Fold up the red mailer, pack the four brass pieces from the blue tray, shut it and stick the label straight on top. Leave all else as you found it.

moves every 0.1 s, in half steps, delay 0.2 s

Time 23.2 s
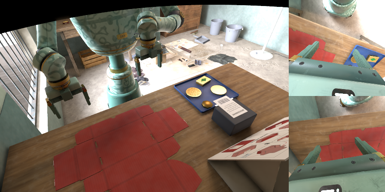C541 R421615362500600500583500555110e382580420 L500608418500600501584499555110e538568477

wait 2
L502502501502504501500e511490495
L505506503503510500500e527476490
L511512505504512501500e542460486
L523518509507514500500e554446482
L542520510507514500500e563430484
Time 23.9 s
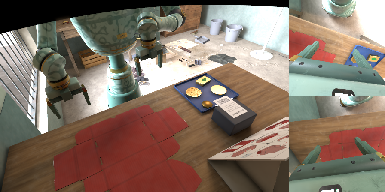C541 R421615362500600500583500555110e383580420 L501609419500600502586499551110e543563475

L562522513507508500500e570416489
L585522512506502502500e572406495
L603516510503498502500e566404503
L613506507499494502500e558404512
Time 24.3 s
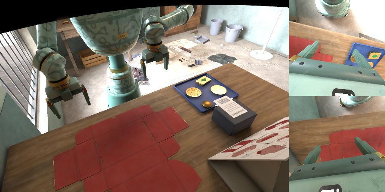C541 R421615362500600500583500555110e383580420 L512614421501600508590496544110e557546472

L618498504494488501500e550408519
L609494502493486500500e540420524
R499498502 L593490500491488499500e528440520
L569488500491492499500e519456518
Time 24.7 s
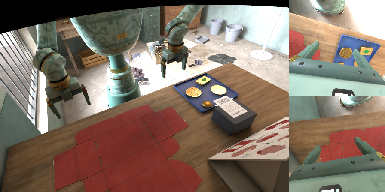C541 R421615362500600500583500555110e383580420 L539616422500600505586498551110e568527476

L537492500496494499500e509476509
L514496500498498499500e503490502
hold
L500498500500500500500
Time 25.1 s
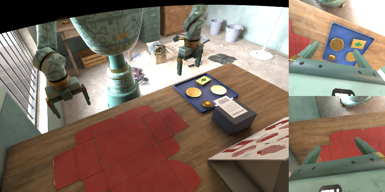C541 R421615362500600500583500555110e382580420 L549614422500600500584500555110e571520479

L500498500
hold
R500500500499498502500
R501504496497494505500 L497500500
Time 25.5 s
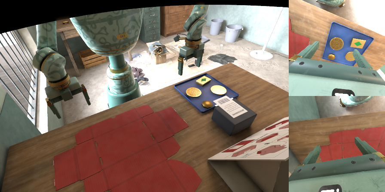C541 R421615362500600500583500555110e382580420 L550614422500600500584500555110e571520479

R503510492493488510500
R505514489490482515500
R507514483486474519500e519504504
R511514478481466526500e525506506
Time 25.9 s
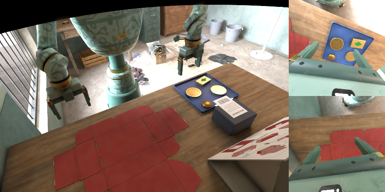C541 R422617361493600495578509562110e384580420 L549614422500600500584500554110e571520479

R516512474478458531500e525508506
R524506470473452537500e526508504
R537496465470442542500e531506505
R552482461466436547500e534506507
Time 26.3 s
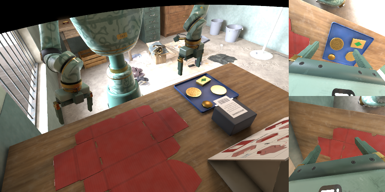C541 R425619356478595478556531577110e389582420 L549614422500600500584500554110e571520479

R571466462460428555500e539506508
R595448467457422560500e540506509
R623428480451416565500e542504510
R654406498443412572500e543502509
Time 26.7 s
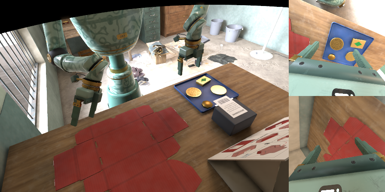C541 R438614348466572439495563577110e398583422 L549614422500600500584500554110e571520479

R672374508433406583500
R660346504427404598500
R630342504422412612500e463464414
R604360520416424617500e443448398
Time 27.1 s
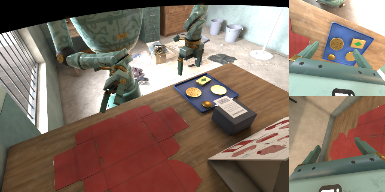C541 R473590347496520402419557515110e404581418 L549614422500600500584500554110e571520478

R585390543407436620500e436438400
R570424567395446622500e432426407
R547462583389452620500e429416417
R524500591383456615500e424410428
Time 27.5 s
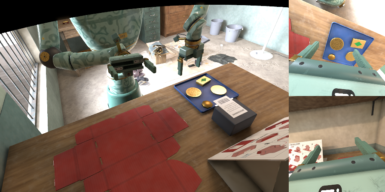C541 R497561356558475422424448460110e392569397 L549614422500600500584500554110e571520479

R516532598390448596500e443416442
R534550603425436567500e478434455
R548558598463434548500e514452463
R544570590479436546500
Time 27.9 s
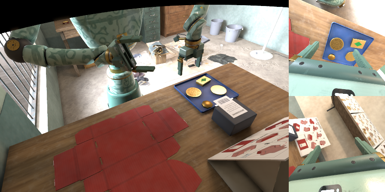C541 R502564375592484465484401505110e381552385 L549614422500600500584500554110e571520479

R521582577484442553500
R496590561485448556500
R474594543485454558500
R461592524486462561500
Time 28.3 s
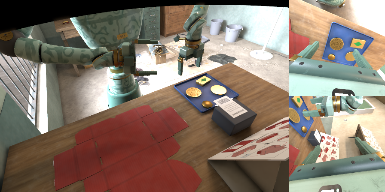C541 R509581393598517509515404522110e387545379 L549614422500600500584500554110e571520479

R454582506486470561500
R448572490488478561500e530458479
R440560477490484559500e525466486
R435548468486490557500e525462486
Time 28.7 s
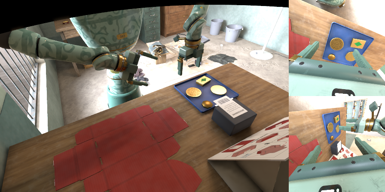C541 R500600396575559528547421541110e393535374 L549614422500600500584500554110e571520479

R433536457484494553500e524460487
R435528451484498550500e523464489
R438518446482500546500e521466491
R442508446482502542500e520470492
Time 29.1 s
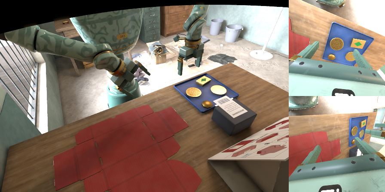C541 R485610388543587524570451552110e397527371 L549614422500600500584500554110e571520479

R447500447483502537500e516472494
R453496452483504530500
R460492459484504526500
R466492466486504522500
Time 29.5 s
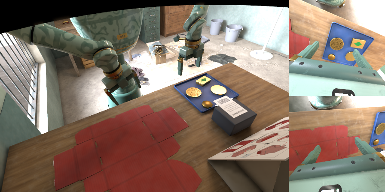C541 R473612376516598511581481556110e401521370 L549614422500600500584500554110e571520479

R475490473491502516500
R482492480495502511500
R491496489495502506500
R495498497
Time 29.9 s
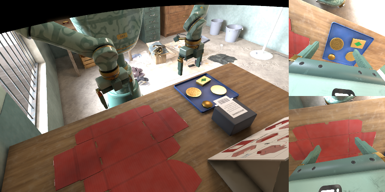C541 R466610369502600502583497555110e402518369 L549614422500600500584500554110e571520479

hold
hold
hold
hold
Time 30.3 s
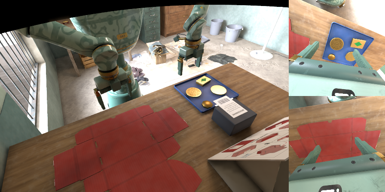C541 R465610368500600500584500554110e402518369 L549614422500600500584500554110e571520479

R502498501
hold
L500498500
Re496508499 Le503504502
Re494510498 Le506506505
R499498502e495508497 L500498503e506506505
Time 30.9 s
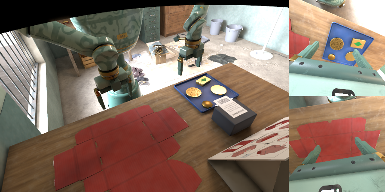C541 R466610368500600500584500554110e402518369 L549614422500600500584500554110e571521479

Re495508497 Le508506503
Re495510497 Le508508503
Re495510497 Le508510503
Re495510497 Le508510503
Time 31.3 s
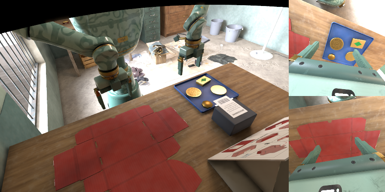C541 R465610368500600500584500554110e401520368 L549614422500600500584500554110e573522480

Re494512495 Le508512503
Re494514495 Le509512504
Re494516495 Le509514504
Re494516495 Le509516504
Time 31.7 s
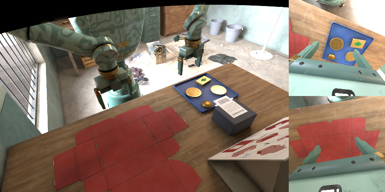C541 R465610368500600500584500554110e399523367 L549614422500600500584500555110e575525480

Re495516494 Le509514504
Re495518494 Le509516504
R500498500e494518495 Le509518504
Re494516495 L500496500e508516506
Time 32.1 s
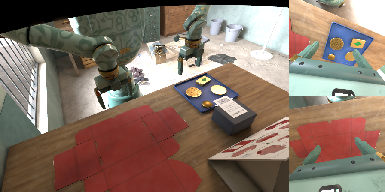C541 R465610368500600500584500554110e398526366 L549614422500600500584500555110e577528481

Re496516495 L500498503e506514505
Re496516495 Le508514503
Re496518495 Le508518503
Re496518495 Le508520503
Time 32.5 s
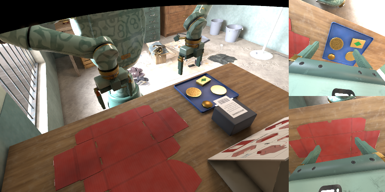C541 R465610368500600500584500554110e396530365 L549614422500600500584500555110e578532482

Re496520495 Le508520503
Re496522495 Le508520503
Re496522495 Le508520503
Re496522495 Le508522503
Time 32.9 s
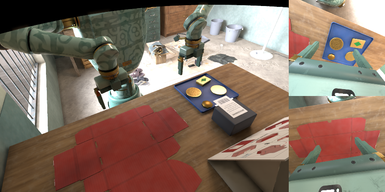C541 R465610368500600500584500554110e395534364 L549613422499600500584501555110e580536483

Re496522495 Le508522503
Re498522496 L500500503501500498500e506520499
Re498520496 Le506518499
R499500502e498520496 L500500500500500500500e506518502
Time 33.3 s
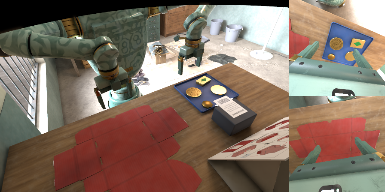C541 R465610367500600500584500554110e394539363 L549613422500600500584500555110e582541484

Re500518497 L500500500e506518502
R502502501e501520496 Le504520501
Re501520496 Le504520501
Re500516497 Le504516501
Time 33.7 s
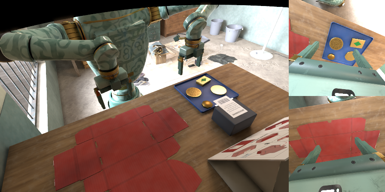C541 R466610368500600500584500554110e393544362 L549614422500600500584500555110e583545484

Re500514497 L499500502e503514500
R499500502502500501500e500512497 Le503512500
Re501510498 Le503510500
hold
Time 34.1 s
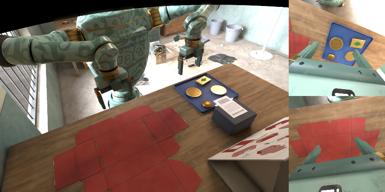C541 R465610368500600500584500554110e393547361 L549614422500600500584500554110e584548485

R499502502e498508499 L499502502e501508498
hold
hold
hold
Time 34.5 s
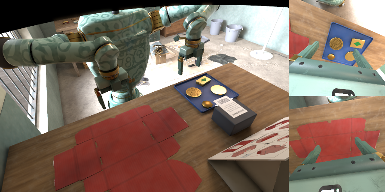C541 R465610368500600500584500554110e393548361 L549614422500600500584500555110e584550484

hold
hold
hold
R500500500 B501501496
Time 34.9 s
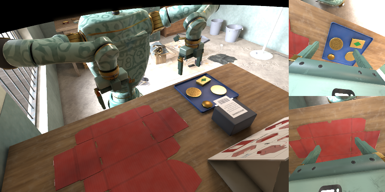C541 R465610368500600500584500554110e393548361 L549614422500600500584500555110e584550485

B502502485
B504504470
B507506455
B509507444
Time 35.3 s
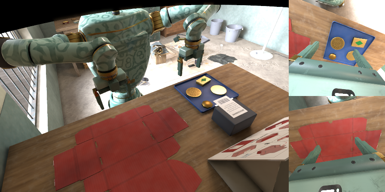C541 R460610366500600500587500549110e388548364 L547614415500600500587500549110e585550478

B510508436
B510509432
B510509429
B510508431
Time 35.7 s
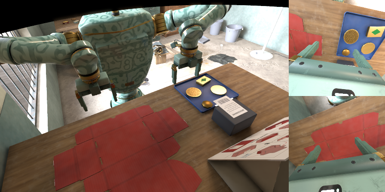C541 R444610364500600500594500533110e371548375 L538614398500600500594500533110e586550450

B510508436
B508507445
B506506456
B505504470
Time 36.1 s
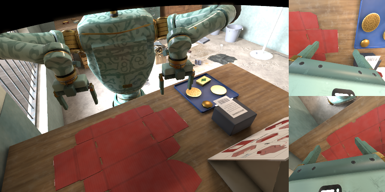C541 R425610365500600500599500514110e356548390 L524614380500600500599500514110e581550422

B503502484
hold
hold
hold
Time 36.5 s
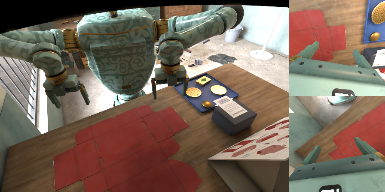C541 R419610366500600500600500508110e352548395 L519614375500600500600500509110e579550414

hold
R500504497500498500473 L496502502500498500475
R501526488500490500500 L475520511500490500500
R504550478500480500460 L449540523500482500460
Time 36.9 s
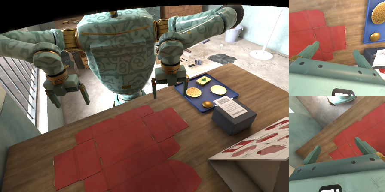C541 R419611366500600500599500510087e352548395 L518615375500600500599500510093e579550414

R504564471498476499469 L434552527500478500470
R503566468498474499460 L427558529500476500460
R506566467498472499469 L426558531499474502471
R506568467497474500477 L426558531499474502471
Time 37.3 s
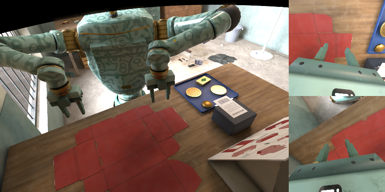C541 R420623360500600501597500526023e354557390 L505625380501600500597499525029e570550404

R504568471497478500500 L433558528499476502500
R502564477498480499500 L441556524499478502500
R501554488498488499500 L463554518500486503500
R501542498 L485548507
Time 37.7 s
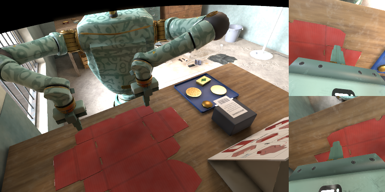C541 R421638354500600500590500543000e357567385 L491638386501600500591499542000e556553394

R502528501 L499534502
R500518500500500500500 L500522500
R499508502
R499506502 L500502500
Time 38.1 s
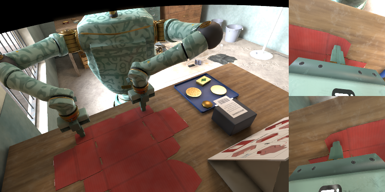C541 R421645353500600500590500544000e358571385 L489646387500600500590500544000e553559391

L500500500
hold
R499506504500502500500 L503500500
R506504519500510500500 L516500494500508500500
R513504537502518501500 L533502489500518500500
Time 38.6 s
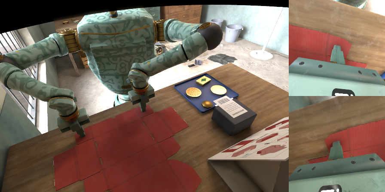C541 R421645353500600500590500544000e358571385 L489646387500600500590500544000e554559391

R521502547503522500500 L542502486498522499500
R522502548503524500500 L542502483498524499500
R522502545502524501500 L540502482501524498500
R523502544502524501500 L538504481501522498500
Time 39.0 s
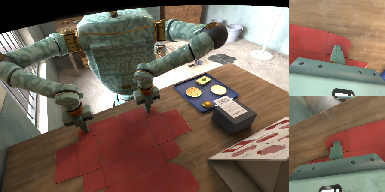C541 R425645361500600500596500529000e359570384 L497646384500600500596500530000e561561395

R524502542503524500500 L538502481498522499500
R527502541503522500500 L538502478498524499500
R528502540503522500500 L536502477500524500500
R526502536501520498500 L534502477500522500500
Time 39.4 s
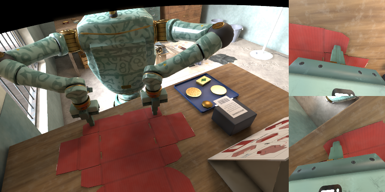C541 R431645371499600499599501510000e362567382 L506646379500600500599500510000e568563399

R515502523501512498500 L522502486
R506502509 L507502493498504499500
L501502498
hold
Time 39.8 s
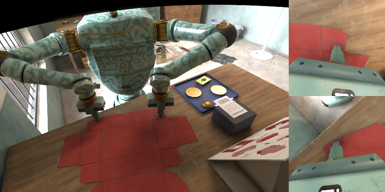C541 R434645375500600499600500502000e365566381 L510646377500600500600500502000e572564401

R497498498 L502500501
R478482489502496501500 L516482509498492499500
R456466476500490500500 L532466518498486499500
R436466466500484500500 L542470528500482500500
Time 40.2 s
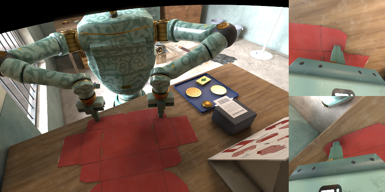C541 R431643373500600500600500505000e363566382 L512644378500600500600500506000e573563403

R425482461500482500500 L548488529500482500500
R445512470500488500500 L533514519501488498500
R473536486500494500500 L514532508501494498500
R491538496 L502532501
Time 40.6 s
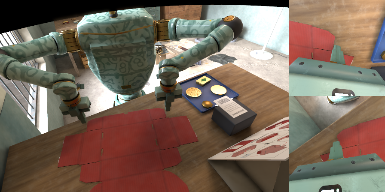C541 R418642366500600501599499515000e352566390 L520644383500600500599500516000e581562411

R498524499 L500522500
R500510503 L499510502
R502506501
hold
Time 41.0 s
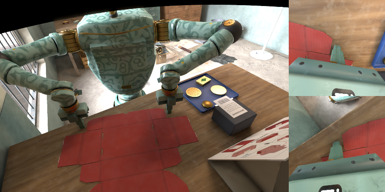C541 R417646366500600500599500515000e351570390 L520647383500600500599500517000e580564410

hold
R508504503 L491504499
R514502505 L482502497
R521502505 L476502495
R519502504 L479504495
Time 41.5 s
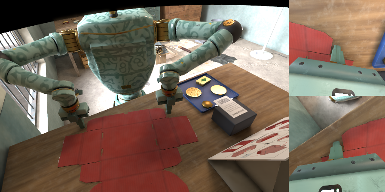C541 R419646366500600500599500515000e352569389 L518647382501600500599499516000e579564409

R513502502 L488502496
R512498501 L490500497
R512486501 L488488496
R513472502 L485472497
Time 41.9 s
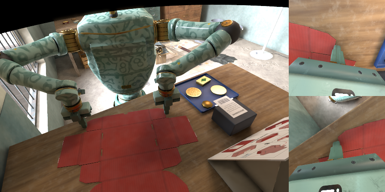C541 R420646366498600500599501515000e354569387 L517647382502600501599498517000e577564407

R520460507 L480458500
R521458508 L480456500
R503476502 L499476502
R480502498 L522502504
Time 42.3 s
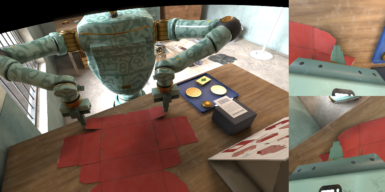C541 R421638366498600500599502515000e355564388 L515639382502600500599498517000e576559407

R475532497 L526532504
R486550500 L515550503
R506538502 L494538498
R522514504 L478514496
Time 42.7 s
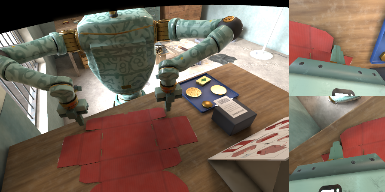C541 R417644366500600501599500515000e352569390 L519645382501600500599499516000e580563410

R519498504 L481500499
R510496503 L488496499
R510486503 L488486499
R512474504 L486474500
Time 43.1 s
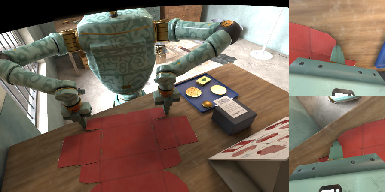C541 R420645366499600501599501516000e354569388 L516646382501600500599498516000e577564407

R521460505 L478460499
R530454507 L471454496
R540454506 L461454496
R547462507 L453460493
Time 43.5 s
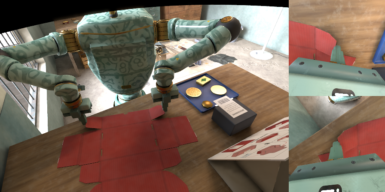C541 R424636367499600500599501516000e356564387 L513638381501600500599499516000e575559406

R556476508 L444474492
R562486510 L438486490498502503500
R562498510500500493500 L437500492499502509500
R559512510502500484500 L440514494498500516500
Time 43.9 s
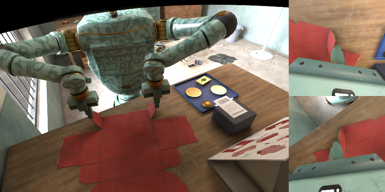C541 R435632369500600501599500516000e365559382 L502633379500600500599500516000e566553400

R553526508504500481500 L446528493496500519500
R544534507503500482500 L453534493497500518500
R534540507500500493500 L466538496499500509500
R524540505499500504500 L476540495500500497500
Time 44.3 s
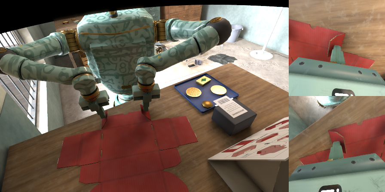C541 R446637370512599503598488516000e369565379 L490638378489599498598511516000e562560395

R513534502499500512500 L486534500501500488500
R506526502498500513500 L493526500502500484500
R502514501497500510500 L497514500
hold
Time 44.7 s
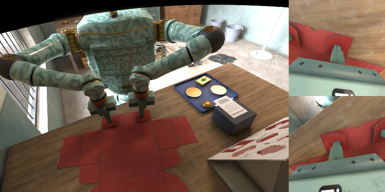C541 R450644371505600502599495516000e378567376 L487645377496600499599504516000e554562391

hold
R486474500503500492500 L513476502501500506500
R468440497503500490500 L533442506500500510500
R440432491500500497500 L562430510499500502500
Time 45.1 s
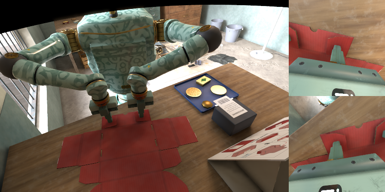C541 R449642371505600502599495515000e376566376 L488643377495600499599505516000e555561391

R420446484499500509500 L583446511500500490500
R421470456499500512500 L590472484502500487500
R432490427499500509500 L587488451504500491500
R449504409 L577500430
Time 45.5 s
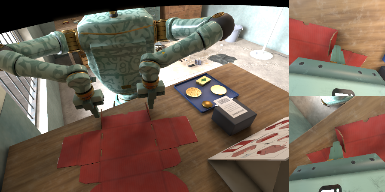C541 R432631363502600501599498515000e364560383 L506632375499600499599501516000e568554402

R462508402 L566506419
R477512395499500502500 L553512410
R488518390 L541516402
R495520390 L536520398
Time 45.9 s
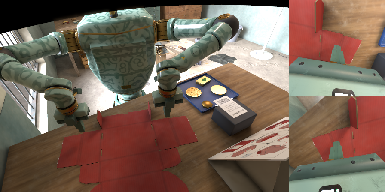C541 R426632344500600502599499515000e364564382 L518633360500600501599500516000e572559403

R498520390496500502500 L533520398
R499520391 L532518400
R498524400 L528522407
R499536436 L517536438
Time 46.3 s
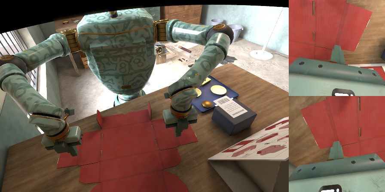C541 R425637321500600502599500515000e378571375 L526638337500600501599500516000e564566395

R499544470 L508544471
R500536490 L501536491
R500522497 L498524499
R500512500 L500512500
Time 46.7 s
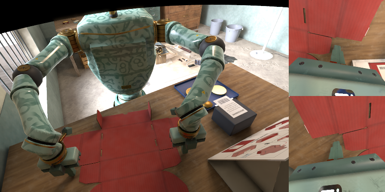C541 R425646312500600502599500515000e387578373 L529646329500600500599500516000e558573391

hold
hold
R509508501 L491502496
R517506500 L483502493
R525506503501498498500 L477502494
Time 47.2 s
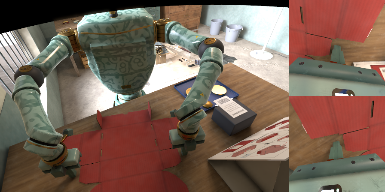C541 R425646312500600501599500515000e388579373 L529647329501600500599499516000e558574391

R525504503 L481502496
R518504503
R512502501 L494498498
R513490502 L493486500
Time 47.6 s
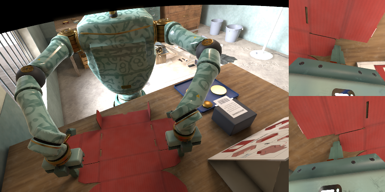C541 R428646312498600501599501515000e390579372 L525647328501600500599499516000e556574390

R516474502 L491470499
R519458504 L483458500
R520456507 L480454500
R502474504 L498476503
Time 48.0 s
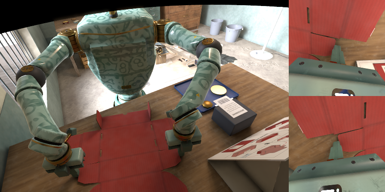C541 R429643312498600501599502515000e390576372 L525643327502600500599498516000e556571390

R480502498 L522502504
R474532496e486512502 L528532505e517512507
R484550498 L515550503
R505536503 L493536500
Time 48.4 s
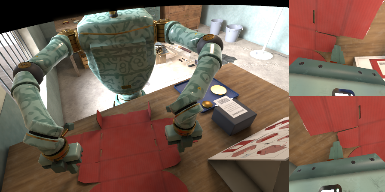C541 R426641312500600501599500516000e388576373 L528642328501600500599499516000e558571391

R524512505 L478512496
R523502506 L481498499
R512498504 L491496499
R512488504 L491486499
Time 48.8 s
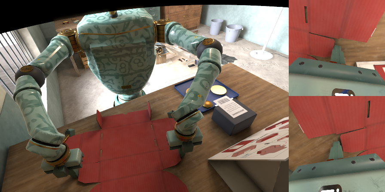C541 R428646312499600501599501516000e390578372 L525647328501600500599499516000e556573390

R515474503 L487472501
R523460506 L480458500
R533452506 L471452499
R541452508 L461454496
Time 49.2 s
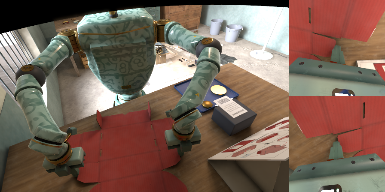C541 R430641312499600501599501516000e390576372 L524642327501600500599499516000e555570390

R550458509 L452462495
R560474509 L444474492
R565488509500500497500 L437488492500500503500
R563500508501502491500 L437500492499500509500
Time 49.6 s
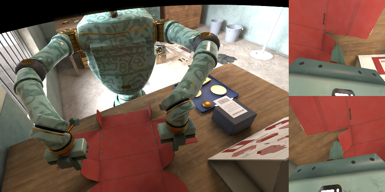C541 R438633314499600501599501516000e396571372 L516634326501600500599499516000e549566388

R559512510502500484500 L440514491497500515500
R555526510501500481500 L446528493497500518500
R546536508502500484500 L453536493497500518500
R535538506500500493500 L466538496499500509500e480520493
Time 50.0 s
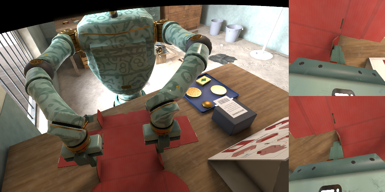C541 R451634316507600502598493516000e402574371 L503635324493600499598507516000e543570385

R525540506499500504500 L475538497500500497500
R514534505499500512500 L484534498501500488500
R506528502497500515500 L493528500502500484500
R503514500 L499514502501500488500
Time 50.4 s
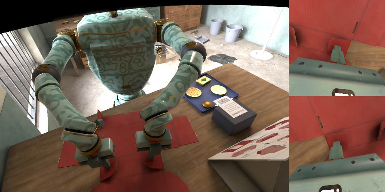C541 R458643317509600503598491515000e409579372 L496643323491600498598510516000e537574384

hold
R502512501502500501500
hold
hold
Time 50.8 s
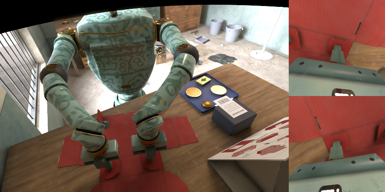C541 R458644317504600501599496515000e411579372 L496645323497600498599503516000e534574383

R488480499502500494500e474480496 L512480504501500506500
R471448496501500491500 L528448505500500510500
R447432492500500497500 L555434510499500502500
R427442495499500504500 L573442518500500493500
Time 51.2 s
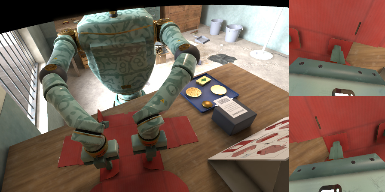C541 R456641316506600502599494515000e406576372 L497642323494600499598506516000e539571384

R414468503500500510500 L582468527503500490500
R409490514500500510500 L582490539503500490500
R407504530500500507500 L581504556
R408512542 L577510565
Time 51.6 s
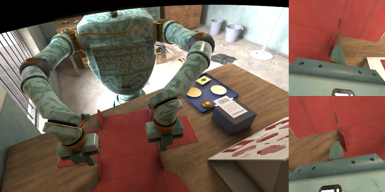C541 R440632316502600501599498516000e391570372 L513633327498600499599502516000e553565390

R411516545 L574516568501500498500e579492552
R411516545 L573518570
R411516545e412500540 L573516570
R413516546e420500543 L573516570
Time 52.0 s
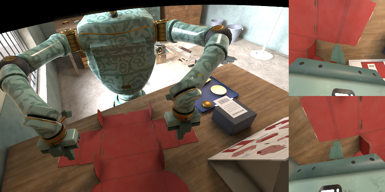C541 R420634324500600500599500516000e369570379 L529635341500600499599500516000e571564401

R421520542e430506543 L568520563
R430524536e442512540 L558524556
R458534521e468516524 L534534534
R484540508 L515542513
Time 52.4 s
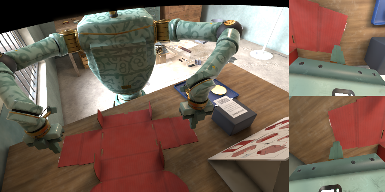C541 R402638333500600500599500516000e353571388 L544639356500600499599500516000e584566415

R496534502 L504536501
R499524502 L500524500
L499508502
hold
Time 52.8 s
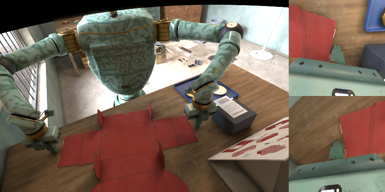C541 R398646335500600501599500516000e352574389 L547647358500600500599500516000e585569415

hold
R509506504 L490502503
R519504508 L483502503
R526504509 L479502502500502500500
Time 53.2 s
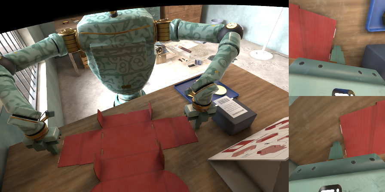C541 R398646335499600500599501515000e352574389 L547647358500600500599500517000e585569415

R524504507 L480502500
R516502504502500497500 L486500500
R510500503 L491498499
R513486502 L490484500
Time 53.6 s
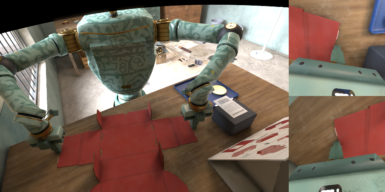C541 R401646336498600500599502515000e353574388 L544647359501600500599499516000e584569413

R515470503 L488468499
R519458504 L481458499
R525456506 L476456500
R531458505 L470458498
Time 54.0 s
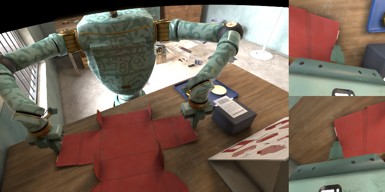C541 R402639336498600500599502515000e354571388 L543641358502600500599498516000e584566414

R528466505 L472466497
R497488500 L504488501
R465514494 L538514505
R462548495 L540548506
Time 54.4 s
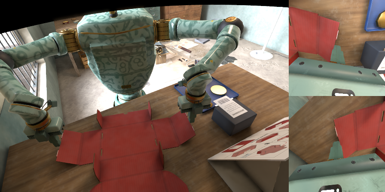C541 R403635336499600501599501515000e354568388 L543636358501600500599499516000e583563414

R480572498 L519570504
R506554502 L493552500
R522518504 L478520496
R521500505 L480500498
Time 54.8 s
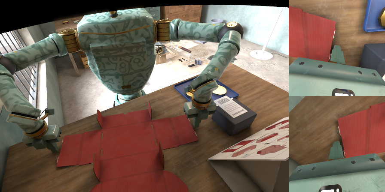C541 R400646335500600501599500515000e352574388 L545647359500600500599500516000e585570415

R510496503 L491494499
R513484502 L488482499
R515470503 L486468500
R524456505 L478456499
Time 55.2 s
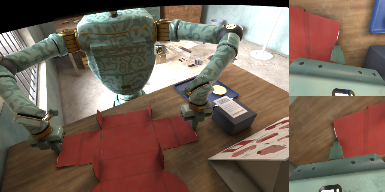C541 R402645336499600501599501516000e354574388 L544646358501600500599499516000e584569414

R533448506 L468450497
R544448507 L456450496
R553454508501502496500e521470488 L447454494499500504500
R559460508501502488500e519476491 L443460494499500512500e484476484
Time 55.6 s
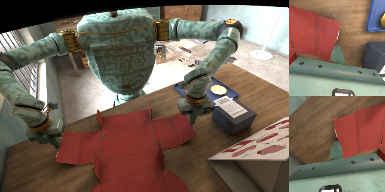C541 R407634337499600501599501516000e356568387 L538635357501600499599499516000e582564412

R565460509501500481500 L439460493499502519500e487480491
R572450510502500480500 L430452491498502520500
R577450513502500484500 L423450491498500516500
R584460513501500488500 L415462488499500512500
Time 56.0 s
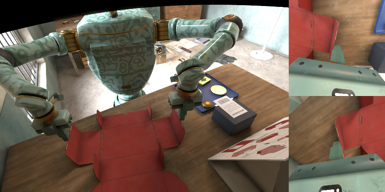C541 R423623339511599502598489515000e360564384 L523624355489599498598511516000e578559409

R587474513501500491500 L411476487497500508500
R585494512 L412496489498500506500
R579512513501500496500 L419512489
R562540510 L438540490499500504500
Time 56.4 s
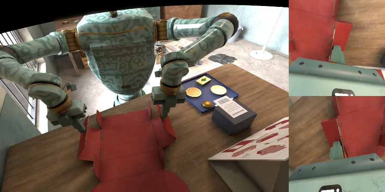C541 R439619341515599503598484515000e369561380 L506620353485599497598516516000e568556401

R541552508 L459552495
R516516504500500500500 L484518498500500500500
R494464501499500502500 L506466502501500496500
R481424499498500503500 L520424507
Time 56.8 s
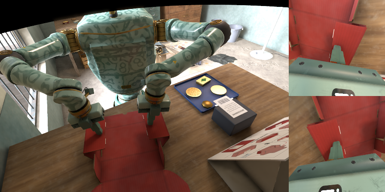C541 R448626342516599504597484515000e376564377 L497627351484599497597517516000e562559395

R475412497499500504500 L524412507501500496500
R484440498 L519440504
hold
L501498498
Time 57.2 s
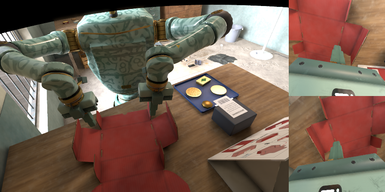C541 R445611342514599503598486515000e374556379 L501612352486599498598514516000e563551399

R498500499 L500498500
R498498503500498500500 L499498502498504499516
R494500523497480500500 L488502499496526499500
R490502542494460501500 L476506493494552498524
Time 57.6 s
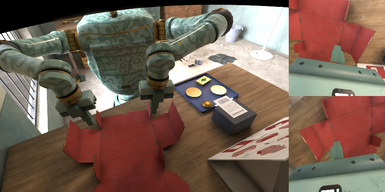C541 R444611342514599503598486516000e374556379 L501612352487599498598514515009e563551399

R487502552492450501500 L470508491492564497500
R485502556493448500500 L468508489492566497516
R485504558493446500500 L467510491492566497500
R487508559493446500500 L466512493492564497516
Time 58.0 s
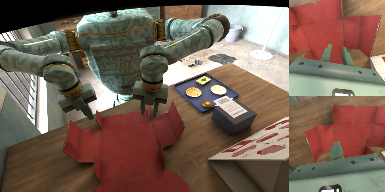C541 R441612354512599502584488553000e368558381 L494614349488599498593511465049e559556394

R487514567493446500500 L461518492492566497500
R485516568494448501500 L457524494491566499516
R485520573494446501500 L452530495491566499500
R485522576494446501500 L449534495492564497514e456530479
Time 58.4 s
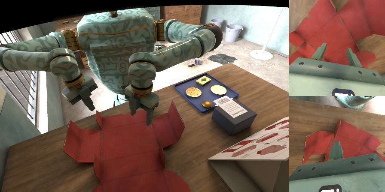C541 R438614366511599501560492580000e361561384 L487618348489599499569507428081e552562390

R486526574496448499500 L452538495492560497500
R487532567496448499500 L456544496494554498510
R495546548496448499500 L464554496494542498500
R503560527496450499500 L471562496496528499505
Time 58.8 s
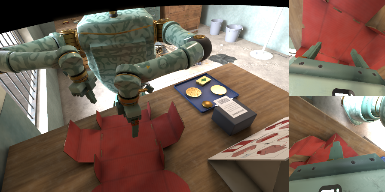C541 R435622383511599501518497598000e357567386 L475628346490600499525501403105e543570385

R509566511496454499500 L480568498497514500500
R510562503496460499500 L487570498
R506538499497478500500 L493544500
hold
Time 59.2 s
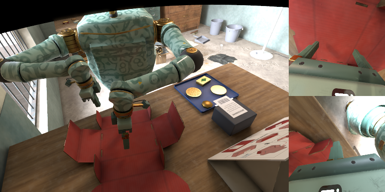C541 R437634384510599502488500599000e358578384 L471642345490600498516500401110e538581384

R500500503 L500500503
R500498503500500500500
hold
R500500500 L500500500
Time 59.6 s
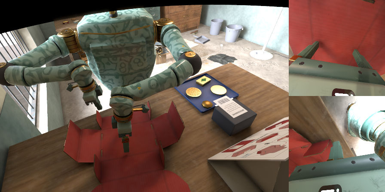C541 R437636385510599502485500599000e358579384 L471644346490599498516500401110e537582384

R499500492500498500500 L496508499500498500500
R496498482500494500500 L493518500500496500500
R497498480 L496524499500496500500
R502498484 L499522502
R504490484 L499520502
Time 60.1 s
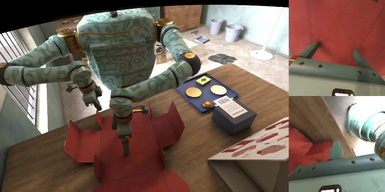C541 R436636382510599502482500598000e358580385 L470646345490599498518500402110e536583384

R505478476
R505470469
R506466460
R508468451
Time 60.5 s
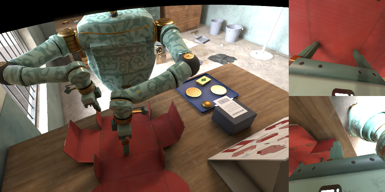C541 R437633378510599503482499598000e359577384 L470646345490599498518500402110e536584384

R510474445 L499520502
R510484438496500499500
R509494435
R509504435
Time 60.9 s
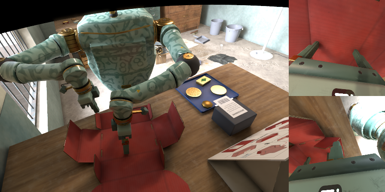C541 R439626369510599503482499598000e363573382 L470646345490600498518500402110e536584384

R510514438
R507520449
R506524457
R503522475
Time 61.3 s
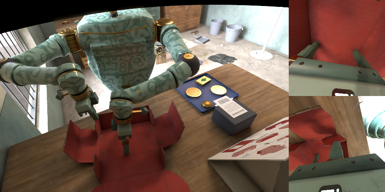C541 R441625356510599502482500598000e367575379 L470646345490599498518500402110e536584384

R500516490
hold
hold
L497484508498500499482
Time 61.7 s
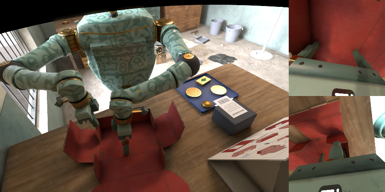C541 R442627352510599501482500598000e369576378 L470646345490599498518500402110e536584384

L495448514498500499461
L492414514
L492406519499500502482
L487420532
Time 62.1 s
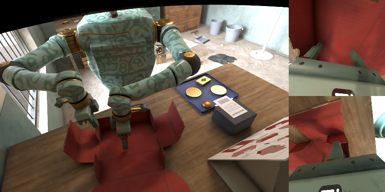C541 R442627351510599502482500598000e369576378 L469639347491600498518500402071e537577384

L483444552500500500493
L477474570
L474504575501500498485
L480542552
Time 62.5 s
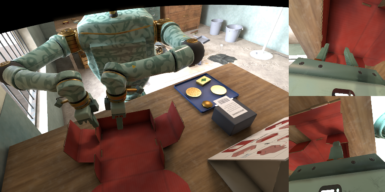C541 R442627352510599501482500598000e369576379 L466624356490599497518499402049e538567384

L492574521502500501488
L499588504
L500582500
L498558499
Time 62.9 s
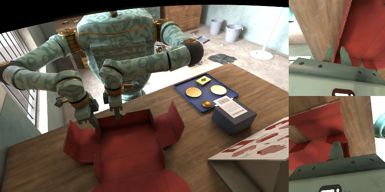C541 R442627352510599501482500598000e369576379 L463637365490599498519500402022e538575384

L498532499
L500512500
L500502500500500500497
L500500500
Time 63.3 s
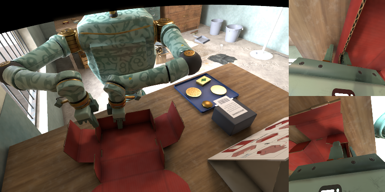C541 R442627352510599501482501598000e369576379 L463646365490599498518500402022e537581384

L500500500500500500497
hold
L500500500500500500484
L500502500
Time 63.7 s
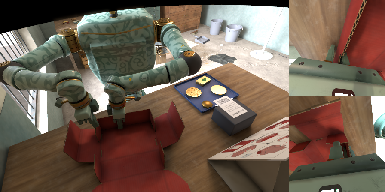C541 R442627352510599501482501598000e369576379 L463646365490599498518500402016e537581384

hold
L500506500
R499504502502500501523 L500508500
R498482486499500504500 L500510500
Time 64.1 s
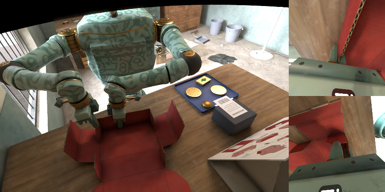C541 R442627352510599501482500598000e369576379 L463646365490599497519499402003e537581384

R499462467498500506538
R505464435495500504500
R514484409492500501524
R519496398491500499500
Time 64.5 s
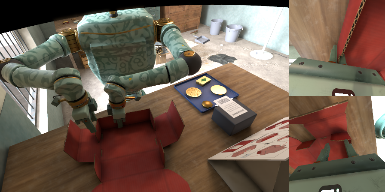C541 R442621344507600500482502598047e373572377 L463646365490599497519499402003e537581384

R519498398491500499523
R518500400488500499500
R518508407488500499504
R513538433490502497500
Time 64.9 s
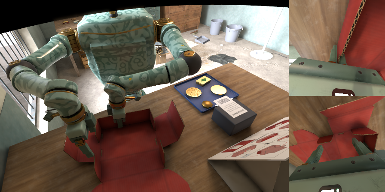C541 R447620323508600495482507598094e387574373 L463646365490599497519499402003e537581384

R509568467491502499500
R504582488491500499500
R504578498
R501550498496500499500
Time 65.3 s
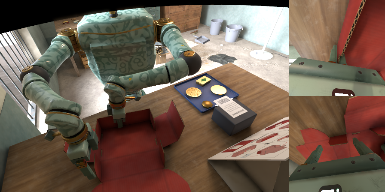C541 R449633314509599489482512598098e393581372 L463646365490599497519499402003e537581384

hold
R500502500
hold
R500500503
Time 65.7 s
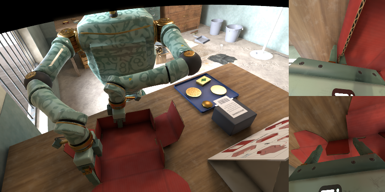C541 R449639314509599487482514597098e393585373 L463646365490599497519499402003e537581384

R498496516
R497490528
R495480528
R496474526
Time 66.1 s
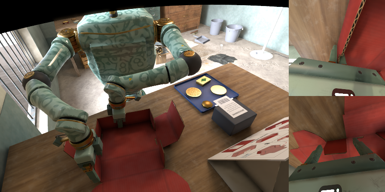C541 R449637317509599487482515597099e390585373 L463646365490599497519499402003e537581384

R495470531504500501500
R494466535507500500497
R494468543512500501500 L501510498
R493470547515500503500
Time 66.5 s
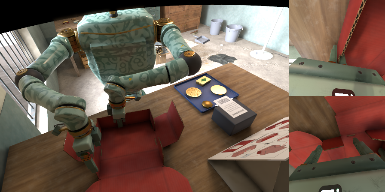C541 R448631322509599487483514597100e384581373 L463646365490599498518500402003e537581384

R492484553519498504489
R492494553520498502480
R490508552518500503500
R492520549515500503492
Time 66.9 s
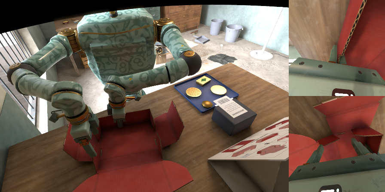C541 R446624332508600495482506598079e380576374 L463646365490599497518499402003e537581384

R493528544
R493534537509500501495
R495538521
R498536506
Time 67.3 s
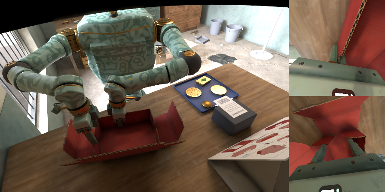C541 R445625341507600498482503598066e376576376 L463646365490599497518499402003e537581384

R498534499
hold
hold
hold
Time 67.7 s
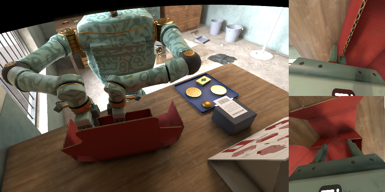C541 R444626343507600497482504598064e375576376 L463646365490599497518498402003e537581384

R499524494
R499518494509502501488
R499520494
R499524494507500500476
R500522497
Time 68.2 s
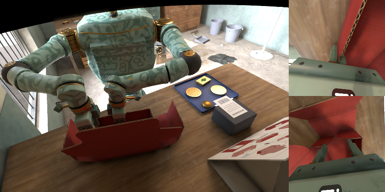C541 R444627342507600499483502599040e375576376 L463646365490599497518499402003e537581384

R498520499503500502495
R497522500503500502500
R499520502
hold
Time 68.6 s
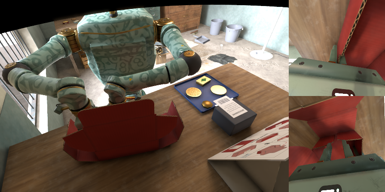C541 R444628343507600500483501599034e376577376 L463646365490599498518500402003e537581384

hold
L500506500498500499519
L499496502498500499520
L500462500
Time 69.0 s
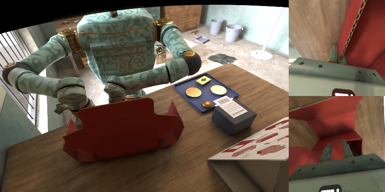C541 R444628343506600501483501599033e376577376 L463646365490599498518500402020e537581384

L503426502
L505408503
L509404504502498501500
L528416503505482503500
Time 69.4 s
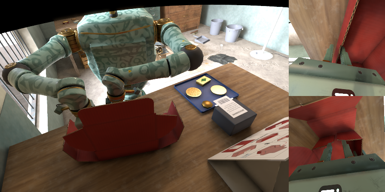C541 R444628343507600500483501599033e376577376 L463632366490599497518499402023e538572384

L552430503507464507500
L572446500507450510500
L584456499509438511497
L592462499511434513500
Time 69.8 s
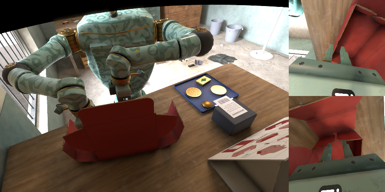C541 R444628343507600501483501599033e376577376 L473616367485599498540504409023e550561389

L596468497512434514500
L596476493515434513500
L601486489517434514497
L608498484517436514500
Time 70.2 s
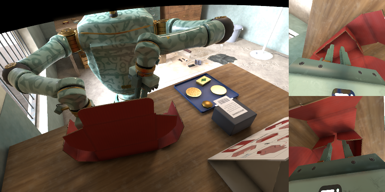C541 R444628343507600501483501599033e376577376 L494609366476597496578517440020e570557402

L611508479518438516500
L610512478520438517500
L610516478519440518496
L593526480514452518500
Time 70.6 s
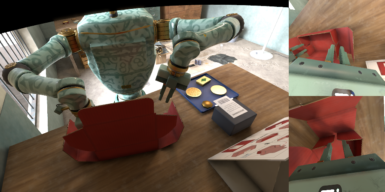C541 R444628343507600501483501599033e376577376 L518609363466594495593534487017e585562417

L570540484509466519500
L545560488505482521500
L522572494499494522500
L496574492496498522500
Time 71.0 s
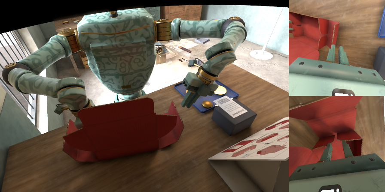C541 R444628343506600500483501599033e376577376 L534618359453588492587548515013e592569428

L474570491495500521500
L460566491496500516500
L457560491497500515500e491524481
L472534495497500510500
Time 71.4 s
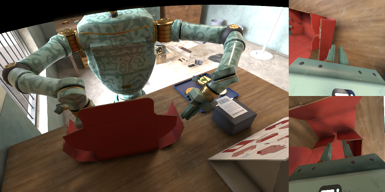C541 R444628343506600501483501599033e376577376 L530634358440580489578561514013e593578428

L488510499
L497500500
hold
hold
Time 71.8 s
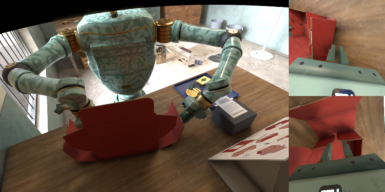C541 R444628343506600501483501599033e376577376 L527638357437577488575564513013e592580426

hold
hold
L500500497
hold
L498500499
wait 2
L464498492499500509500
L432492485497500518505
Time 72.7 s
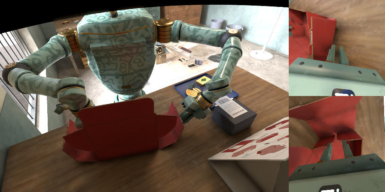C541 R444628343506600501483501599033e376577376 L527638357437577488575564513013e592580426

L432476488
L447464492502502501511
L451462492
L450464491501500496509
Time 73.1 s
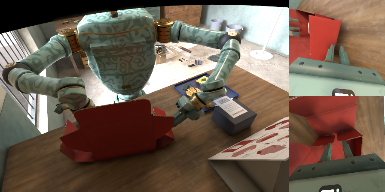C541 R445628343506600501483501599033e376577376 L515633355431572488571570512026e589580421

L448468490
L448472490500500497508
L447480492501500496500
L451488492502500494509e473478466
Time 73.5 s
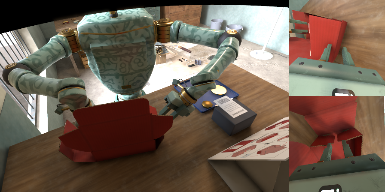C541 R445628343507600501483501599033e376577376 L505626353433573488572568512043e585576415

L467500494502500487500e473472469
L486508495504500478500
L497516498504500471500
L500520497504500466496
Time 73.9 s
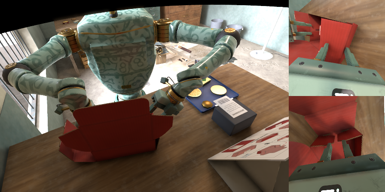C541 R445628343507600501483501599033e376577376 L497625352439579489577562513052e579570408

L500520497504498471500
L500516497502498477500
L501516498502500480500
L501516498501500478494
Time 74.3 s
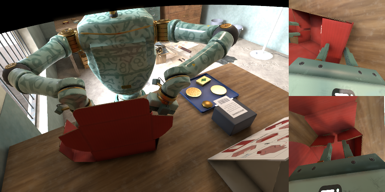C541 R445628343507600501483501599033e376577376 L497628351458590491589543516048e572564402

L501522498495500472500
L502526497490498466495
L505536496485496462500
L511548495482496463488
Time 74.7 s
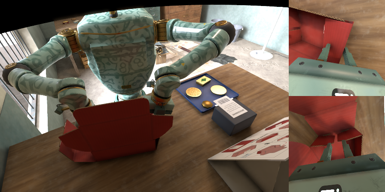C541 R444628343507600500483501599033e376577376 L497630351477597488596524515041e566559398

L516560492481496464500
R500504493502500501500 L500504493502500501500
L500506493510502507510
hold
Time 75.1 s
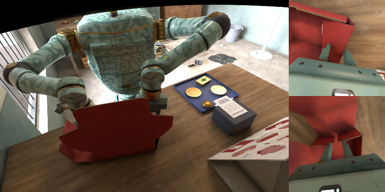C541 R444628343507600499483502599032e376577376 L497629351488597478597516516039e563554398

L499504502500500493489
hold
hold
R497516500501500498500 L502504501501506498507
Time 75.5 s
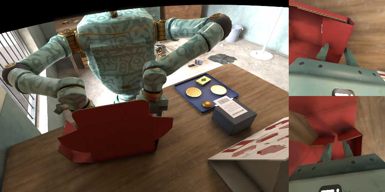C541 R444628342506600500483501599034e376577376 L497629350487597479597516516044e562554397

R491526499502502497500 L499502502503508500500
R488528499 L493500503503506500500
R485528497 L486500500
L481502496
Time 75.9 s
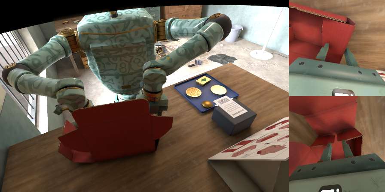C541 R444628342508600500484501599032e374578376 L497629350486597481598516513051e562554397

R493526500 L481504496
L487506498
L494504498
hold
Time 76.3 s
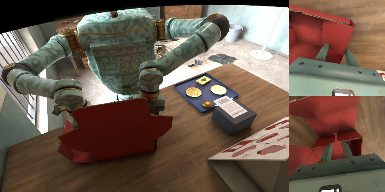C541 R443628342508600500484501599032e374578376 L493630350487597481598516513051e559554395

hold
hold
L498508496
L497516493497500500497
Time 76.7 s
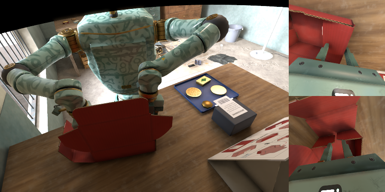C541 R442628342508600500484501599032e374578376 L493630350487597481598516513051e559554395

L499520494497500498497
L501520498498498496495
L503524495497498490500
L506526495495498487491
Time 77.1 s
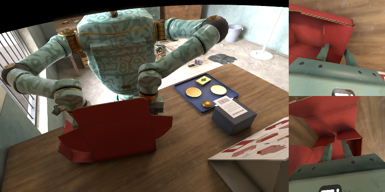C541 R442628342508600500484502599032e374578376 L493632350488597479598515513046e558556394

L509520494490498486500
L509518494489496487490
L510518493489496487500
L510522490489498487490
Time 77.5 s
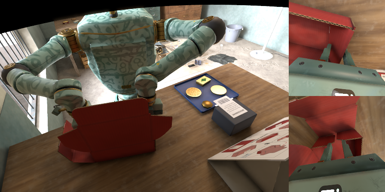C541 R442628342508600500484501599032e374578376 L495636349498596474599506514029e555555393

L513528489487498491500
L510530490488500496490
L507526493493500500491
hold
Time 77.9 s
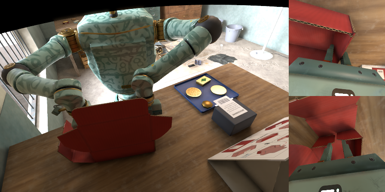C541 R442628342508600500484502599032e374578376 L497639348505593465599500516017e553555392

hold
L501510496501500498493
L501508496
hold
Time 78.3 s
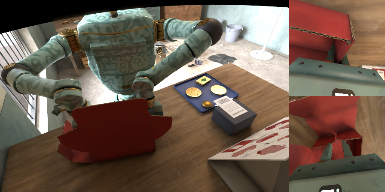C541 R442628342508600500484502599032e374578376 L498641348506593463599500516011e553556391

hold
hold
hold
hold
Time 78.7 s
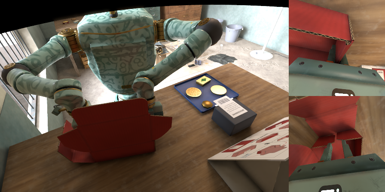C541 R442628342508600500484501599032e374578376 L498641348506593463599500516009e553556391

hold
hold
hold
hold
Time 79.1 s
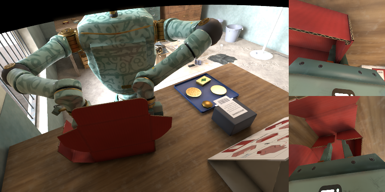C541 R442628342508600500484501599032e374578376 L498642348506593463599500516009e553556391

hold
hold
L496516495
L495526494
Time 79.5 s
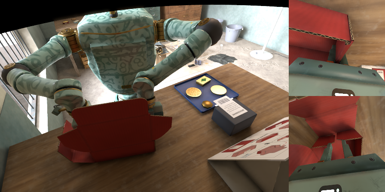C541 R442628342508600500484501599032e374578376 L498642348506593463599500516009e553556391

L495534494502502501500
L494536495
L495534497
R498526499 L495538497
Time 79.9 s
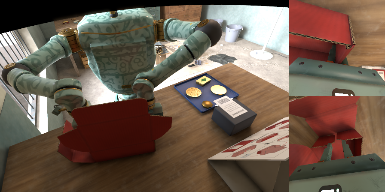C541 R442628342508600499484502599032e374578376 L498644348506592462599500516009e552558391

hold
hold
hold
L495534494
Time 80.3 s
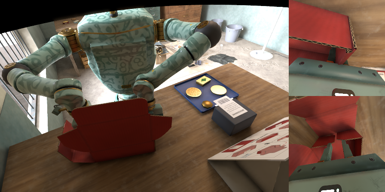C541 R442628342508600499484502599032e374578376 L498645348506593463599500516009e552558391

L495536494
hold
hold
hold
L496526495
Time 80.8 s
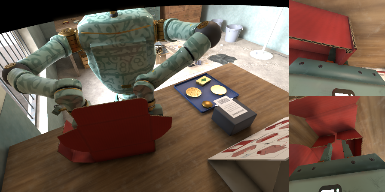C541 R442628342508600499484502599032e374578376 L498645348506593464599500516009e552558391

L499518494
L501518496
L502518494
L502522494
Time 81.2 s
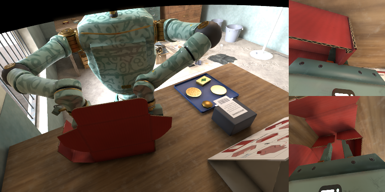C541 R442628342508600500484502599032e374578376 L498645348506593464599500516009e553558391

L502526494
R498526499504500501500 L502530494
L502532494
hold
hold
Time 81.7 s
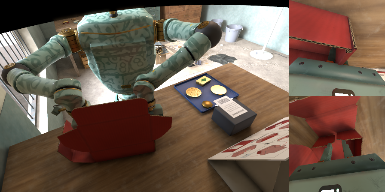C541 R442628342508600500484501599032e374578376 L498645348506593464599500516009e553558391

hold
L501504496500500500500
hold
hold
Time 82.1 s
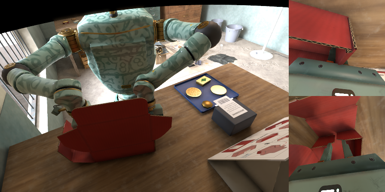C541 R442628342508600500484501599032e374578376 L498645348506594465599500516009e553558391

hold
L500502497500500500500
hold
hold
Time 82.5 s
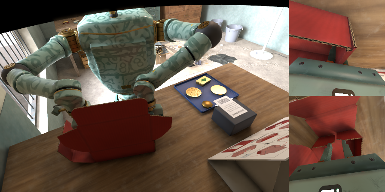C541 R442628342508600500484501599032e374578376 L498645348505594466599500516009e553558391

hold
L501506496498500499504
L503518495496500499500
L505530494493502500500
L506534495
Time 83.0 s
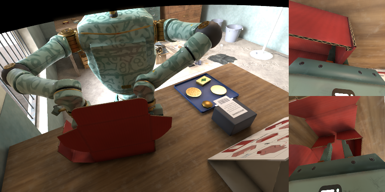C541 R442628342508600500484501599032e374578376 L498645348505593464599501516013e553558391

L508534496497500498494
L508536496497500498500
hold
hold
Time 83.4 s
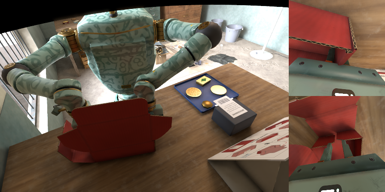C541 R442628342508600500484501599032e374578376 L498645348505593465599501516009e553559391

hold
L506536495496502499497
hold
hold
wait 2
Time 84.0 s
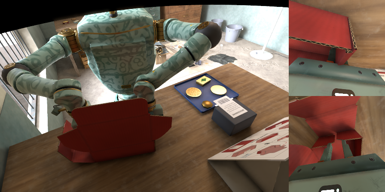C541 R442628342508600500484501599032e374578376 L498645348505593465599500516009e553559391

hold
hold
hold
R500522500 L503520495
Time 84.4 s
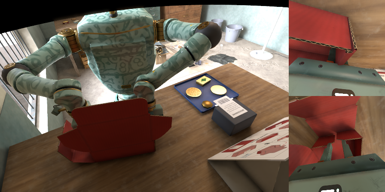C541 R442628342508600500484501599032e374578376 L498645348505593465599500516009e553559391

R501518498 L502504494496502499506
R501512498 L502490494
R500508500 L499482494
R500508500 L500488497
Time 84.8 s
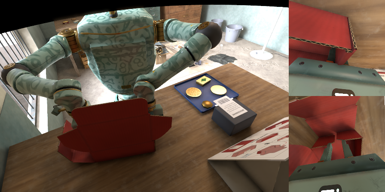C541 R442628342507600500484501599033e374577376 L498644348505593465599500515015e553558391

L500496500
hold
hold
hold
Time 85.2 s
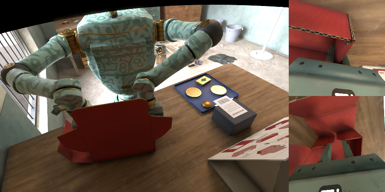C541 R442628342507600501484501599034e374577376 L498642348505593463599500515015e554557392

L500502500500500500493
hold
hold
hold
hold
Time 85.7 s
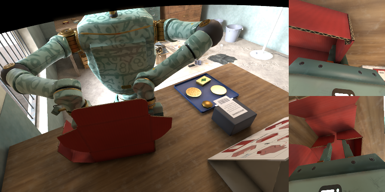C541 R442628342507600501484500599034e374577376 L498642348506593463599500515009e554557391

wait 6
L500504500
hold
hold
L501514498
L503524500
L503530500
L503530500
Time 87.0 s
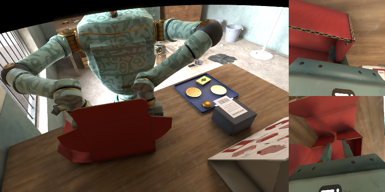C541 R442628342507600501484501599034e374577376 L498643347506593463599500515009e553558391

L503532500
L506534499
L506534499
hold
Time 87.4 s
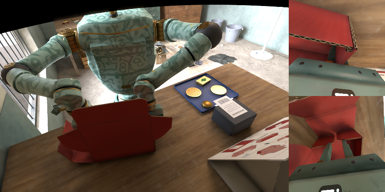C541 R442628342507600501484501599034e374577376 L498645348505593464599501516010e553559391

hold
R494472498502500501517 L505530496
R486436500503502500521 L505528496
R482424502503516495500
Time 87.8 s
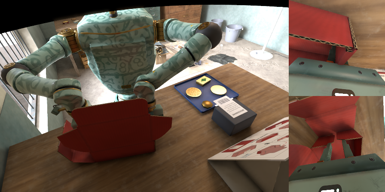C541 R441626342507600501484500599035e374576376 L498645348505594465599500516010e553559391

R477436505507530493512 L505526496
R470454508511546491500 L503524495
R466470510514558488503
R464480509515564486500 L503522495
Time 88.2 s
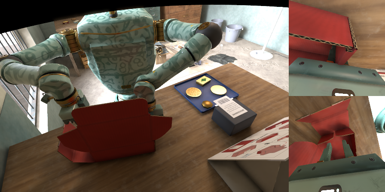C541 R437613344512599503500497600046e367567380 L498645348505594465599500515009e553559391

R462486505518566486493
R457492499519566487500
R453498491520564490493
R450504481521564491500
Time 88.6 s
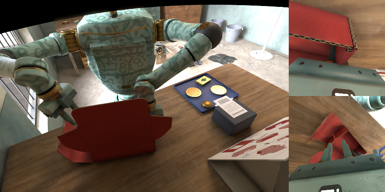C541 R428608346524597505546484587031e356565387 L498645348505594465599500515009e553559391

R446510476526564491494
R445514473526562491500
R447516472525560493496
R451526472521550491500
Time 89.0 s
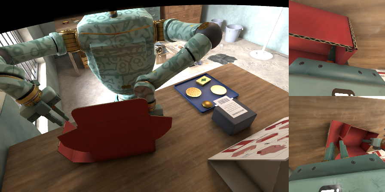C541 R415610341536593507582465545018e348566392 L498645348505594465599500515009e553559391

R456540476518540486500
R468558482510522483500
R482570487505508479500
R506574495504502478500
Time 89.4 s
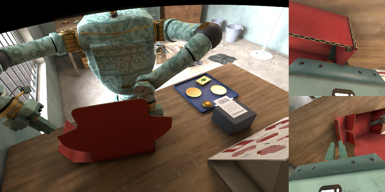C541 R406616337546589507587454515014e344572396 L498645348505594465599500515009e553559391

R527572500502500480500
R542568503503500482500
R544558504502500484500
R528534503
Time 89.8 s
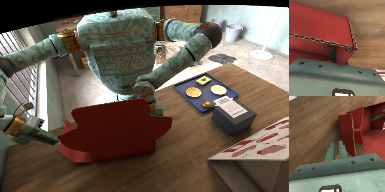C541 R410634337561579510578439512014e344582396 L498645348505594465599500515009e554559391

R510512500
hold
hold
hold
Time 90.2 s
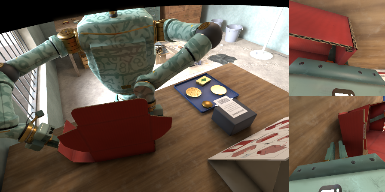C541 R414639337564576510576436512014e345585396 L498645348505594465599500515009e553559391

hold
hold
R501502496
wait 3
R536492508503500490500e502498497
R567482516503502482505
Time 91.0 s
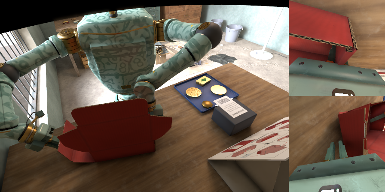C541 R414639337564576510576436512014e345585395 L498645348505594465599500515009e553559391

R564470514
R553464511503498500509
R553466511
R552470510502498504508
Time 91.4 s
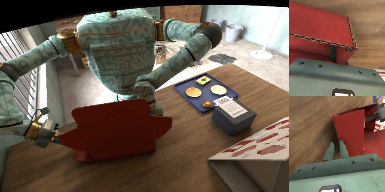C541 R423632339570571509570430510026e346583394 L498645348505594465599500515010e554559391

R553472508
R553474506499500504509
R553480506
R553486506499500504509
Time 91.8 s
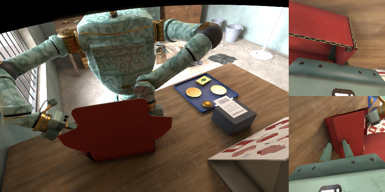C541 R435625341568573511572431510043e351580390 L498645348505594465599500515009e554559391

R535498503498500516500e528472478
R517508500497500525500e526464481
R507514500494500525500
R504516498495500521500
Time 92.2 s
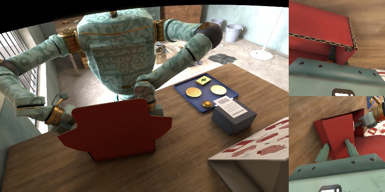C541 R443623342561579509578439511052e356574385 L498645348505594465599500515009e554559391

R502514497496500519500
R502514497495500521500
R501516498495500521500
R501516498493500520500
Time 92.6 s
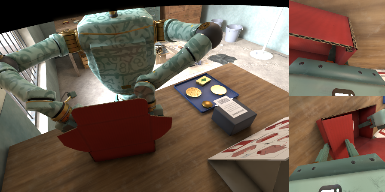C541 R444626342547588506587453513052e361570383 L498645348505594465599500515009e554559391

R501516498493500520500
R501516498493500520496
R498522499488502523500
R497526498481502526491
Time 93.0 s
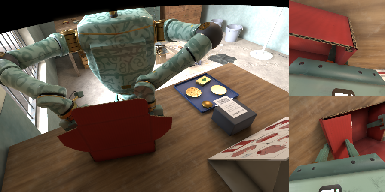C541 R444629342533594500593467515052e366567380 L498645348505594465599500515009e554559391

R495526497479502526500
R494524495479502522492
R492522494481504516500
R490520493482504512489
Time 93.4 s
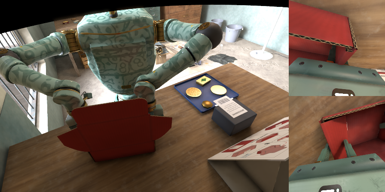C541 R443633342515598486598488517036e371563379 L498645348505594465599500515009e554559391

R491518491481502509500
R491520489481502506490
R489526487485502504492
R492530487487502501490
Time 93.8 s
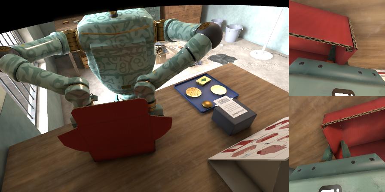C541 R442636341506595471599498515022e372562378 L498645348505594465599501515009e554559391

R494524491493500500492
R495514494
hold
R498510496502500501494
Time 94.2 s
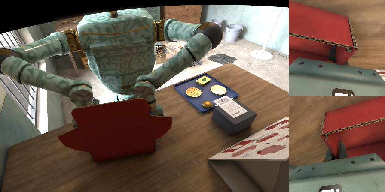C541 R441640339506593463599499515014e371564378 L498645348505594465599500515009e554559391

hold
hold
hold
hold
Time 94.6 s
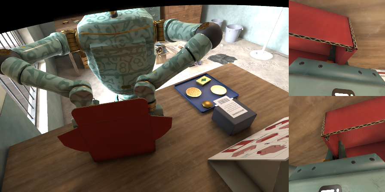C541 R441640339506593463599500515010e371564378 L498645348505594465599500515009e554559391

hold
hold
hold
hold
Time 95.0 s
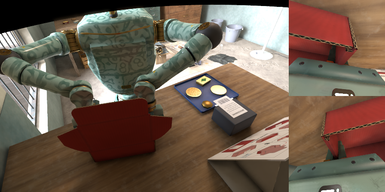C541 R441640339505593463599500515010e372564378 L498645348505594465599500515009e554559391

hold
hold
hold
R500516493
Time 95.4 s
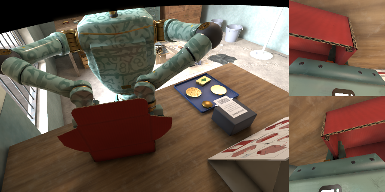C541 R440640339505593463599501515009e372564378 L498645348505594465599500515009e554559391

R500526490501502498500
R500534490
R500536493
R501532496
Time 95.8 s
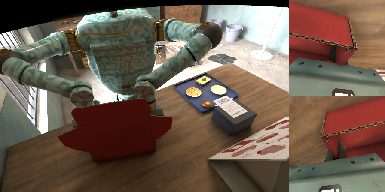C541 R440642339505592462599501515010e372566378 L498645348505594465599501515009e554559391

R501536496
hold
hold
hold
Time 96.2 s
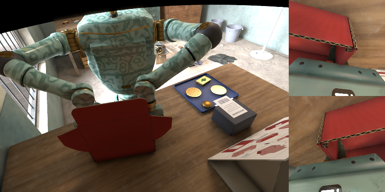C541 R440643339504593462599501514010e373566377 L498645348505594465599501515009e554559391

R500510493501500498519e500500500 L501506496494500498519
R500492493e495486504 L499488494494502498500
R500468493 L499454494
R501450498 L500420497
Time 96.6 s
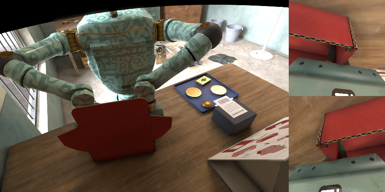C541 R441643338505593464599501515029e373565377 L498644348505594465599500515028e554558391

R500436503 L502404504497500500500
R499434502 L506406505502500501523
R500436500500498500500 L520428517509498501500
R502440501500496500497 L539452531514496500534
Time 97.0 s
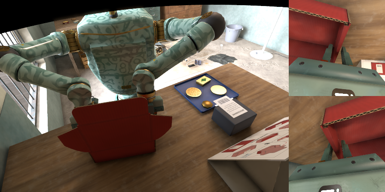C541 R440632338505593463599500515029e371558380 L498628348505593463599501514043e556547396

R503448507502486501500 L558474542520496502500
R503458510503476502500 L573490550525494503526
R502468511503470502500 L584498551522490504500
R503474512503466502494 L592498546518488503503
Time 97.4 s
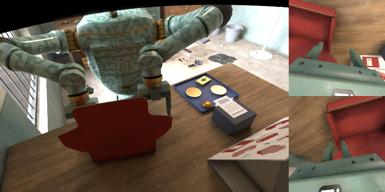C541 R441618339508593465597501525026e369553382 L510618356503597477598501517107e567544405

R503476517504462505500 L608500545512482501500
R503480517504460505497 L620502539507478500500
R504482518505458503500 L628502538503476500500e575548588
R502482518505458503497 L631502540501476498500e568560593
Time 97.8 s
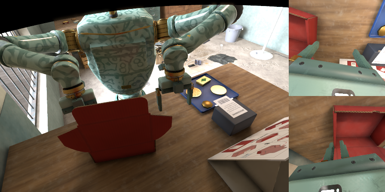C541 R441613342514595471586503551017e365553384 L533617366503599486596501529110e583548421

R502482518504456505500 L631502544501476498500e561568600
R503484520504456505496 L627502549501476498500
R500484520504458505500 L621502557501478498500
R500484520505458503500 L617502564501478498500
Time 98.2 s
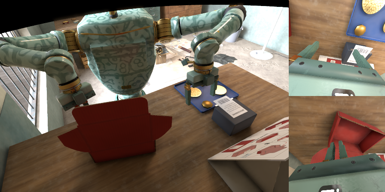C541 R442609346519596479567503574009e364554385 L557617374505599487590502544110e596562443

R500484520506456505500 L612502573502478497500
R500484520505456506500 L605502580502478497500
R500484520504456505500 L587502587501478498500
R499484519504456505491 L568502593501480498500
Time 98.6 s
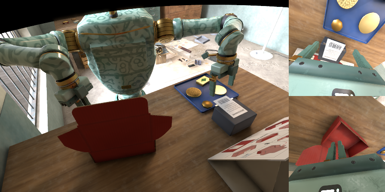C541 R442606350520597490539501592009e364555384 L581618388507599488582501557110e600578464

R499484519504456505500 L551502593502482497500
R500484517505460503500 L535502582502484497500
R499490512503474502500 L520502551501490498500
L509502519
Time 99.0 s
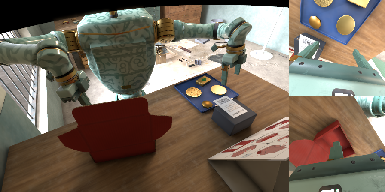C541 R442602354518598499507499600000e365555383 L594618407509599489574501568110e595590482

L502500504503498500500
hold
L500500500
hold
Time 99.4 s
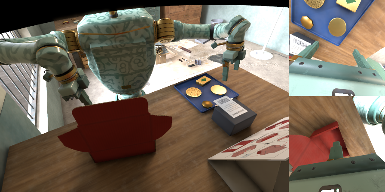C541 R442602355518598502499498600000e365555383 L596618412509599490571500570110e595591484

hold
R500500503
R499498504 L499498502
hold
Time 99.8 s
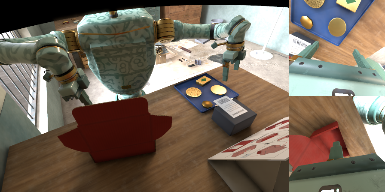C541 R442602355518598502499498600000e365555383 L596618412509599490571500570110e595591483

hold
hold
B498498499
B492491496
B483482493
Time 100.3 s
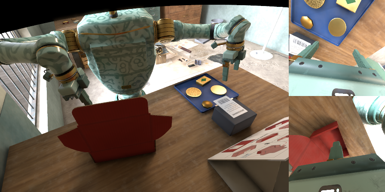C541 R442601355518598502499498600000e365555384 L596618412509599490571500570110e594591484

L495494504 B474475490
B468469488
B466466487
B465465487
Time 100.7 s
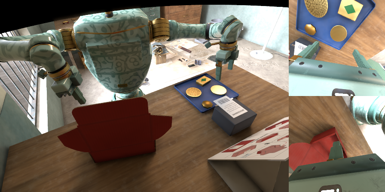C541 R429601364518598501502498600000e351555396 L585618416509599490573500568110e584590489

B468468488
B472472489
B479479491
B488488495
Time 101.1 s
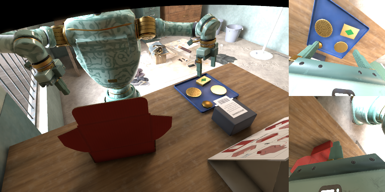C541 R409601379518598501506498600000e333555413 L567618425509599489576500566110e568591497

hold
hold
hold
hold
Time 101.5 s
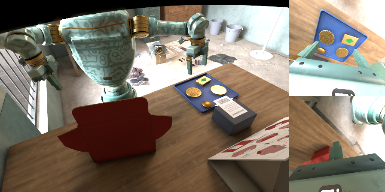C541 R403601383518598500507498600000e329555417 L561618428509599489576500565110e565591499

hold
hold
hold
L517516510500502500494
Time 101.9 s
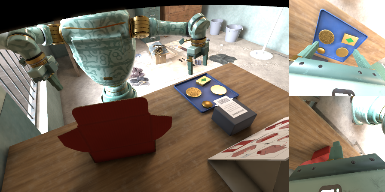C541 R403601383518598500507498600000e329555417 L561618427509599489576500565110e565591499

L536534521500504500487
L546546525500506500500
L549550525500506500494
L546546525500504500500
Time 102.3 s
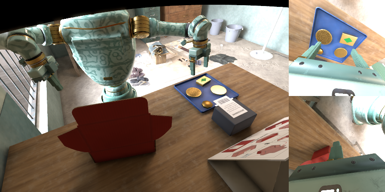C541 R403601383518598500507498600000e329555417 L566623430508599489578500563097e563596503

L541538522501504498500
L524522515
hold
L500500500498500499500
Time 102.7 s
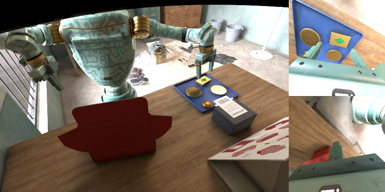C541 R403601383518598500507498600000e329555417 L576633435508599489580500560091e559603507

hold
hold
L499498502
hold
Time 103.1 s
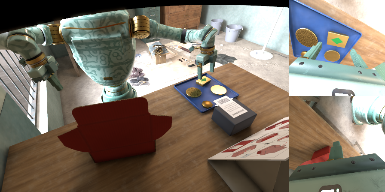C541 R403601383518598500507498600000e329555417 L576633435508599489580500560091e559604507

L500516500500500500497
L500548497500502500497e493510507
L498562496e489518509
L498552499e490516507
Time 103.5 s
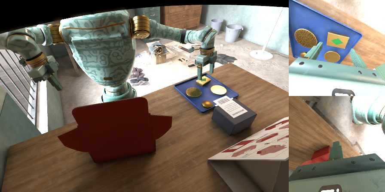C541 R403601383518598500507498600000e329555417 L576640435508599489581500559088e558605508

L499532502e494508505
L499512502e500494507
hold
hold
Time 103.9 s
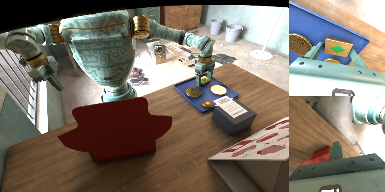C541 R403601383518598500507498600000e329555417 L576646435508599489581500559088e557606510

hold
L500500500500500500460
L500500500500500500460
L500500503500500500460
L500500503500500500490
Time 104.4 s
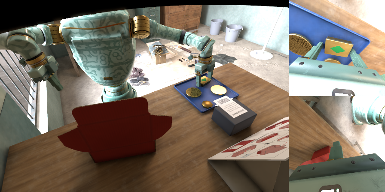C541 R403601383518598500507498600000e329555417 L576646434508599489581500559072e557606510

L500500500500500500490
L500500500500500500490
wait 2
L499472502
L497442498e516466494
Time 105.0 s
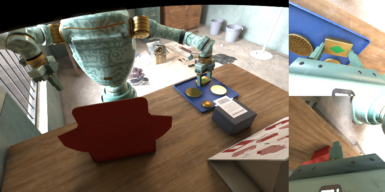C541 R403601383518598500507498600000e329555417 L576646434508599488581500559072e557606510

L483426486500502500500e523458482
L469422471500506500500e528448471
L452422451500508500500e533438450
L436428435502510501500e534438428
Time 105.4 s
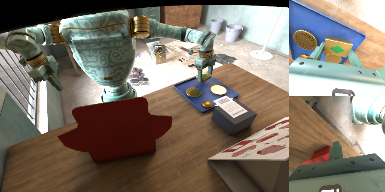C541 R403601383518598500507498600000e329555417 L573633432508599488581500558072e562597506

L424444424500514500500
L416466418499514502500
L410482413499514502500
L409494410499516502500
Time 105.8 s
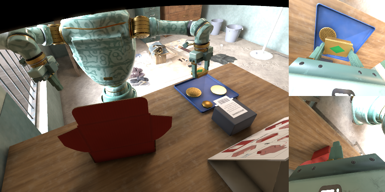C541 R403602383518598500507498600000e329555417 L559620417508599488586499551072e568583489

L408498409499516502500
L407498406499516502500e483440387
L407498406497516500500e469442389
L408498409497516500500e458448391
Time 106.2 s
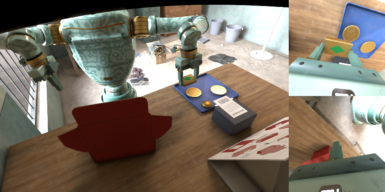C541 R403601383518598500507498600000e329555417 L539618398506599488591499541072e567569465

L406498408497516500500
L409498407497516500500
L409498407499516502500
L410498409499514502500
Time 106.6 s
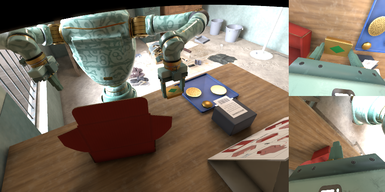C541 R403602383518598500507498600000e329555417 L516618375504599488596499529072e555560440

L412500410497514500500
L414502414497512500500
L419506417497508500500
L424508421497506500500
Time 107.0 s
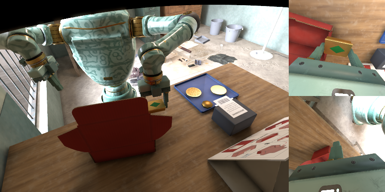C541 R403602383518598500507498600000e329555417 L497619355503599488598500519072e537559421

L432510429
L444508440497502500500
L470504463
hold
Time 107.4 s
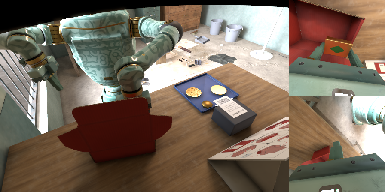C541 R403602383518598500507498600000e329555417 L483621341502599488599500516072e516563409

hold
L504496501
hold
hold
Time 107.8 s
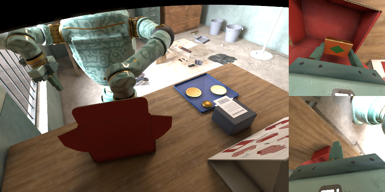C541 R403601383518598500507498600000e329555417 L481622338502599487599500516072e515563408

L503496500
L504496501
L502496501
hold
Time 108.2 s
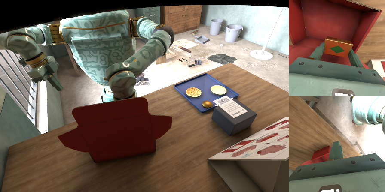C541 R403601383518598500507498600000e329555417 L481622338502599487599500516072e515563408

hold
hold
L500502527498490499500
L501510547498480499500e536482516
L502534536500484500500e525498510
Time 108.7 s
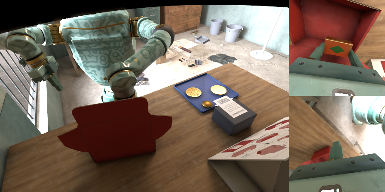C541 R403602383518598500507498600000e329555417 L481622338502599487599500517072e517562409

L500562514500492500500e509520501
L499578504500498500500
L499574502
L500558503
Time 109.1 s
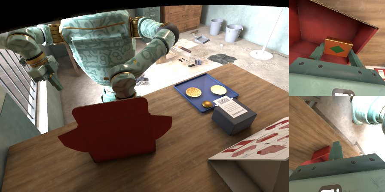C541 R403602383518598501507498600000e329555417 L481634344504599486597500526072e520565410

L499540502
L500528500
L500520500
L499510502
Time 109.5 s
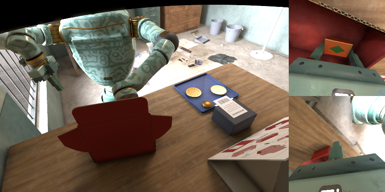C541 R403602383518598500507498600000e329555417 L481645345504599486597500526072e519571409

L499502502500500500513
hold
hold
hold
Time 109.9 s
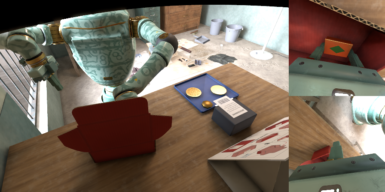C541 R403602383518598500507498600000e329555417 L481646345504599486597500526085e519572409

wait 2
L500462503
L500424503
L500404503
L504404505500500500496
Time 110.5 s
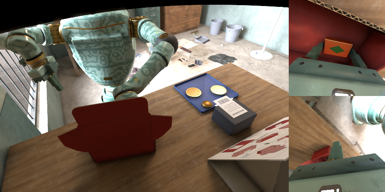C541 R403602383518598501507498600000e329555417 L481641345504599486597500526085e520568409

L517414510
L539430521500498500488
L575454536
L606476551500496500496e587482557
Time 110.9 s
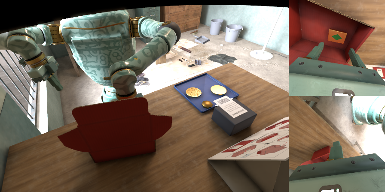C541 R403602383518598501507498600000e329555417 L484621346504599486597500526070e525559413

L622488560501494498500
L622494563503494500500
L622498563502492501500
L625500563500492500500
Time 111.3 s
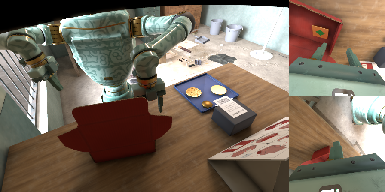C541 R403601383518598501507498600000e329555417 L506616357504599486596500529065e544557428

L625500563501492498500
L622500563501492498500
L621500562501490498500
L619504561501490498500
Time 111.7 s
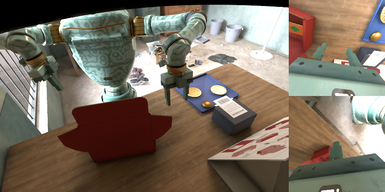C541 R403601383518598500507498600000e329555417 L533616371505599486594501535065e560562447

L612508556501492498500
L601514551501494498500
L583530542501494498500
L559548530
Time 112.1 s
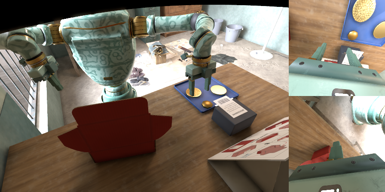C541 R403601383518598500507498600000e329555417 L557617384505599486591501540065e566569463

L531564515
L511570505500498500500
L500548503
L499514502
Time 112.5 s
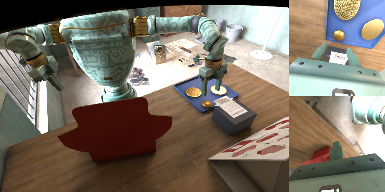C541 R403601383518598500507498600000e329555417 L568629389506599487591500542065e568574468

hold
hold
hold
hold
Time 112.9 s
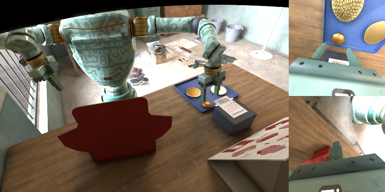C541 R403601383518598500507498600000e329555417 L568633389506599487590500543065e568574468

L497500500
hold
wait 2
L498500503500530500491
L498506506500554500500
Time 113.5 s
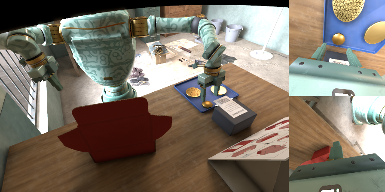C541 R403601383518598500507498600000e329555417 L568633389506599487590500543065e568574468

L499532504500538500500
L500554503501512498500
L500556500500502500500
L500544500
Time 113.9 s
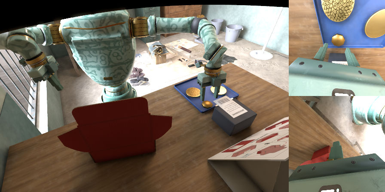C541 R403601383518598500507498600000e329555417 L567638390503599486598500519056e568575469

L500524500500500500500
L500506500500500500460
L499500502500500500460
L500500503500500500490
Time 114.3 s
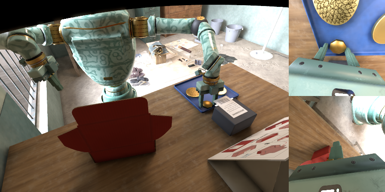C541 R403601383518598500507498600000e329555417 L568646390503599486598500518051e567576468

L500500503500500500490
L500500503500500500490
hold
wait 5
L500464500
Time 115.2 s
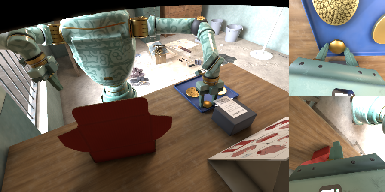C541 R403601383518598500507498600000e329555417 L568646390503599486598500518051e568576468

L499428502
L499406502
L493402500
L472410487
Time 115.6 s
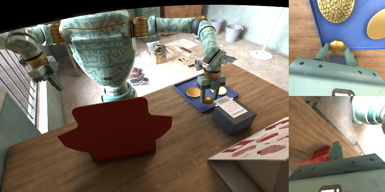C541 R403601383518598500507498600000e329555417 L568634390503599486598500518051e568575470

L447426474
L419448459
L395466447
L385482444500502500500e473468421
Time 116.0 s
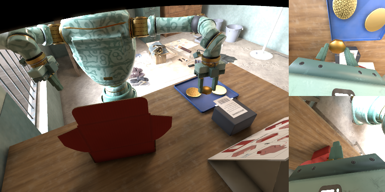C541 R403601383518598500507498600000e329555417 L554617383503599486598500518051e566571463

L382492442e466466421
L382496442
L383498443499502502500
L382496442
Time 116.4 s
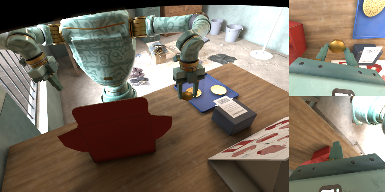C541 R403602383518598500507498600000e329555417 L531616372503599487599499517051e559564445

L380498444
L383500443497502500500
L391506446
L396512450
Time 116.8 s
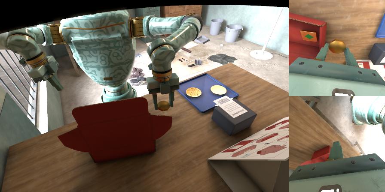C541 R403601383518598500507498600000e329555417 L503617357503599486599499516051e544561426

L403516453
L411518456499502502500
L425518464
L456510479
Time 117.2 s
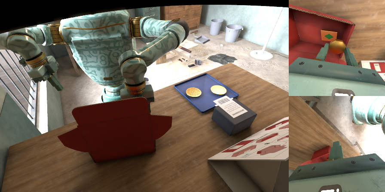C541 R403602383518598500507498600000e329555417 L482621347502599486599500515051e526562413

hold
hold
hold
hold
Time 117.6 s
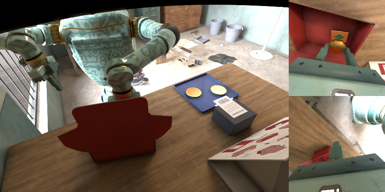C541 R403601383518598500507498600000e329555417 L479622345502599486599500515051e521563411

hold
hold
hold
L502496501
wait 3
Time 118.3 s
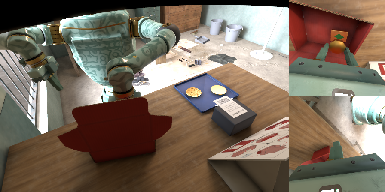C541 R403602383518598500507498600000e329555417 L479622345502599486599500515051e521563411

L500526500e498506499
L501554498
L502568497
L504568498
L503550500
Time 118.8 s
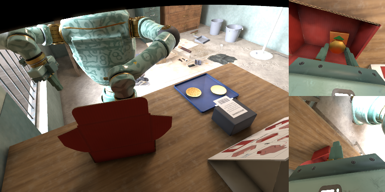C541 R403602383518598500507498600000e329555417 L480632344502599486599500515051e520568410

L500534500
L500524500
L500518500
hold
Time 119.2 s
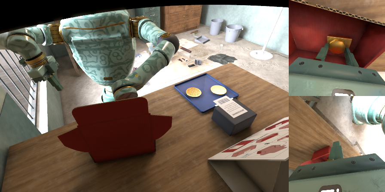C541 R403601383518598500507498600000e329555417 L480641344502599486599500515051e520573409

L502516501500500500513
hold
hold
hold
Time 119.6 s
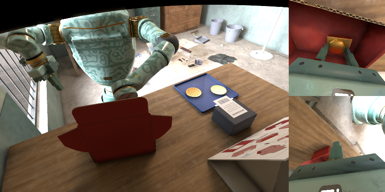C541 R403601383518598500507498600000e329555417 L480641344502599485599500515064e520573409

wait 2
L502480501
L502446501
L500416500
L503410507500500500510
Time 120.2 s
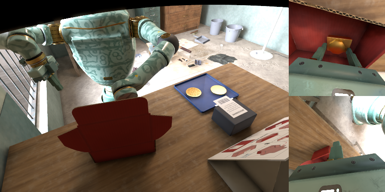C541 R403602383518598501507498600000e329555417 L480636344502599485599500515064e521570410

L518424520500496500500
L539446535500492500517
L566470559500486500500
L584490578503480500506
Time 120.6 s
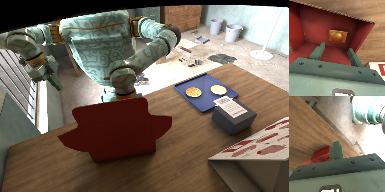C541 R403602383518598501507498600000e329555417 L483621347503599485599500517088e526561413

L594498585503472500500e589486571
L597500584500466500500e587486582
L599500588500460500500e584496589
L597502587503458500500
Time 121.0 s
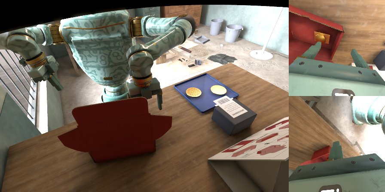C541 R403601383518598501507498600000e329555417 L501618363505599486594500534097e546558429

L600500587503454500500
L600502587502454501500
L599502586502456501500
L597504584501456498500
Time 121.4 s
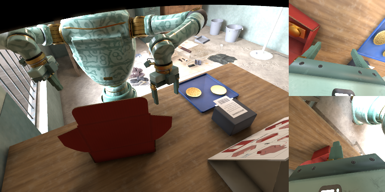C541 R403601383518598501507498600000e329555417 L522618382509599488579501562097e560561450

L590512580501458498500
L581524573503462500500
L572538564503466500500
L564548555501472498500
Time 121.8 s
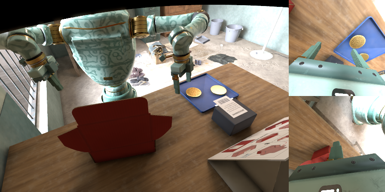C541 R403601383518598500507498600000e329555417 L542620399511599491556501583097e568572470

L555552550501474498500
L547548541500478500500
L527528524500488500500
hold
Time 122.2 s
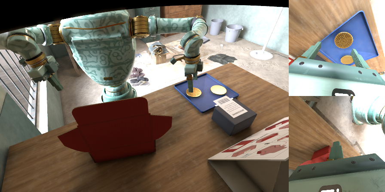C541 R403601383518598500507498600000e329555417 L556632411513599494535501594097e569581484

hold
hold
L503532502500500500503
L503562502
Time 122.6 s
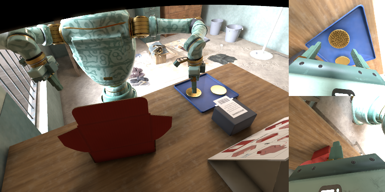C541 R403601383518598500507498600000e329555417 L557633413513599495534501594097e569581485

L502560501
L499544502
L499522502
hold
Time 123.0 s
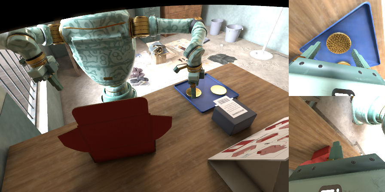C541 R403601383518598500507498600000e329555417 L557645413513599495534500594100e569581485

hold
L499500502500500500460
L499500502500500500460
L500500500500500500460
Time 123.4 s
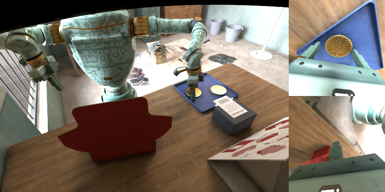C541 R403601383518598500507498600000e329555417 L557646413513599495534501594092e569581485

L500500500500500500490
L500500500500500500490
L499500502500500500490
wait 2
L499472502
L497442500
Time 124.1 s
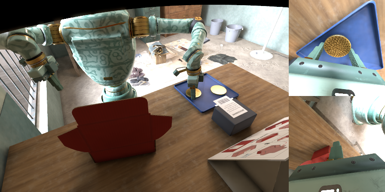C541 R403601383518598500507498600000e329555417 L557646413513599495534500594078e569581484

L486428492502502501500
L468422479502506501500
L445420463500512500500
L425424451500516500500
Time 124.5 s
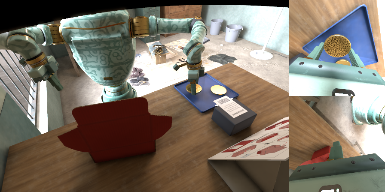C541 R403601383518598500507498600000e329555417 L554632411513599495535500593078e569579482

L409440442500518500500
L402460437500520500500
L397482434500522500500
L393494430499524502500
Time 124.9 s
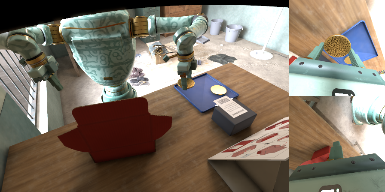C541 R403601383518598500507498600000e329555417 L538620400513599494546500589078e566569463

L393500430499522502500e449462397
L391500429499522502500
L392498427499524502500
L391498429499524502500
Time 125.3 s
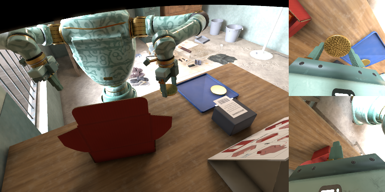C541 R403601383518598500507498600000e329555417 L515618385512599492560499580078e555561440

L391500429497524500500
L391500429497522500500
L397500431499520502500
L399504432499518502500
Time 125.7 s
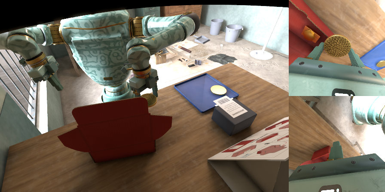C541 R403601383518598500507498600000e329555417 L491618369510599491573499568078e536558420

L405508434496514502500
L412510437496510502500
L420510443499508502500
L433510452
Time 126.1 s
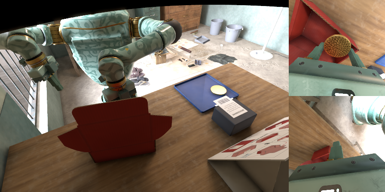C541 R403602383518598500507498600000e329555417 L470620354508599489581500559078e515561409

L462506470497502500500
L491502489
L504498498
hold
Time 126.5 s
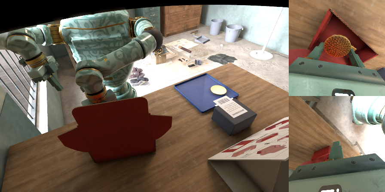C541 R403602383518598500507498600000e329555417 L458621346507599489583500556078e502564405

hold
hold
L501530498
L500562497
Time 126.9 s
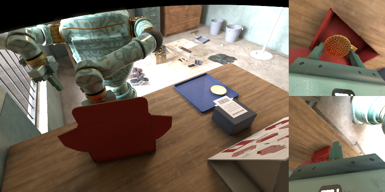C541 R403602383518598500507498600000e329555417 L458621346507599489583500556078e503564405

L501578496
L501576496
L500560500
L499544502
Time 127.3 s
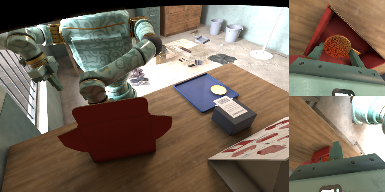C541 R403602383518598500507498600000e329555417 L458635345508599489583500556078e502573404

L500530500
L500524500
L500510500
L499502502500500500513
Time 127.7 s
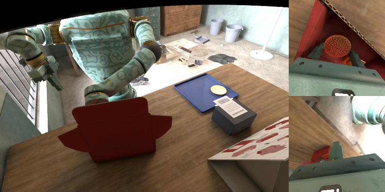C541 R403601383518598500507498600000e329555417 L458645345508599488583500556078e501578404

hold
L500498503
hold
hold
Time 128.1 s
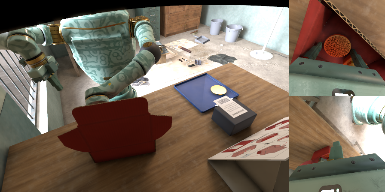C541 R403601383518598500507498600000e329555417 L458646345508599488583500556091e501578404

hold
L499464502
L499428502
L499408502
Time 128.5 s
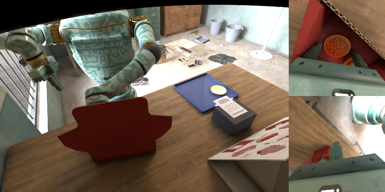C541 R403602383518598501507498600000e329555417 L458641345507599488583500556091e501577404

L502408504
L513414509
L530426519501500498504
L565450537
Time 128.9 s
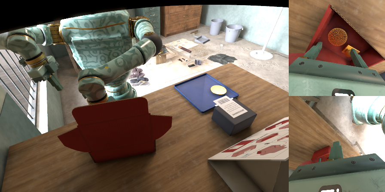C541 R403602383518598501507498600000e329555417 L459624345507599488583501556091e504566405

L596474552500496500500
L613488559500490500500
L618492562500484500500
L618496562501478498500
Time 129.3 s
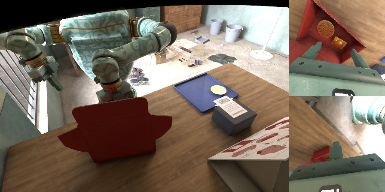C541 R403602383518598501507498600000e329555417 L477616355508599488581501559095e524560413

L616500561503476500500
L619500561503474500500
L622500560501472498500
L619502561501472498500
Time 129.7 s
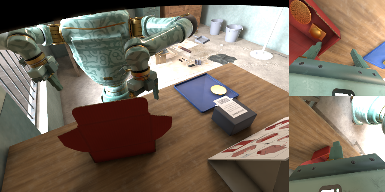C541 R403602383518598501507498600000e329555417 L506616370510599490568501574095e545560428

L621502562501472498500
L620500559503474500500
L620500559503474500500
L619500561500472500500
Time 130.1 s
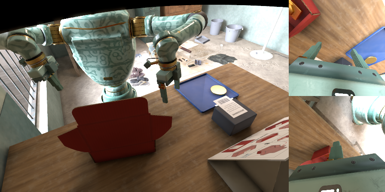C541 R403601383518598500507498600000e329555417 L528616382512599492554500584095e560563447

L621500562500472500500
L619500561501474498500
L621502562501474498500
L617502560501474498500
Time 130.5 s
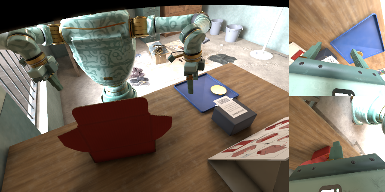C541 R403601383518598500507498600000e329555417 L554615395512599494536501593095e567570466

L614502557501474498500
L606508554501474498500
L597516550501478498500
L577532540501482498500
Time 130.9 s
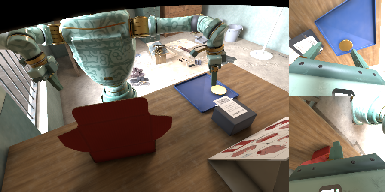C541 R403601383518598500507498600000e329555417 L581617408513599497515501599095e569576479

L555548530501488498500
Re502500501 L529564514501494498500e500518514
L511570505
L502544501
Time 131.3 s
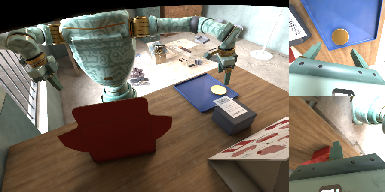C541 R403601383518598500507498600000e329555417 L590627413513599499508500600095e569579484

hold
L499500502
hold
L502506501500498500505
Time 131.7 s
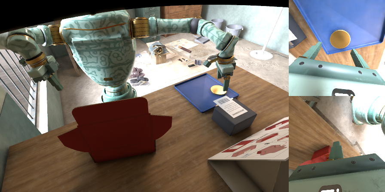C541 R403601383518598500507498600000e329555417 L591632414514599499508500600095e569580484

L501534508500484500500
L503560512498474499500
L503558510498482499500
L502542504
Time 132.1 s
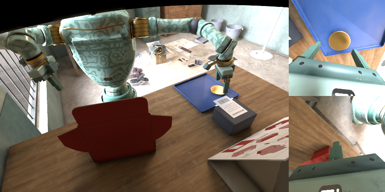C541 R403601383518598500507498600000e329555417 L591640415514599500497500600100e569580485

L499522502
hold
hold
L502498501500500500460
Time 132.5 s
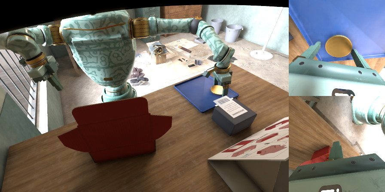C541 R403601383518598500507498600000e329555417 L591646415514599501495500600100e569581485

L500500500500500500460
L500500500500500500460
L499500502500500500490
L500500500500500500490
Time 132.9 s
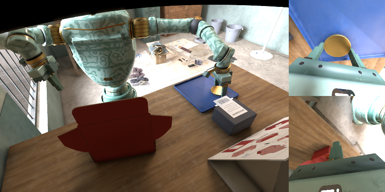C541 R403601383518598500507498600000e329555417 L591646415514599501495500600078e569580484

L500500500500500500490
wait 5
L500462503
L500424503
L497404500
L490402497
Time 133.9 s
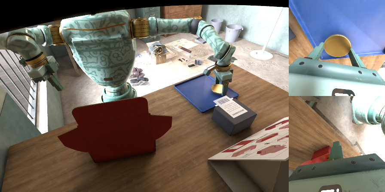C541 R403601383518598500507498600000e329555417 L591635415514599501495500600078e569580485

L467414484500508500500
L441430470500516500500
L411452453500524500500
L389472442500528500500
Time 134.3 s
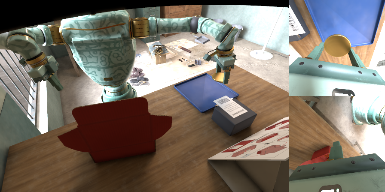C541 R403601383518598500507498600000e329555417 L582619410514599499503500600078e569578482

L379486438500530500500
L375494437500532500500
L373498436500532503500e487474422
L373498436500532503500e480468414
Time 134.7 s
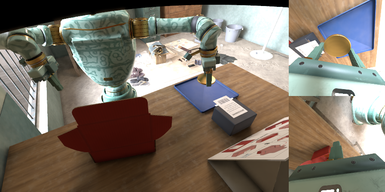C541 R403601383518598500507498600000e329555417 L556616397514599496526500597078e568574469

L377496439499532502500
L377498439499532502500
L373498436499532502500
L375498437499530502500
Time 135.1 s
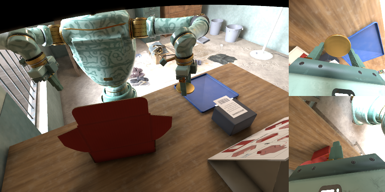C541 R403602383518598500507498600000e329555417 L532616384513599494545499589078e562568450

L377498439499532502500
L375498437500532500500
L375496437497532500500
L375498437497532500500
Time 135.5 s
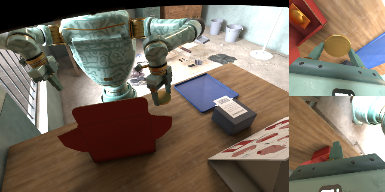C541 R403601383517598500507498600000e329555417 L506616371511599492565499576078e547565429

L378502437499528502500
L384504439499524502500
L392510442499518502500
L399516445497512500500
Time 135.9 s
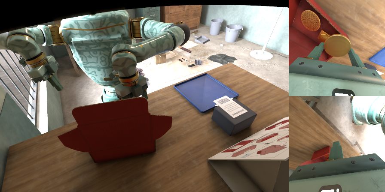C541 R403602383518598500507498600000e329555417 L480617357509599490579499561078e526565413

L410520450497506500500
L422520458
L454510475497502500500
hold
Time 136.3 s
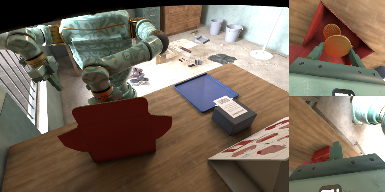C541 R403602383518598500507498600000e329555417 L460622346509599489582499557078e504569405

hold
L502498501
L499504502
L499526502
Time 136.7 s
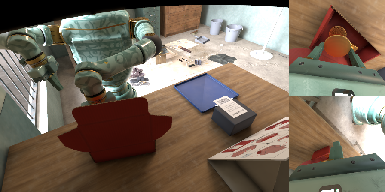C541 R403601383518598500507498600000e329555417 L458622345508599488583500556078e502569404

L500552503
L500566503500500503500
L500566503
L500552503
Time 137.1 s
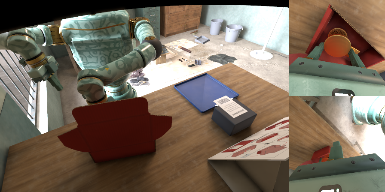C541 R403602383518598500507498600000e329555417 L458632345508599489583500556078e503575404

L500536503
L499524502
L500518500
L499510502
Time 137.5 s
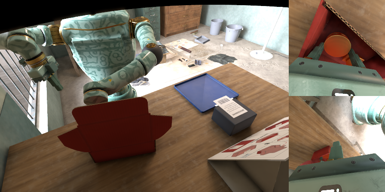C541 R403601383518598500507498600000e329555417 L458642345507599488583500556078e503580404

L500504503500500500513
hold
hold
hold
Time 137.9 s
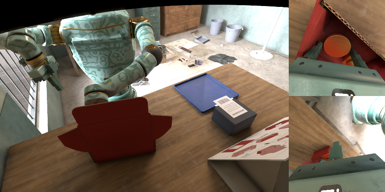C541 R403602383518598500507498600000e329555417 L458643345507599489583500556091e503581404

L500496500
hold
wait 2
L500466503
L500430503
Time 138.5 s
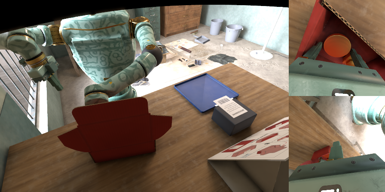C541 R403602383518598500507498600000e329555417 L458643345507599489583500556091e503581404

L502412501
L500412503500502500495
L505422511500512500500
L510440524502526501487
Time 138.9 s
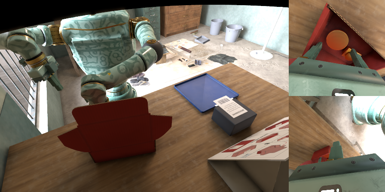C541 R403601383518598500507498600000e329555417 L458626345507599488583501555088e504572404

L516460539504544501500
L522474548504556501488
L523482554505562503500
L525484555505566503488
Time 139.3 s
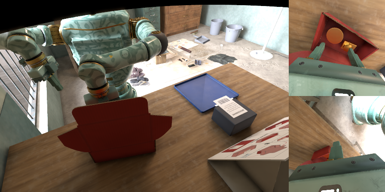C541 R403602383518598500507498600000e329555417 L461617351503599488594501533064e513568407

L524486556506566502500
L525486557506566502488
L525486557505566503500
L527486559505566503489
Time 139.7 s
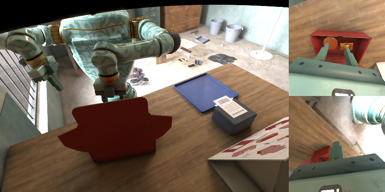C541 R403601383518598501507498600000e329555417 L466613363496600492599503485040e526570412

L530484558503564502500
L532482558500564503490
L537482558498564503500e545518533
L540480561498566503491
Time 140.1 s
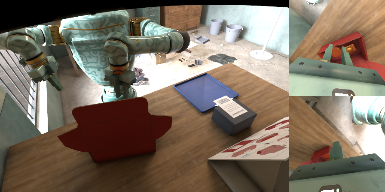C541 R403602383518598501507498600000e329555417 L473609377490599497576506435018e536572418

L542478562495566504500
L543478560494564505492
L544478559494562505500
L540480554494556505500
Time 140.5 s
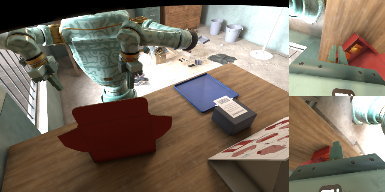C541 R403602383518598501507498600000e329555417 L482604390485599498536504407000e547575427

L523488534498534503500
L506496512500512500500
hold
L500500500
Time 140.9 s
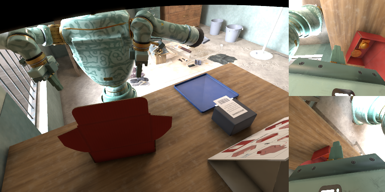C541 R403601383518598500507498600000e329555417 L487602398482598499510501401000e552576433

hold
B502501502
B506502505
B510503509
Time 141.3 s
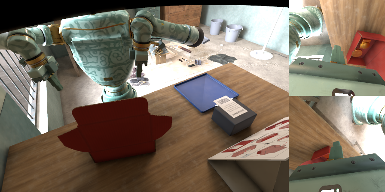C541 R404601383518598500507498600000e329555416 L487601397482598499510501400000e553576433

B513504512
B516505515
B519506517
B521507518
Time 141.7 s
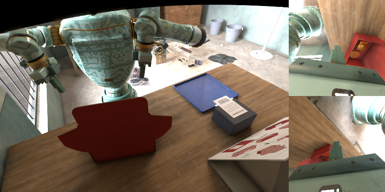C541 R409601378518598501504498600000e334555407 L492602394482598499513501401000e557576432

B521508519
B521507519
B520506518
B518506516
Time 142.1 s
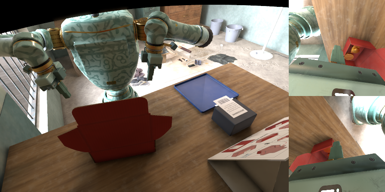C541 R419602367518598502498498600000e344555393 L502602389482598498518501402000e564576430

B515506514
B512504512
B509503508
B505501504
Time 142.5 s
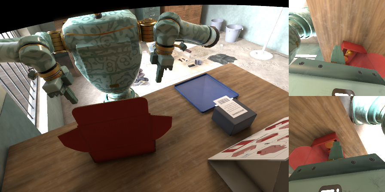C541 R429602360517598503493498600000e351555382 L510602385482598497523501403000e570576430

hold
hold
hold
hold
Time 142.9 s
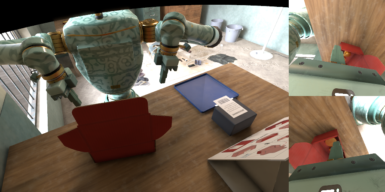C541 R431602358517598503492498600000e352555380 L512602384483598497524501403000e571576429

hold
R506466482498496499500 L508500471500502500500
R515434462497492500500 L518502441
R523428450497490500500 L525506424500504500500
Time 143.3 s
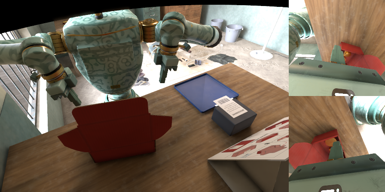C541 R431601358517598503492498600000e353553380 L512602384483598497524501403000e570576428

R534434446497490500500 L528508417498504499500
R551452446497492500500 L526506413498504499500
R568474446 L526506413498504499500
R581494445 L527508414497504500500
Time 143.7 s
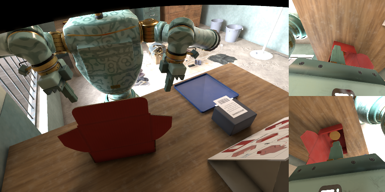C541 R439585345517599503484500599000e367547378 L518603364482598498521502402000e564577420

R587506447498500499500 L527506414496504499500e455514453
R584518459 L526506420497504498500
R572526475e590528498 L522504432498504499500
R543528491e547528497 L511502461
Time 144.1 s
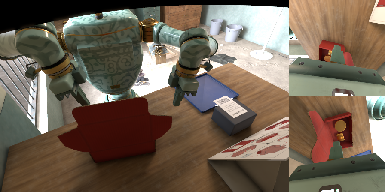C541 R457586334517598504483499599000e391549376 L524605346482598498518501402000e555579409

R514526500 L504500488
R499520509
R497514515
R497514518500500500500
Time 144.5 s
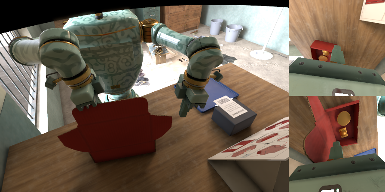C541 R462591333517598503484500599000e396554375 L525605340482598498516501401000e551579406

R496514522
R495518528
R496522534
R494532540
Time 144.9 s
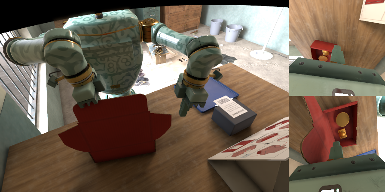C541 R461591338517599501484502599000e391553375 L526605341483598497517500401000e551579406

R492540541
R495552538
R495564531
R498568523
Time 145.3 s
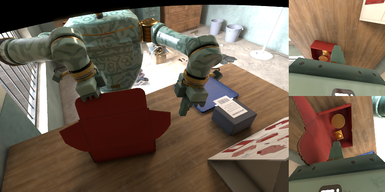C541 R460595346516599498484504599000e384554374 L526605341483598497517500401000e551579406

R497562518
R498554513
R498550506
R500542497
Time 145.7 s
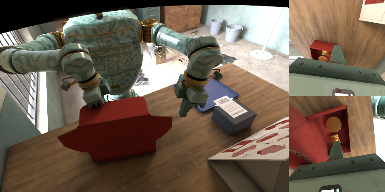C541 R460608350517599501484502599000e381561372 L526605341483598497517500401000e551579406

R497528493 L498500499
R480490500 L497498498
R459456505 L495498494
R442446502 L493498493
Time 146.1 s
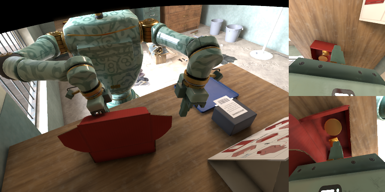C541 R459614349517599502483501599000e379564372 L526605340483598497517500401000e551579406

R429456493503500500500 L493498493
R416474479 L494500491
R409490469 L493500490
R408498464 L493498490
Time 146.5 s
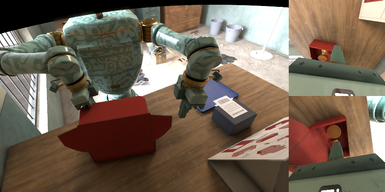C541 R443604347517598502484501599000e366560374 L524605338483598497517500401000e548578404

R410498460 L493498490
R427498455 L493500490
R444498440 L494500491
R469498423 L494500491
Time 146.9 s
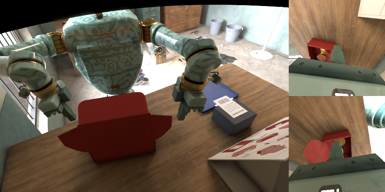C541 R426604340518598503484500599000e355562377 L523605336483598497517500401000e546578402

R491500413 L496500492
R510500414497500500500 L496498492
R522498432 L495498494
R517498463 L497498498
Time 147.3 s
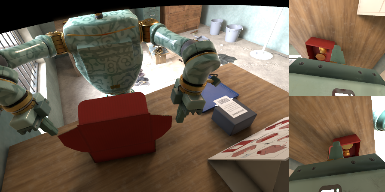C541 R420604323517598504483499599000e365564374 L522605334483598497517500401000e543577401

R508498489
hold
hold
hold
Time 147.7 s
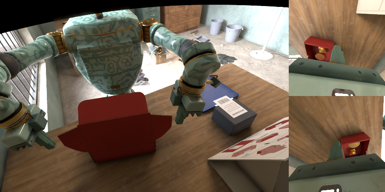C541 R423604316517598503483500599000e372564372 L521605333483598497517500401000e542577400

hold
R502498501
hold
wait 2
R511498508 L487498501
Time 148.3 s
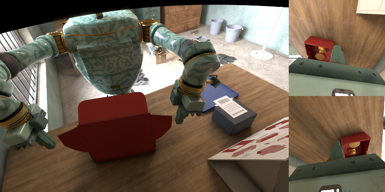C541 R423604316517598503483500599000e372564372 L521605333483598497517500401000e542577400

R521498515500502500500 L474498501
R518498520 L474498509
R510498524 L482500519500502500500
R508498530501500498500 L481500526
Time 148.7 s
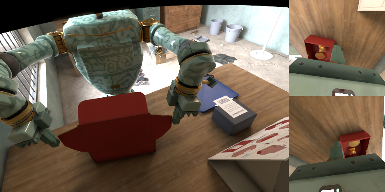C541 R426604318517599502484500599000e372564373 L518605334483599497517500401000e542577400

R510498537502500494500 L478498531498502506500
R516498546503498490500e465498507 L470496538499500512500
R523496551503498485500 L462496539498500516500
R532496548504500481500 L456496535498500520500
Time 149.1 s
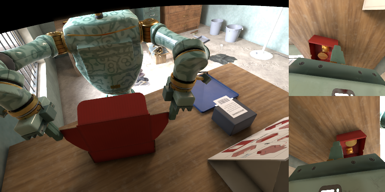C541 R427603325519598503484501599000e365563374 L514605340481598496516500401000e548579404

R541494542505500476500 L449494527498500523500
R552492535506500475500 L441494517497502525500e499530502
R560492523505500476500 L438494505495502524500e487532493
R566492508504500478500 L437496489496500522500e474526484
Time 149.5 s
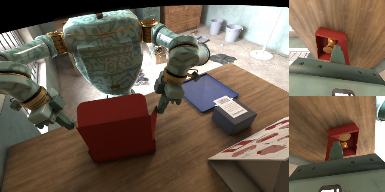C541 R437603334536593506484500599000e360566375 L502604345464593494516500401000e550584406

R557494496503500482500 L446496479498500516500
R502494494500500500500 L500492493501500498500
R448492497497500518500 L551490515503500482500
R422490498496500526500 L575488522503500475500
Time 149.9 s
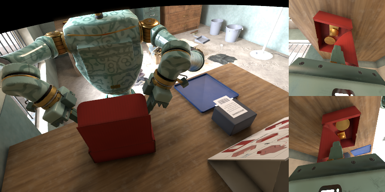C541 R444602334543590507484500599000e364568373 L495603343458590493516500401000e546586404

R422490496496500526500 L575490519504500474500
R435492488495500524500 L563492508505500476500
R453492483497498518518 L546492498503502482518
R481496479497492508500 L523496485497508493500
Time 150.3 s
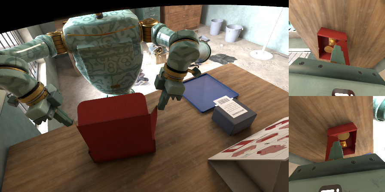C541 R429599332526597504484500599000e360563376 L511601346475597496516500401000e552579407

R506500475496484495522 L501500474494516505537
R515504472495480489500 L495504469493520510500
R515504472495480487518 L493504468490520510518
R515502472495480487500 L492502470490520510500
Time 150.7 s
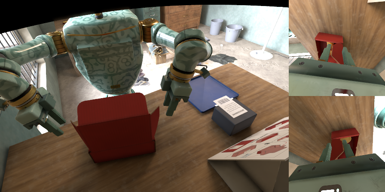C541 R429600326527596504472504596051e363564374 L513601340472596495504496400051e549579405

R516502474494482488500 L493502473493520510500
R509502484496488492500 L497502483495512506500
L499500494
hold
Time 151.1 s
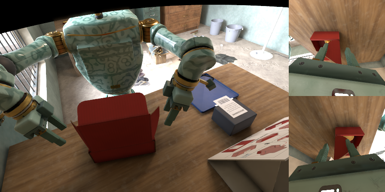C541 R431600321534594506462508592055e367567373 L512602335466594495493492401055e544581402

R499496502
R502498501 L494498501e495506497
R523498506 L477498498
R541498512500502500500 L457500494500502500500
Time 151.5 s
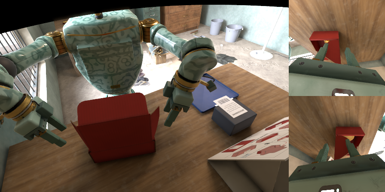C541 R432600322534594505462508592055e367567373 L511602335466594494493492401055e543582401

R546498515e525490496 L451498497
R543498519 L452498502
R538498520 L458498507
R530500517 L467500508
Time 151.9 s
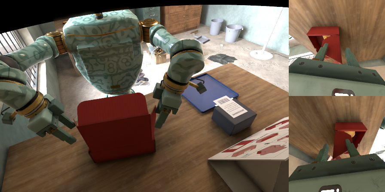C541 R442600325534594505463508592055e372566372 L501602334466594495492492401055e539582399

R519498511 L479498505
hold
R500498503
hold
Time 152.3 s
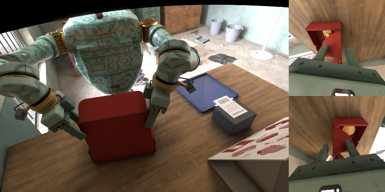C541 R445600327534594505463508592055e374566372 L497602335466594495492492401055e538582398

R499500504498500499500 L499500504498500499500
R498506520487500498500 L498506520487500498500
R496514539475500497500 L496512536475498497500
R495518545471500496500 L497516542471498496500
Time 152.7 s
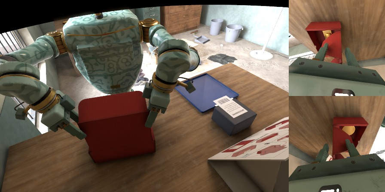C541 R444601329535594498463515592055e370567372 L497603338468594488492485401055e540584400

R495518538472500495500 L496518536472500497500
R497524532475500494500 L496524529472500497500e524560535
R498526530476498495500 L496526529475500497500e518560533
R495526531480498498500 L496528529481500496500
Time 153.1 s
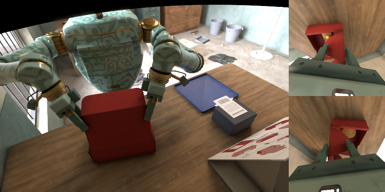C541 R443605336538591480464534587056e357571375 L496607344470591470492466406055e549597408

R495528531487500498500 L497528528487500498500
R493530530499500502500 L499530529497500498500
R491534530508500506500 L499532532507500497500
R489534529514502508500 L499534529515498496500
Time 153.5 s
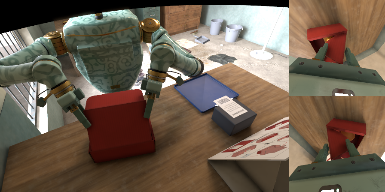C541 R442611342539587471464543583056e351575377 L496613351472588460491457410055e552606414

R490536527521502512500 L500536527523498495500
R491534523526502516500 L501534523530498492500
R490526517527504517493 L503528520532498493500
R472494505523506516500 L513506512522498494500
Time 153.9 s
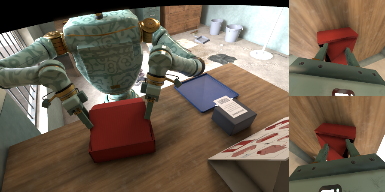C541 R440619348531594483462528588056e353576377 L496621356476594474491472404055e553604415

R452460495517510514468 L527482507512498494489
R447438492516520512500 L534466507511494495500
R454432492521530512493 L536462508512490497470
R467424494518530513500 L532462503513484495500
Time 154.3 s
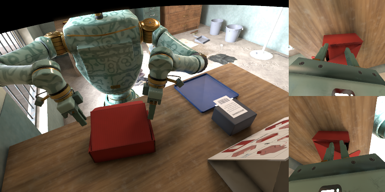C541 R430611347519598497472508596012e353568377 L502617359481597487494486401030e556596413

R482416497511522513522 L529462501513478495486
R498406503503512512500 L528462505511478495500
R514406508500504510526 L531468508506480495500e510468507
R540426509499500509500 L538478512500484493500
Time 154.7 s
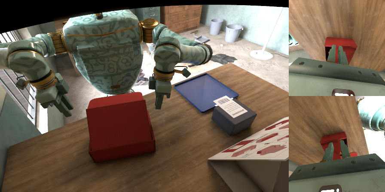C541 R427592347510600501485500599047e357553379 L508609359486599493509494401009e558585413

R565448509500500507512 L544488514493490493506
R586470510500500507500 L552500517485494490500
R596484510498500506507 L554506521479496488509
R599496512495500504500 L555506522476498485500
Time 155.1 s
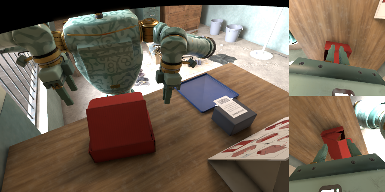C541 R443582349504600501485499599068e373543379 L518608362494599485516486402024e563583419

R598506514493500503505 L555506522476498485506
R593516515493500503500 L549506521479498488500
R581520514495500504500 L542506518484498488500
R546512508 L523502509490500493500
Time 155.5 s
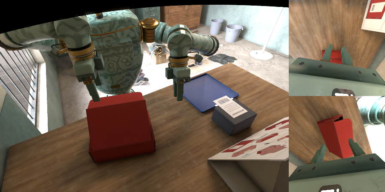C541 R461583352501600498485502599073e394541380 L529609367503595470515470406030e571587431

R513504502
R498500499
hold
hold
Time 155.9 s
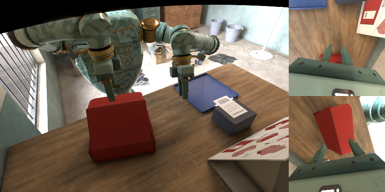C541 R467585353500600497485503599073e400542381 L531610368506594466514465407030e573588435

hold
R497536510e487508493
R494572518
R496576512
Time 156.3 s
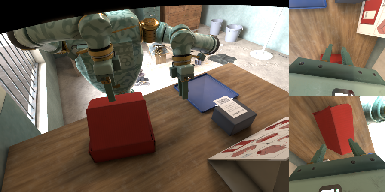C541 R467588354500600497485503599073e399543380 L532610368505594466514465407030e573588435

R499564504
R500566503504498501500
R499566502
R498554499485500497500
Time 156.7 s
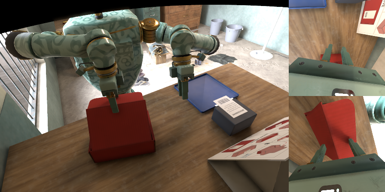C541 R467604355500600498485502599074e397551376 L532609368505594466514465407030e573588435

R498532496463500493490 L499500502
R498518496457500494500
R501514496462500495485
R500520500466500496500
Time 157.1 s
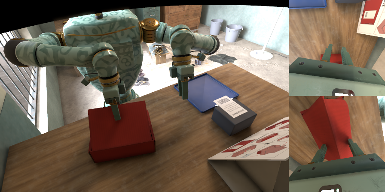C541 R467613354504597474485526595056e393553375 L531609368505594466514465407030e573588435

R497528508469500495500
R496532509469500495500
R497530510474500496500
R497518515500500500500
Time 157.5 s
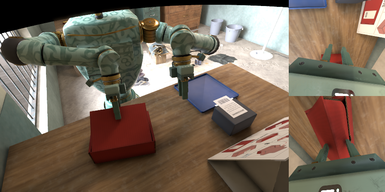C541 R467618355507589454486546588055e392553375 L532610368505594466514466407030e573588435

R496506522531500505517
R496500526547500507500
R496498526545500505524
R497508525531500505500
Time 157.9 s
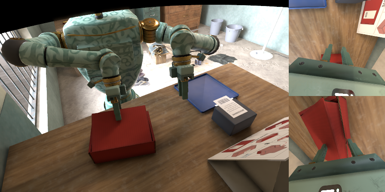C541 R466621359505594468486533593073e392554374 L532610368505594466514466407030e573588435

R498520520515500503500
R498528520506500502500
R497528518
R498524513
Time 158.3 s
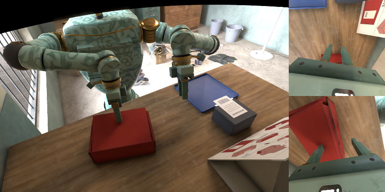C541 R466624364503598482485518597091e392557374 L532610368505594466514466407030e573588435

R498512503503500500486
R500476490507500500500
R499440477512500501487
R483430466513500499500
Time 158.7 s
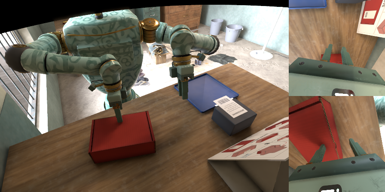C541 R465625364502599485485516598077e392558373 L532610368505594466514466407030e573588435

R464440457512500497488
R443458449510500493500
R428470443509500491488
R423474442509500491500
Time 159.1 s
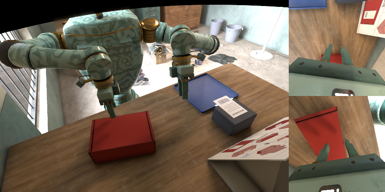C541 R458612355505600494485507599052e383555374 L532610368505594466514465407030e573588435

R423474442507500490491
R430476447506500492500
R438480453505500494500
R463488473503500495500
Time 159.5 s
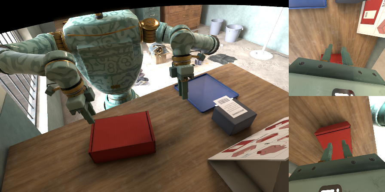C541 R441607342512599500485502599031e369558374 L532610368505594466514465407030e573588435

hold
hold
hold
L526504519494494498500
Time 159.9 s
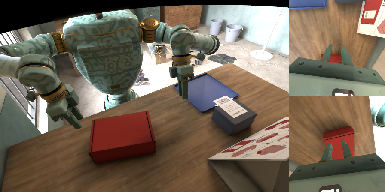C541 R437606339515599502485500599031e366559375 L532610368505594466514465407030e573588435

L553510536488488496500e530510575
R500498503 L569512547484486496500
L574514551481484496500
L576514552481484496500
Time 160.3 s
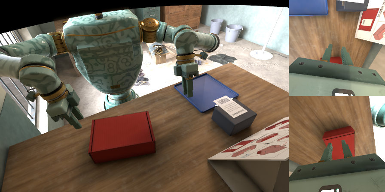C541 R437606339514599502485500599031e366558375 L541612374510591459520458412030e578588449

L576512552482486494500
L574510551482486494500
L574510551482486494500e476388616
L568510546482486494500
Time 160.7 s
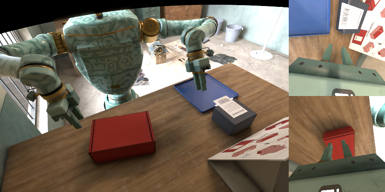C541 R437606339514599502485500599031e366558375 L558615385519583448527445421030e580571478

L560508540484488496500
L536504526491492499500
L512500511
hold
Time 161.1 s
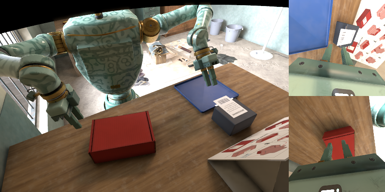C541 R437606339514599502485500599031e366558375 L570616394527576441532436430030e574557493

hold
L506510502487500493500
L512520501475498487500
L510522497471498486500
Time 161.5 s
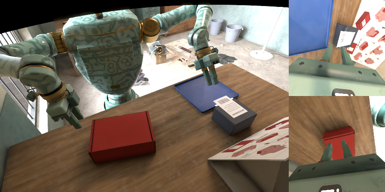C541 R437606339514599502485500599031e366558375 L571618394529572437530430435030e574557494

L507520490471500486500
L506522485471502486500
L507520483471500486500
L507520483471500486500
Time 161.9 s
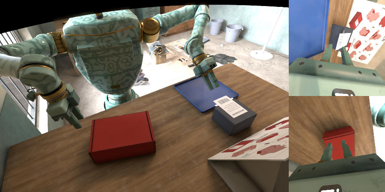C541 R437606339514599502485500599031e366558375 L573623392535556425523417449030e575563496

L504518484472500487500
L508514479481500492500
L511508474
L513502472
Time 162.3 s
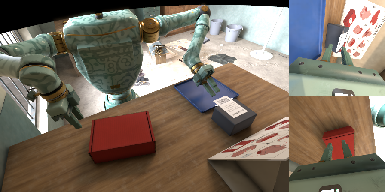C541 R437606339514599502485500599031e366558375 L574627388539538416516407466030e577570491

L510500475
L511500478
L510498480
L505498486
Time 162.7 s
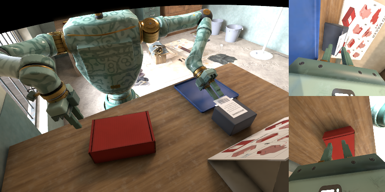C541 R437606339514599502485500599031e366558375 L577628382539537416516407466030e579573487

hold
hold
hold
hold
L499500502500500500470
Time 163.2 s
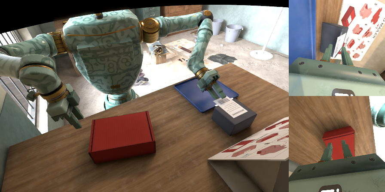C541 R437606339514599502485500599031e366558375 L578628380539537416516407466030e579573486

hold
hold
hold
hold
hold
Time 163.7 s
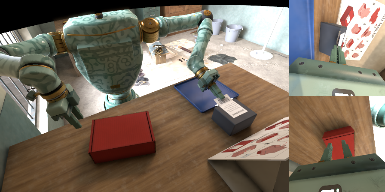C541 R436606339514599502485500599031e366558375 L578627380539535415514406468001e579573486

L499508504506500505500
L500492507514500508500
L497470510520500510500e493484527
L495444514522500511500
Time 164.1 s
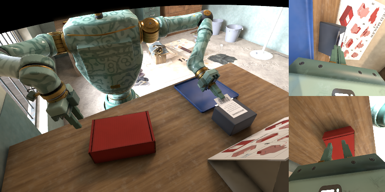C541 R436606338514599502485500599031e366559375 L578626380539539416516408464000e579572487

L493428513522500511500
L491422506522500511500
L485420494522502511500
L466442466514506508500
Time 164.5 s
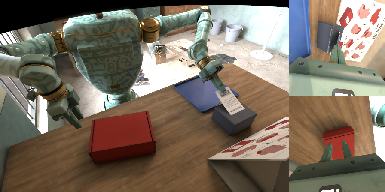C541 R437606339514599502485500599031e366558375 L577611382535554424523416451000e577567492

L448468435506508505500
L432488419502506501500
L417494416500506500500
L402496427498508499500
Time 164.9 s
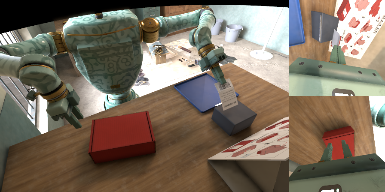C541 R437606339514599502485500599031e366558375 L566603370530561427523421443000e581575475

L392496437497508500500
L389496450497506500500e473540380
L384496459498506499500
L383496468497508498500
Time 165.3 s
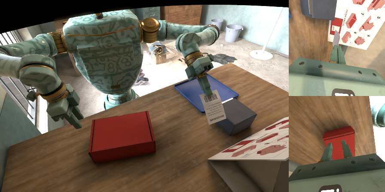C541 R437606339514599502485500599031e366558375 L547602357526561425521421443000e578587447

L377496476497508498500
L377498486497508500500
L375498492499508502500
L378496501498508499500
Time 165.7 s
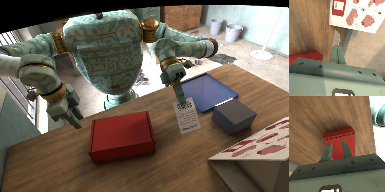C541 R437606339514599502485500599031e366558375 L521602350523559423516419443000e566591424

L377496510498508499500
L379496514498510499500
L383496515499510502500
L388498516499508502500
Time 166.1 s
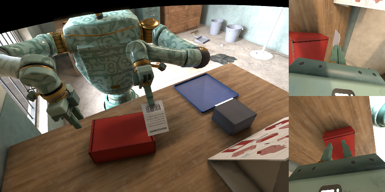C541 R437606339514599502485500599031e366558375 L494601350518558421513419443000e548590406

L397502513496508499500
L431520507481506496500
L466536503466504496500
L489526502475502497500
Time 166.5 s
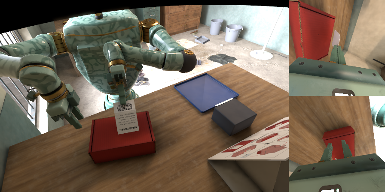C541 R436606339514599502485500599031e366558375 L471602352514555418509416446000e532588396

L496508502
hold
hold
R523502489498500516497 L502516501
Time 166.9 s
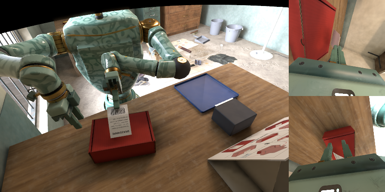C541 R437606339514599502485500599031e366558375 L468607353514542411506409458000e531593397

R546504477496500529500 L499534502
R568508487496500522500 L501544506499500502500
R575514505 L497546510
R579524513 L495540514
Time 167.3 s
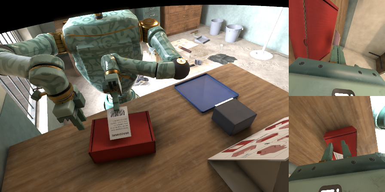C541 R443606336502600501485500599028e382556373 L468612353514542411506409458000e531597398

R584532513 L498538513
R581540511 L500532510
R567548509 L499524509
R544554507e543526506
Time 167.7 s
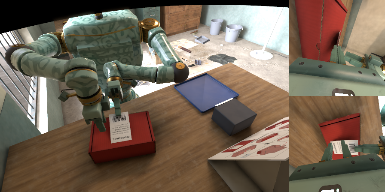C541 R461612338500600501485499599028e399561374 L467621355514542410507409458000e531602399

R521554505 L498502503
R508542503
R503530502 L499500502500500500516
R502516501 L499496502
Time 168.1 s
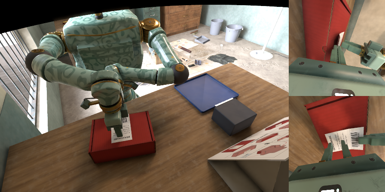C541 R469624339500600501485499599028e405567374 L467623356514542410507409458000e531603400

hold
L498496503500502500500
R500508500500500500500 L500498503503502500500
L499496512512500501500
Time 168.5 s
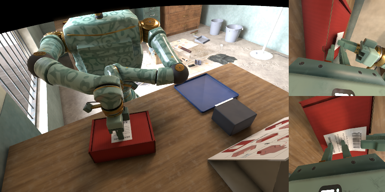C541 R469626340500600500485500599027e405567374 L467623356514542410507409458016e531603400

L498494523522500504500e494504498
L496490529528500505500e492496494
R502506501 L501482530531500505500e498470489
R500496503 L526478526529500504500e529436494
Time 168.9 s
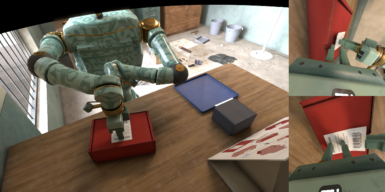C541 R469626340500600500485500599027e405567374 L467622360513553416508415448016e530603399

R499484504 L556476521528500503500e563422508
R499472509 L576474520529500504500e581438528
R498470516 L585470519532500503500e585460543
R496476526 L587472513532500503500e581476551
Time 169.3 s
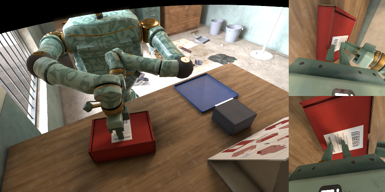C541 R469624340500600500485500599028e404565374 L474617365511570429510429431016e542590401

R494486535 L590476508531500505500e575484556
R494494535 L590478505529498504500e565486557
R494498533 L591478506528498503500
R495504524 L591478506528500503500
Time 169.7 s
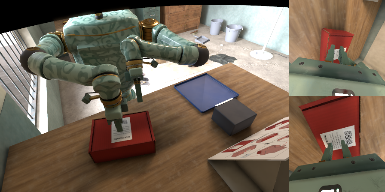C541 R468620347500600499485501599028e400561374 L496611368507586450513450414016e558585413

R497512515 L590478505526500504500
R498518506 L584478503525500503500
R499520502 L571480504522500501500
R499524502 L541488505513498502500
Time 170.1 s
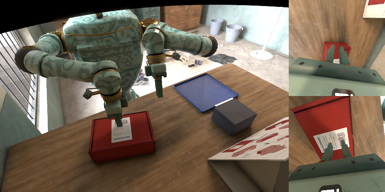C541 R468622350500600499485501599028e398562374 L515606369504595469514468406016e568581424

R500526503 L513496502504498501500
R500518500
hold
hold
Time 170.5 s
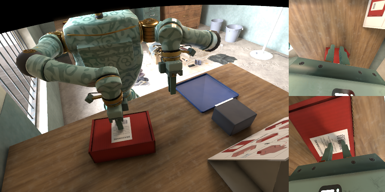C541 R468626350500600499485501599027e398564373 L521605370503597475515474404016e569579427

hold
hold
hold
L498500499
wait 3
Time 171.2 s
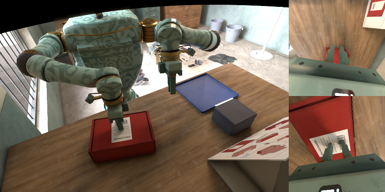C541 R468626350500600499485501599027e398564373 L520605370504597474515474405016e569579426

R499470502 L503498500502500501511
R494438501502500501508 L506498499503500502521
R474426501501500498500 L507496500
R452438502501500496511 L506494502502502501511
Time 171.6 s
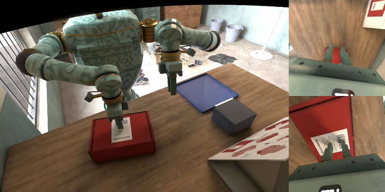C541 R467620350500600500485500599035e398561374 L521605369503597476515475404037e569579427

R427458502502500494500 L504494501503502502500
R410472502502500494511 L506496499502500504510
R403478502502500494500 L506496499502500504500
R402478503502500494512 L506496502503500502511
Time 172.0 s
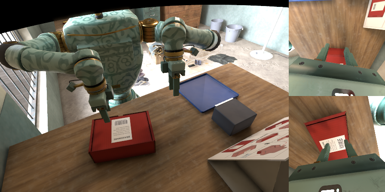C541 R450609350505600500485501599057e381555374 L523604369500597477515478404058e570579427

R402480503502500494500 L506496502503500502500
R402480503502500494511 L507496500503502502510
R400478502502500494500 L507496500503502502500
R402478503502500494510 L506496502502500504511
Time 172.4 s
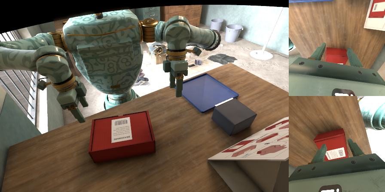C541 R432605350509600501485501599080e359555378 L524603369498598480515480403079e570579428

R409480504503500495500 L506496502502500504500
R420484502502500497500 L507496500
R451490499 L503496500502500501500
L500498500
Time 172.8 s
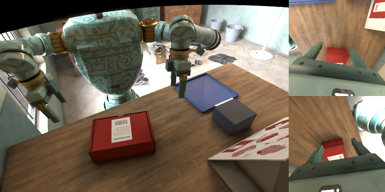C541 R410601350514599502486500599090e341557386 L526602369496598481515482403090e570579429

R499498502
hold
hold
hold
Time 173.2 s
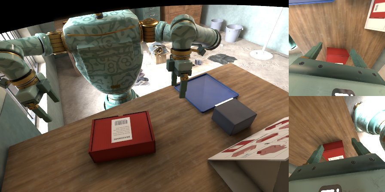C541 R410601351514599502485500599090e340557387 L526602369496598482515483403090e570578429

R500500500 L500498503
R498500499
R497500500
hold
L499500502
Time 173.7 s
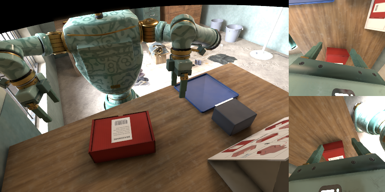C541 R409601350514599502485500599090e340557387 L526602369496598482515483403090e570578429

hold
hold
hold
hold
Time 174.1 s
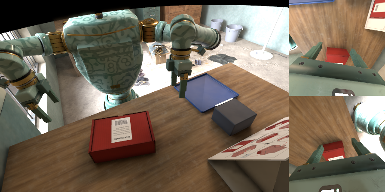C541 R409601350514599502485500599090e340557387 L526602369496598482515483403090e570578429

hold
hold
hold
hold
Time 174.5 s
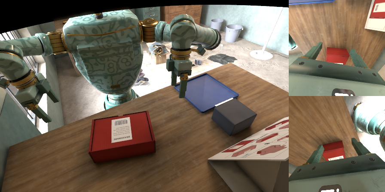C541 R409601350514599502485500599090e340557387 L526602369496598482515483403090e570578429

done
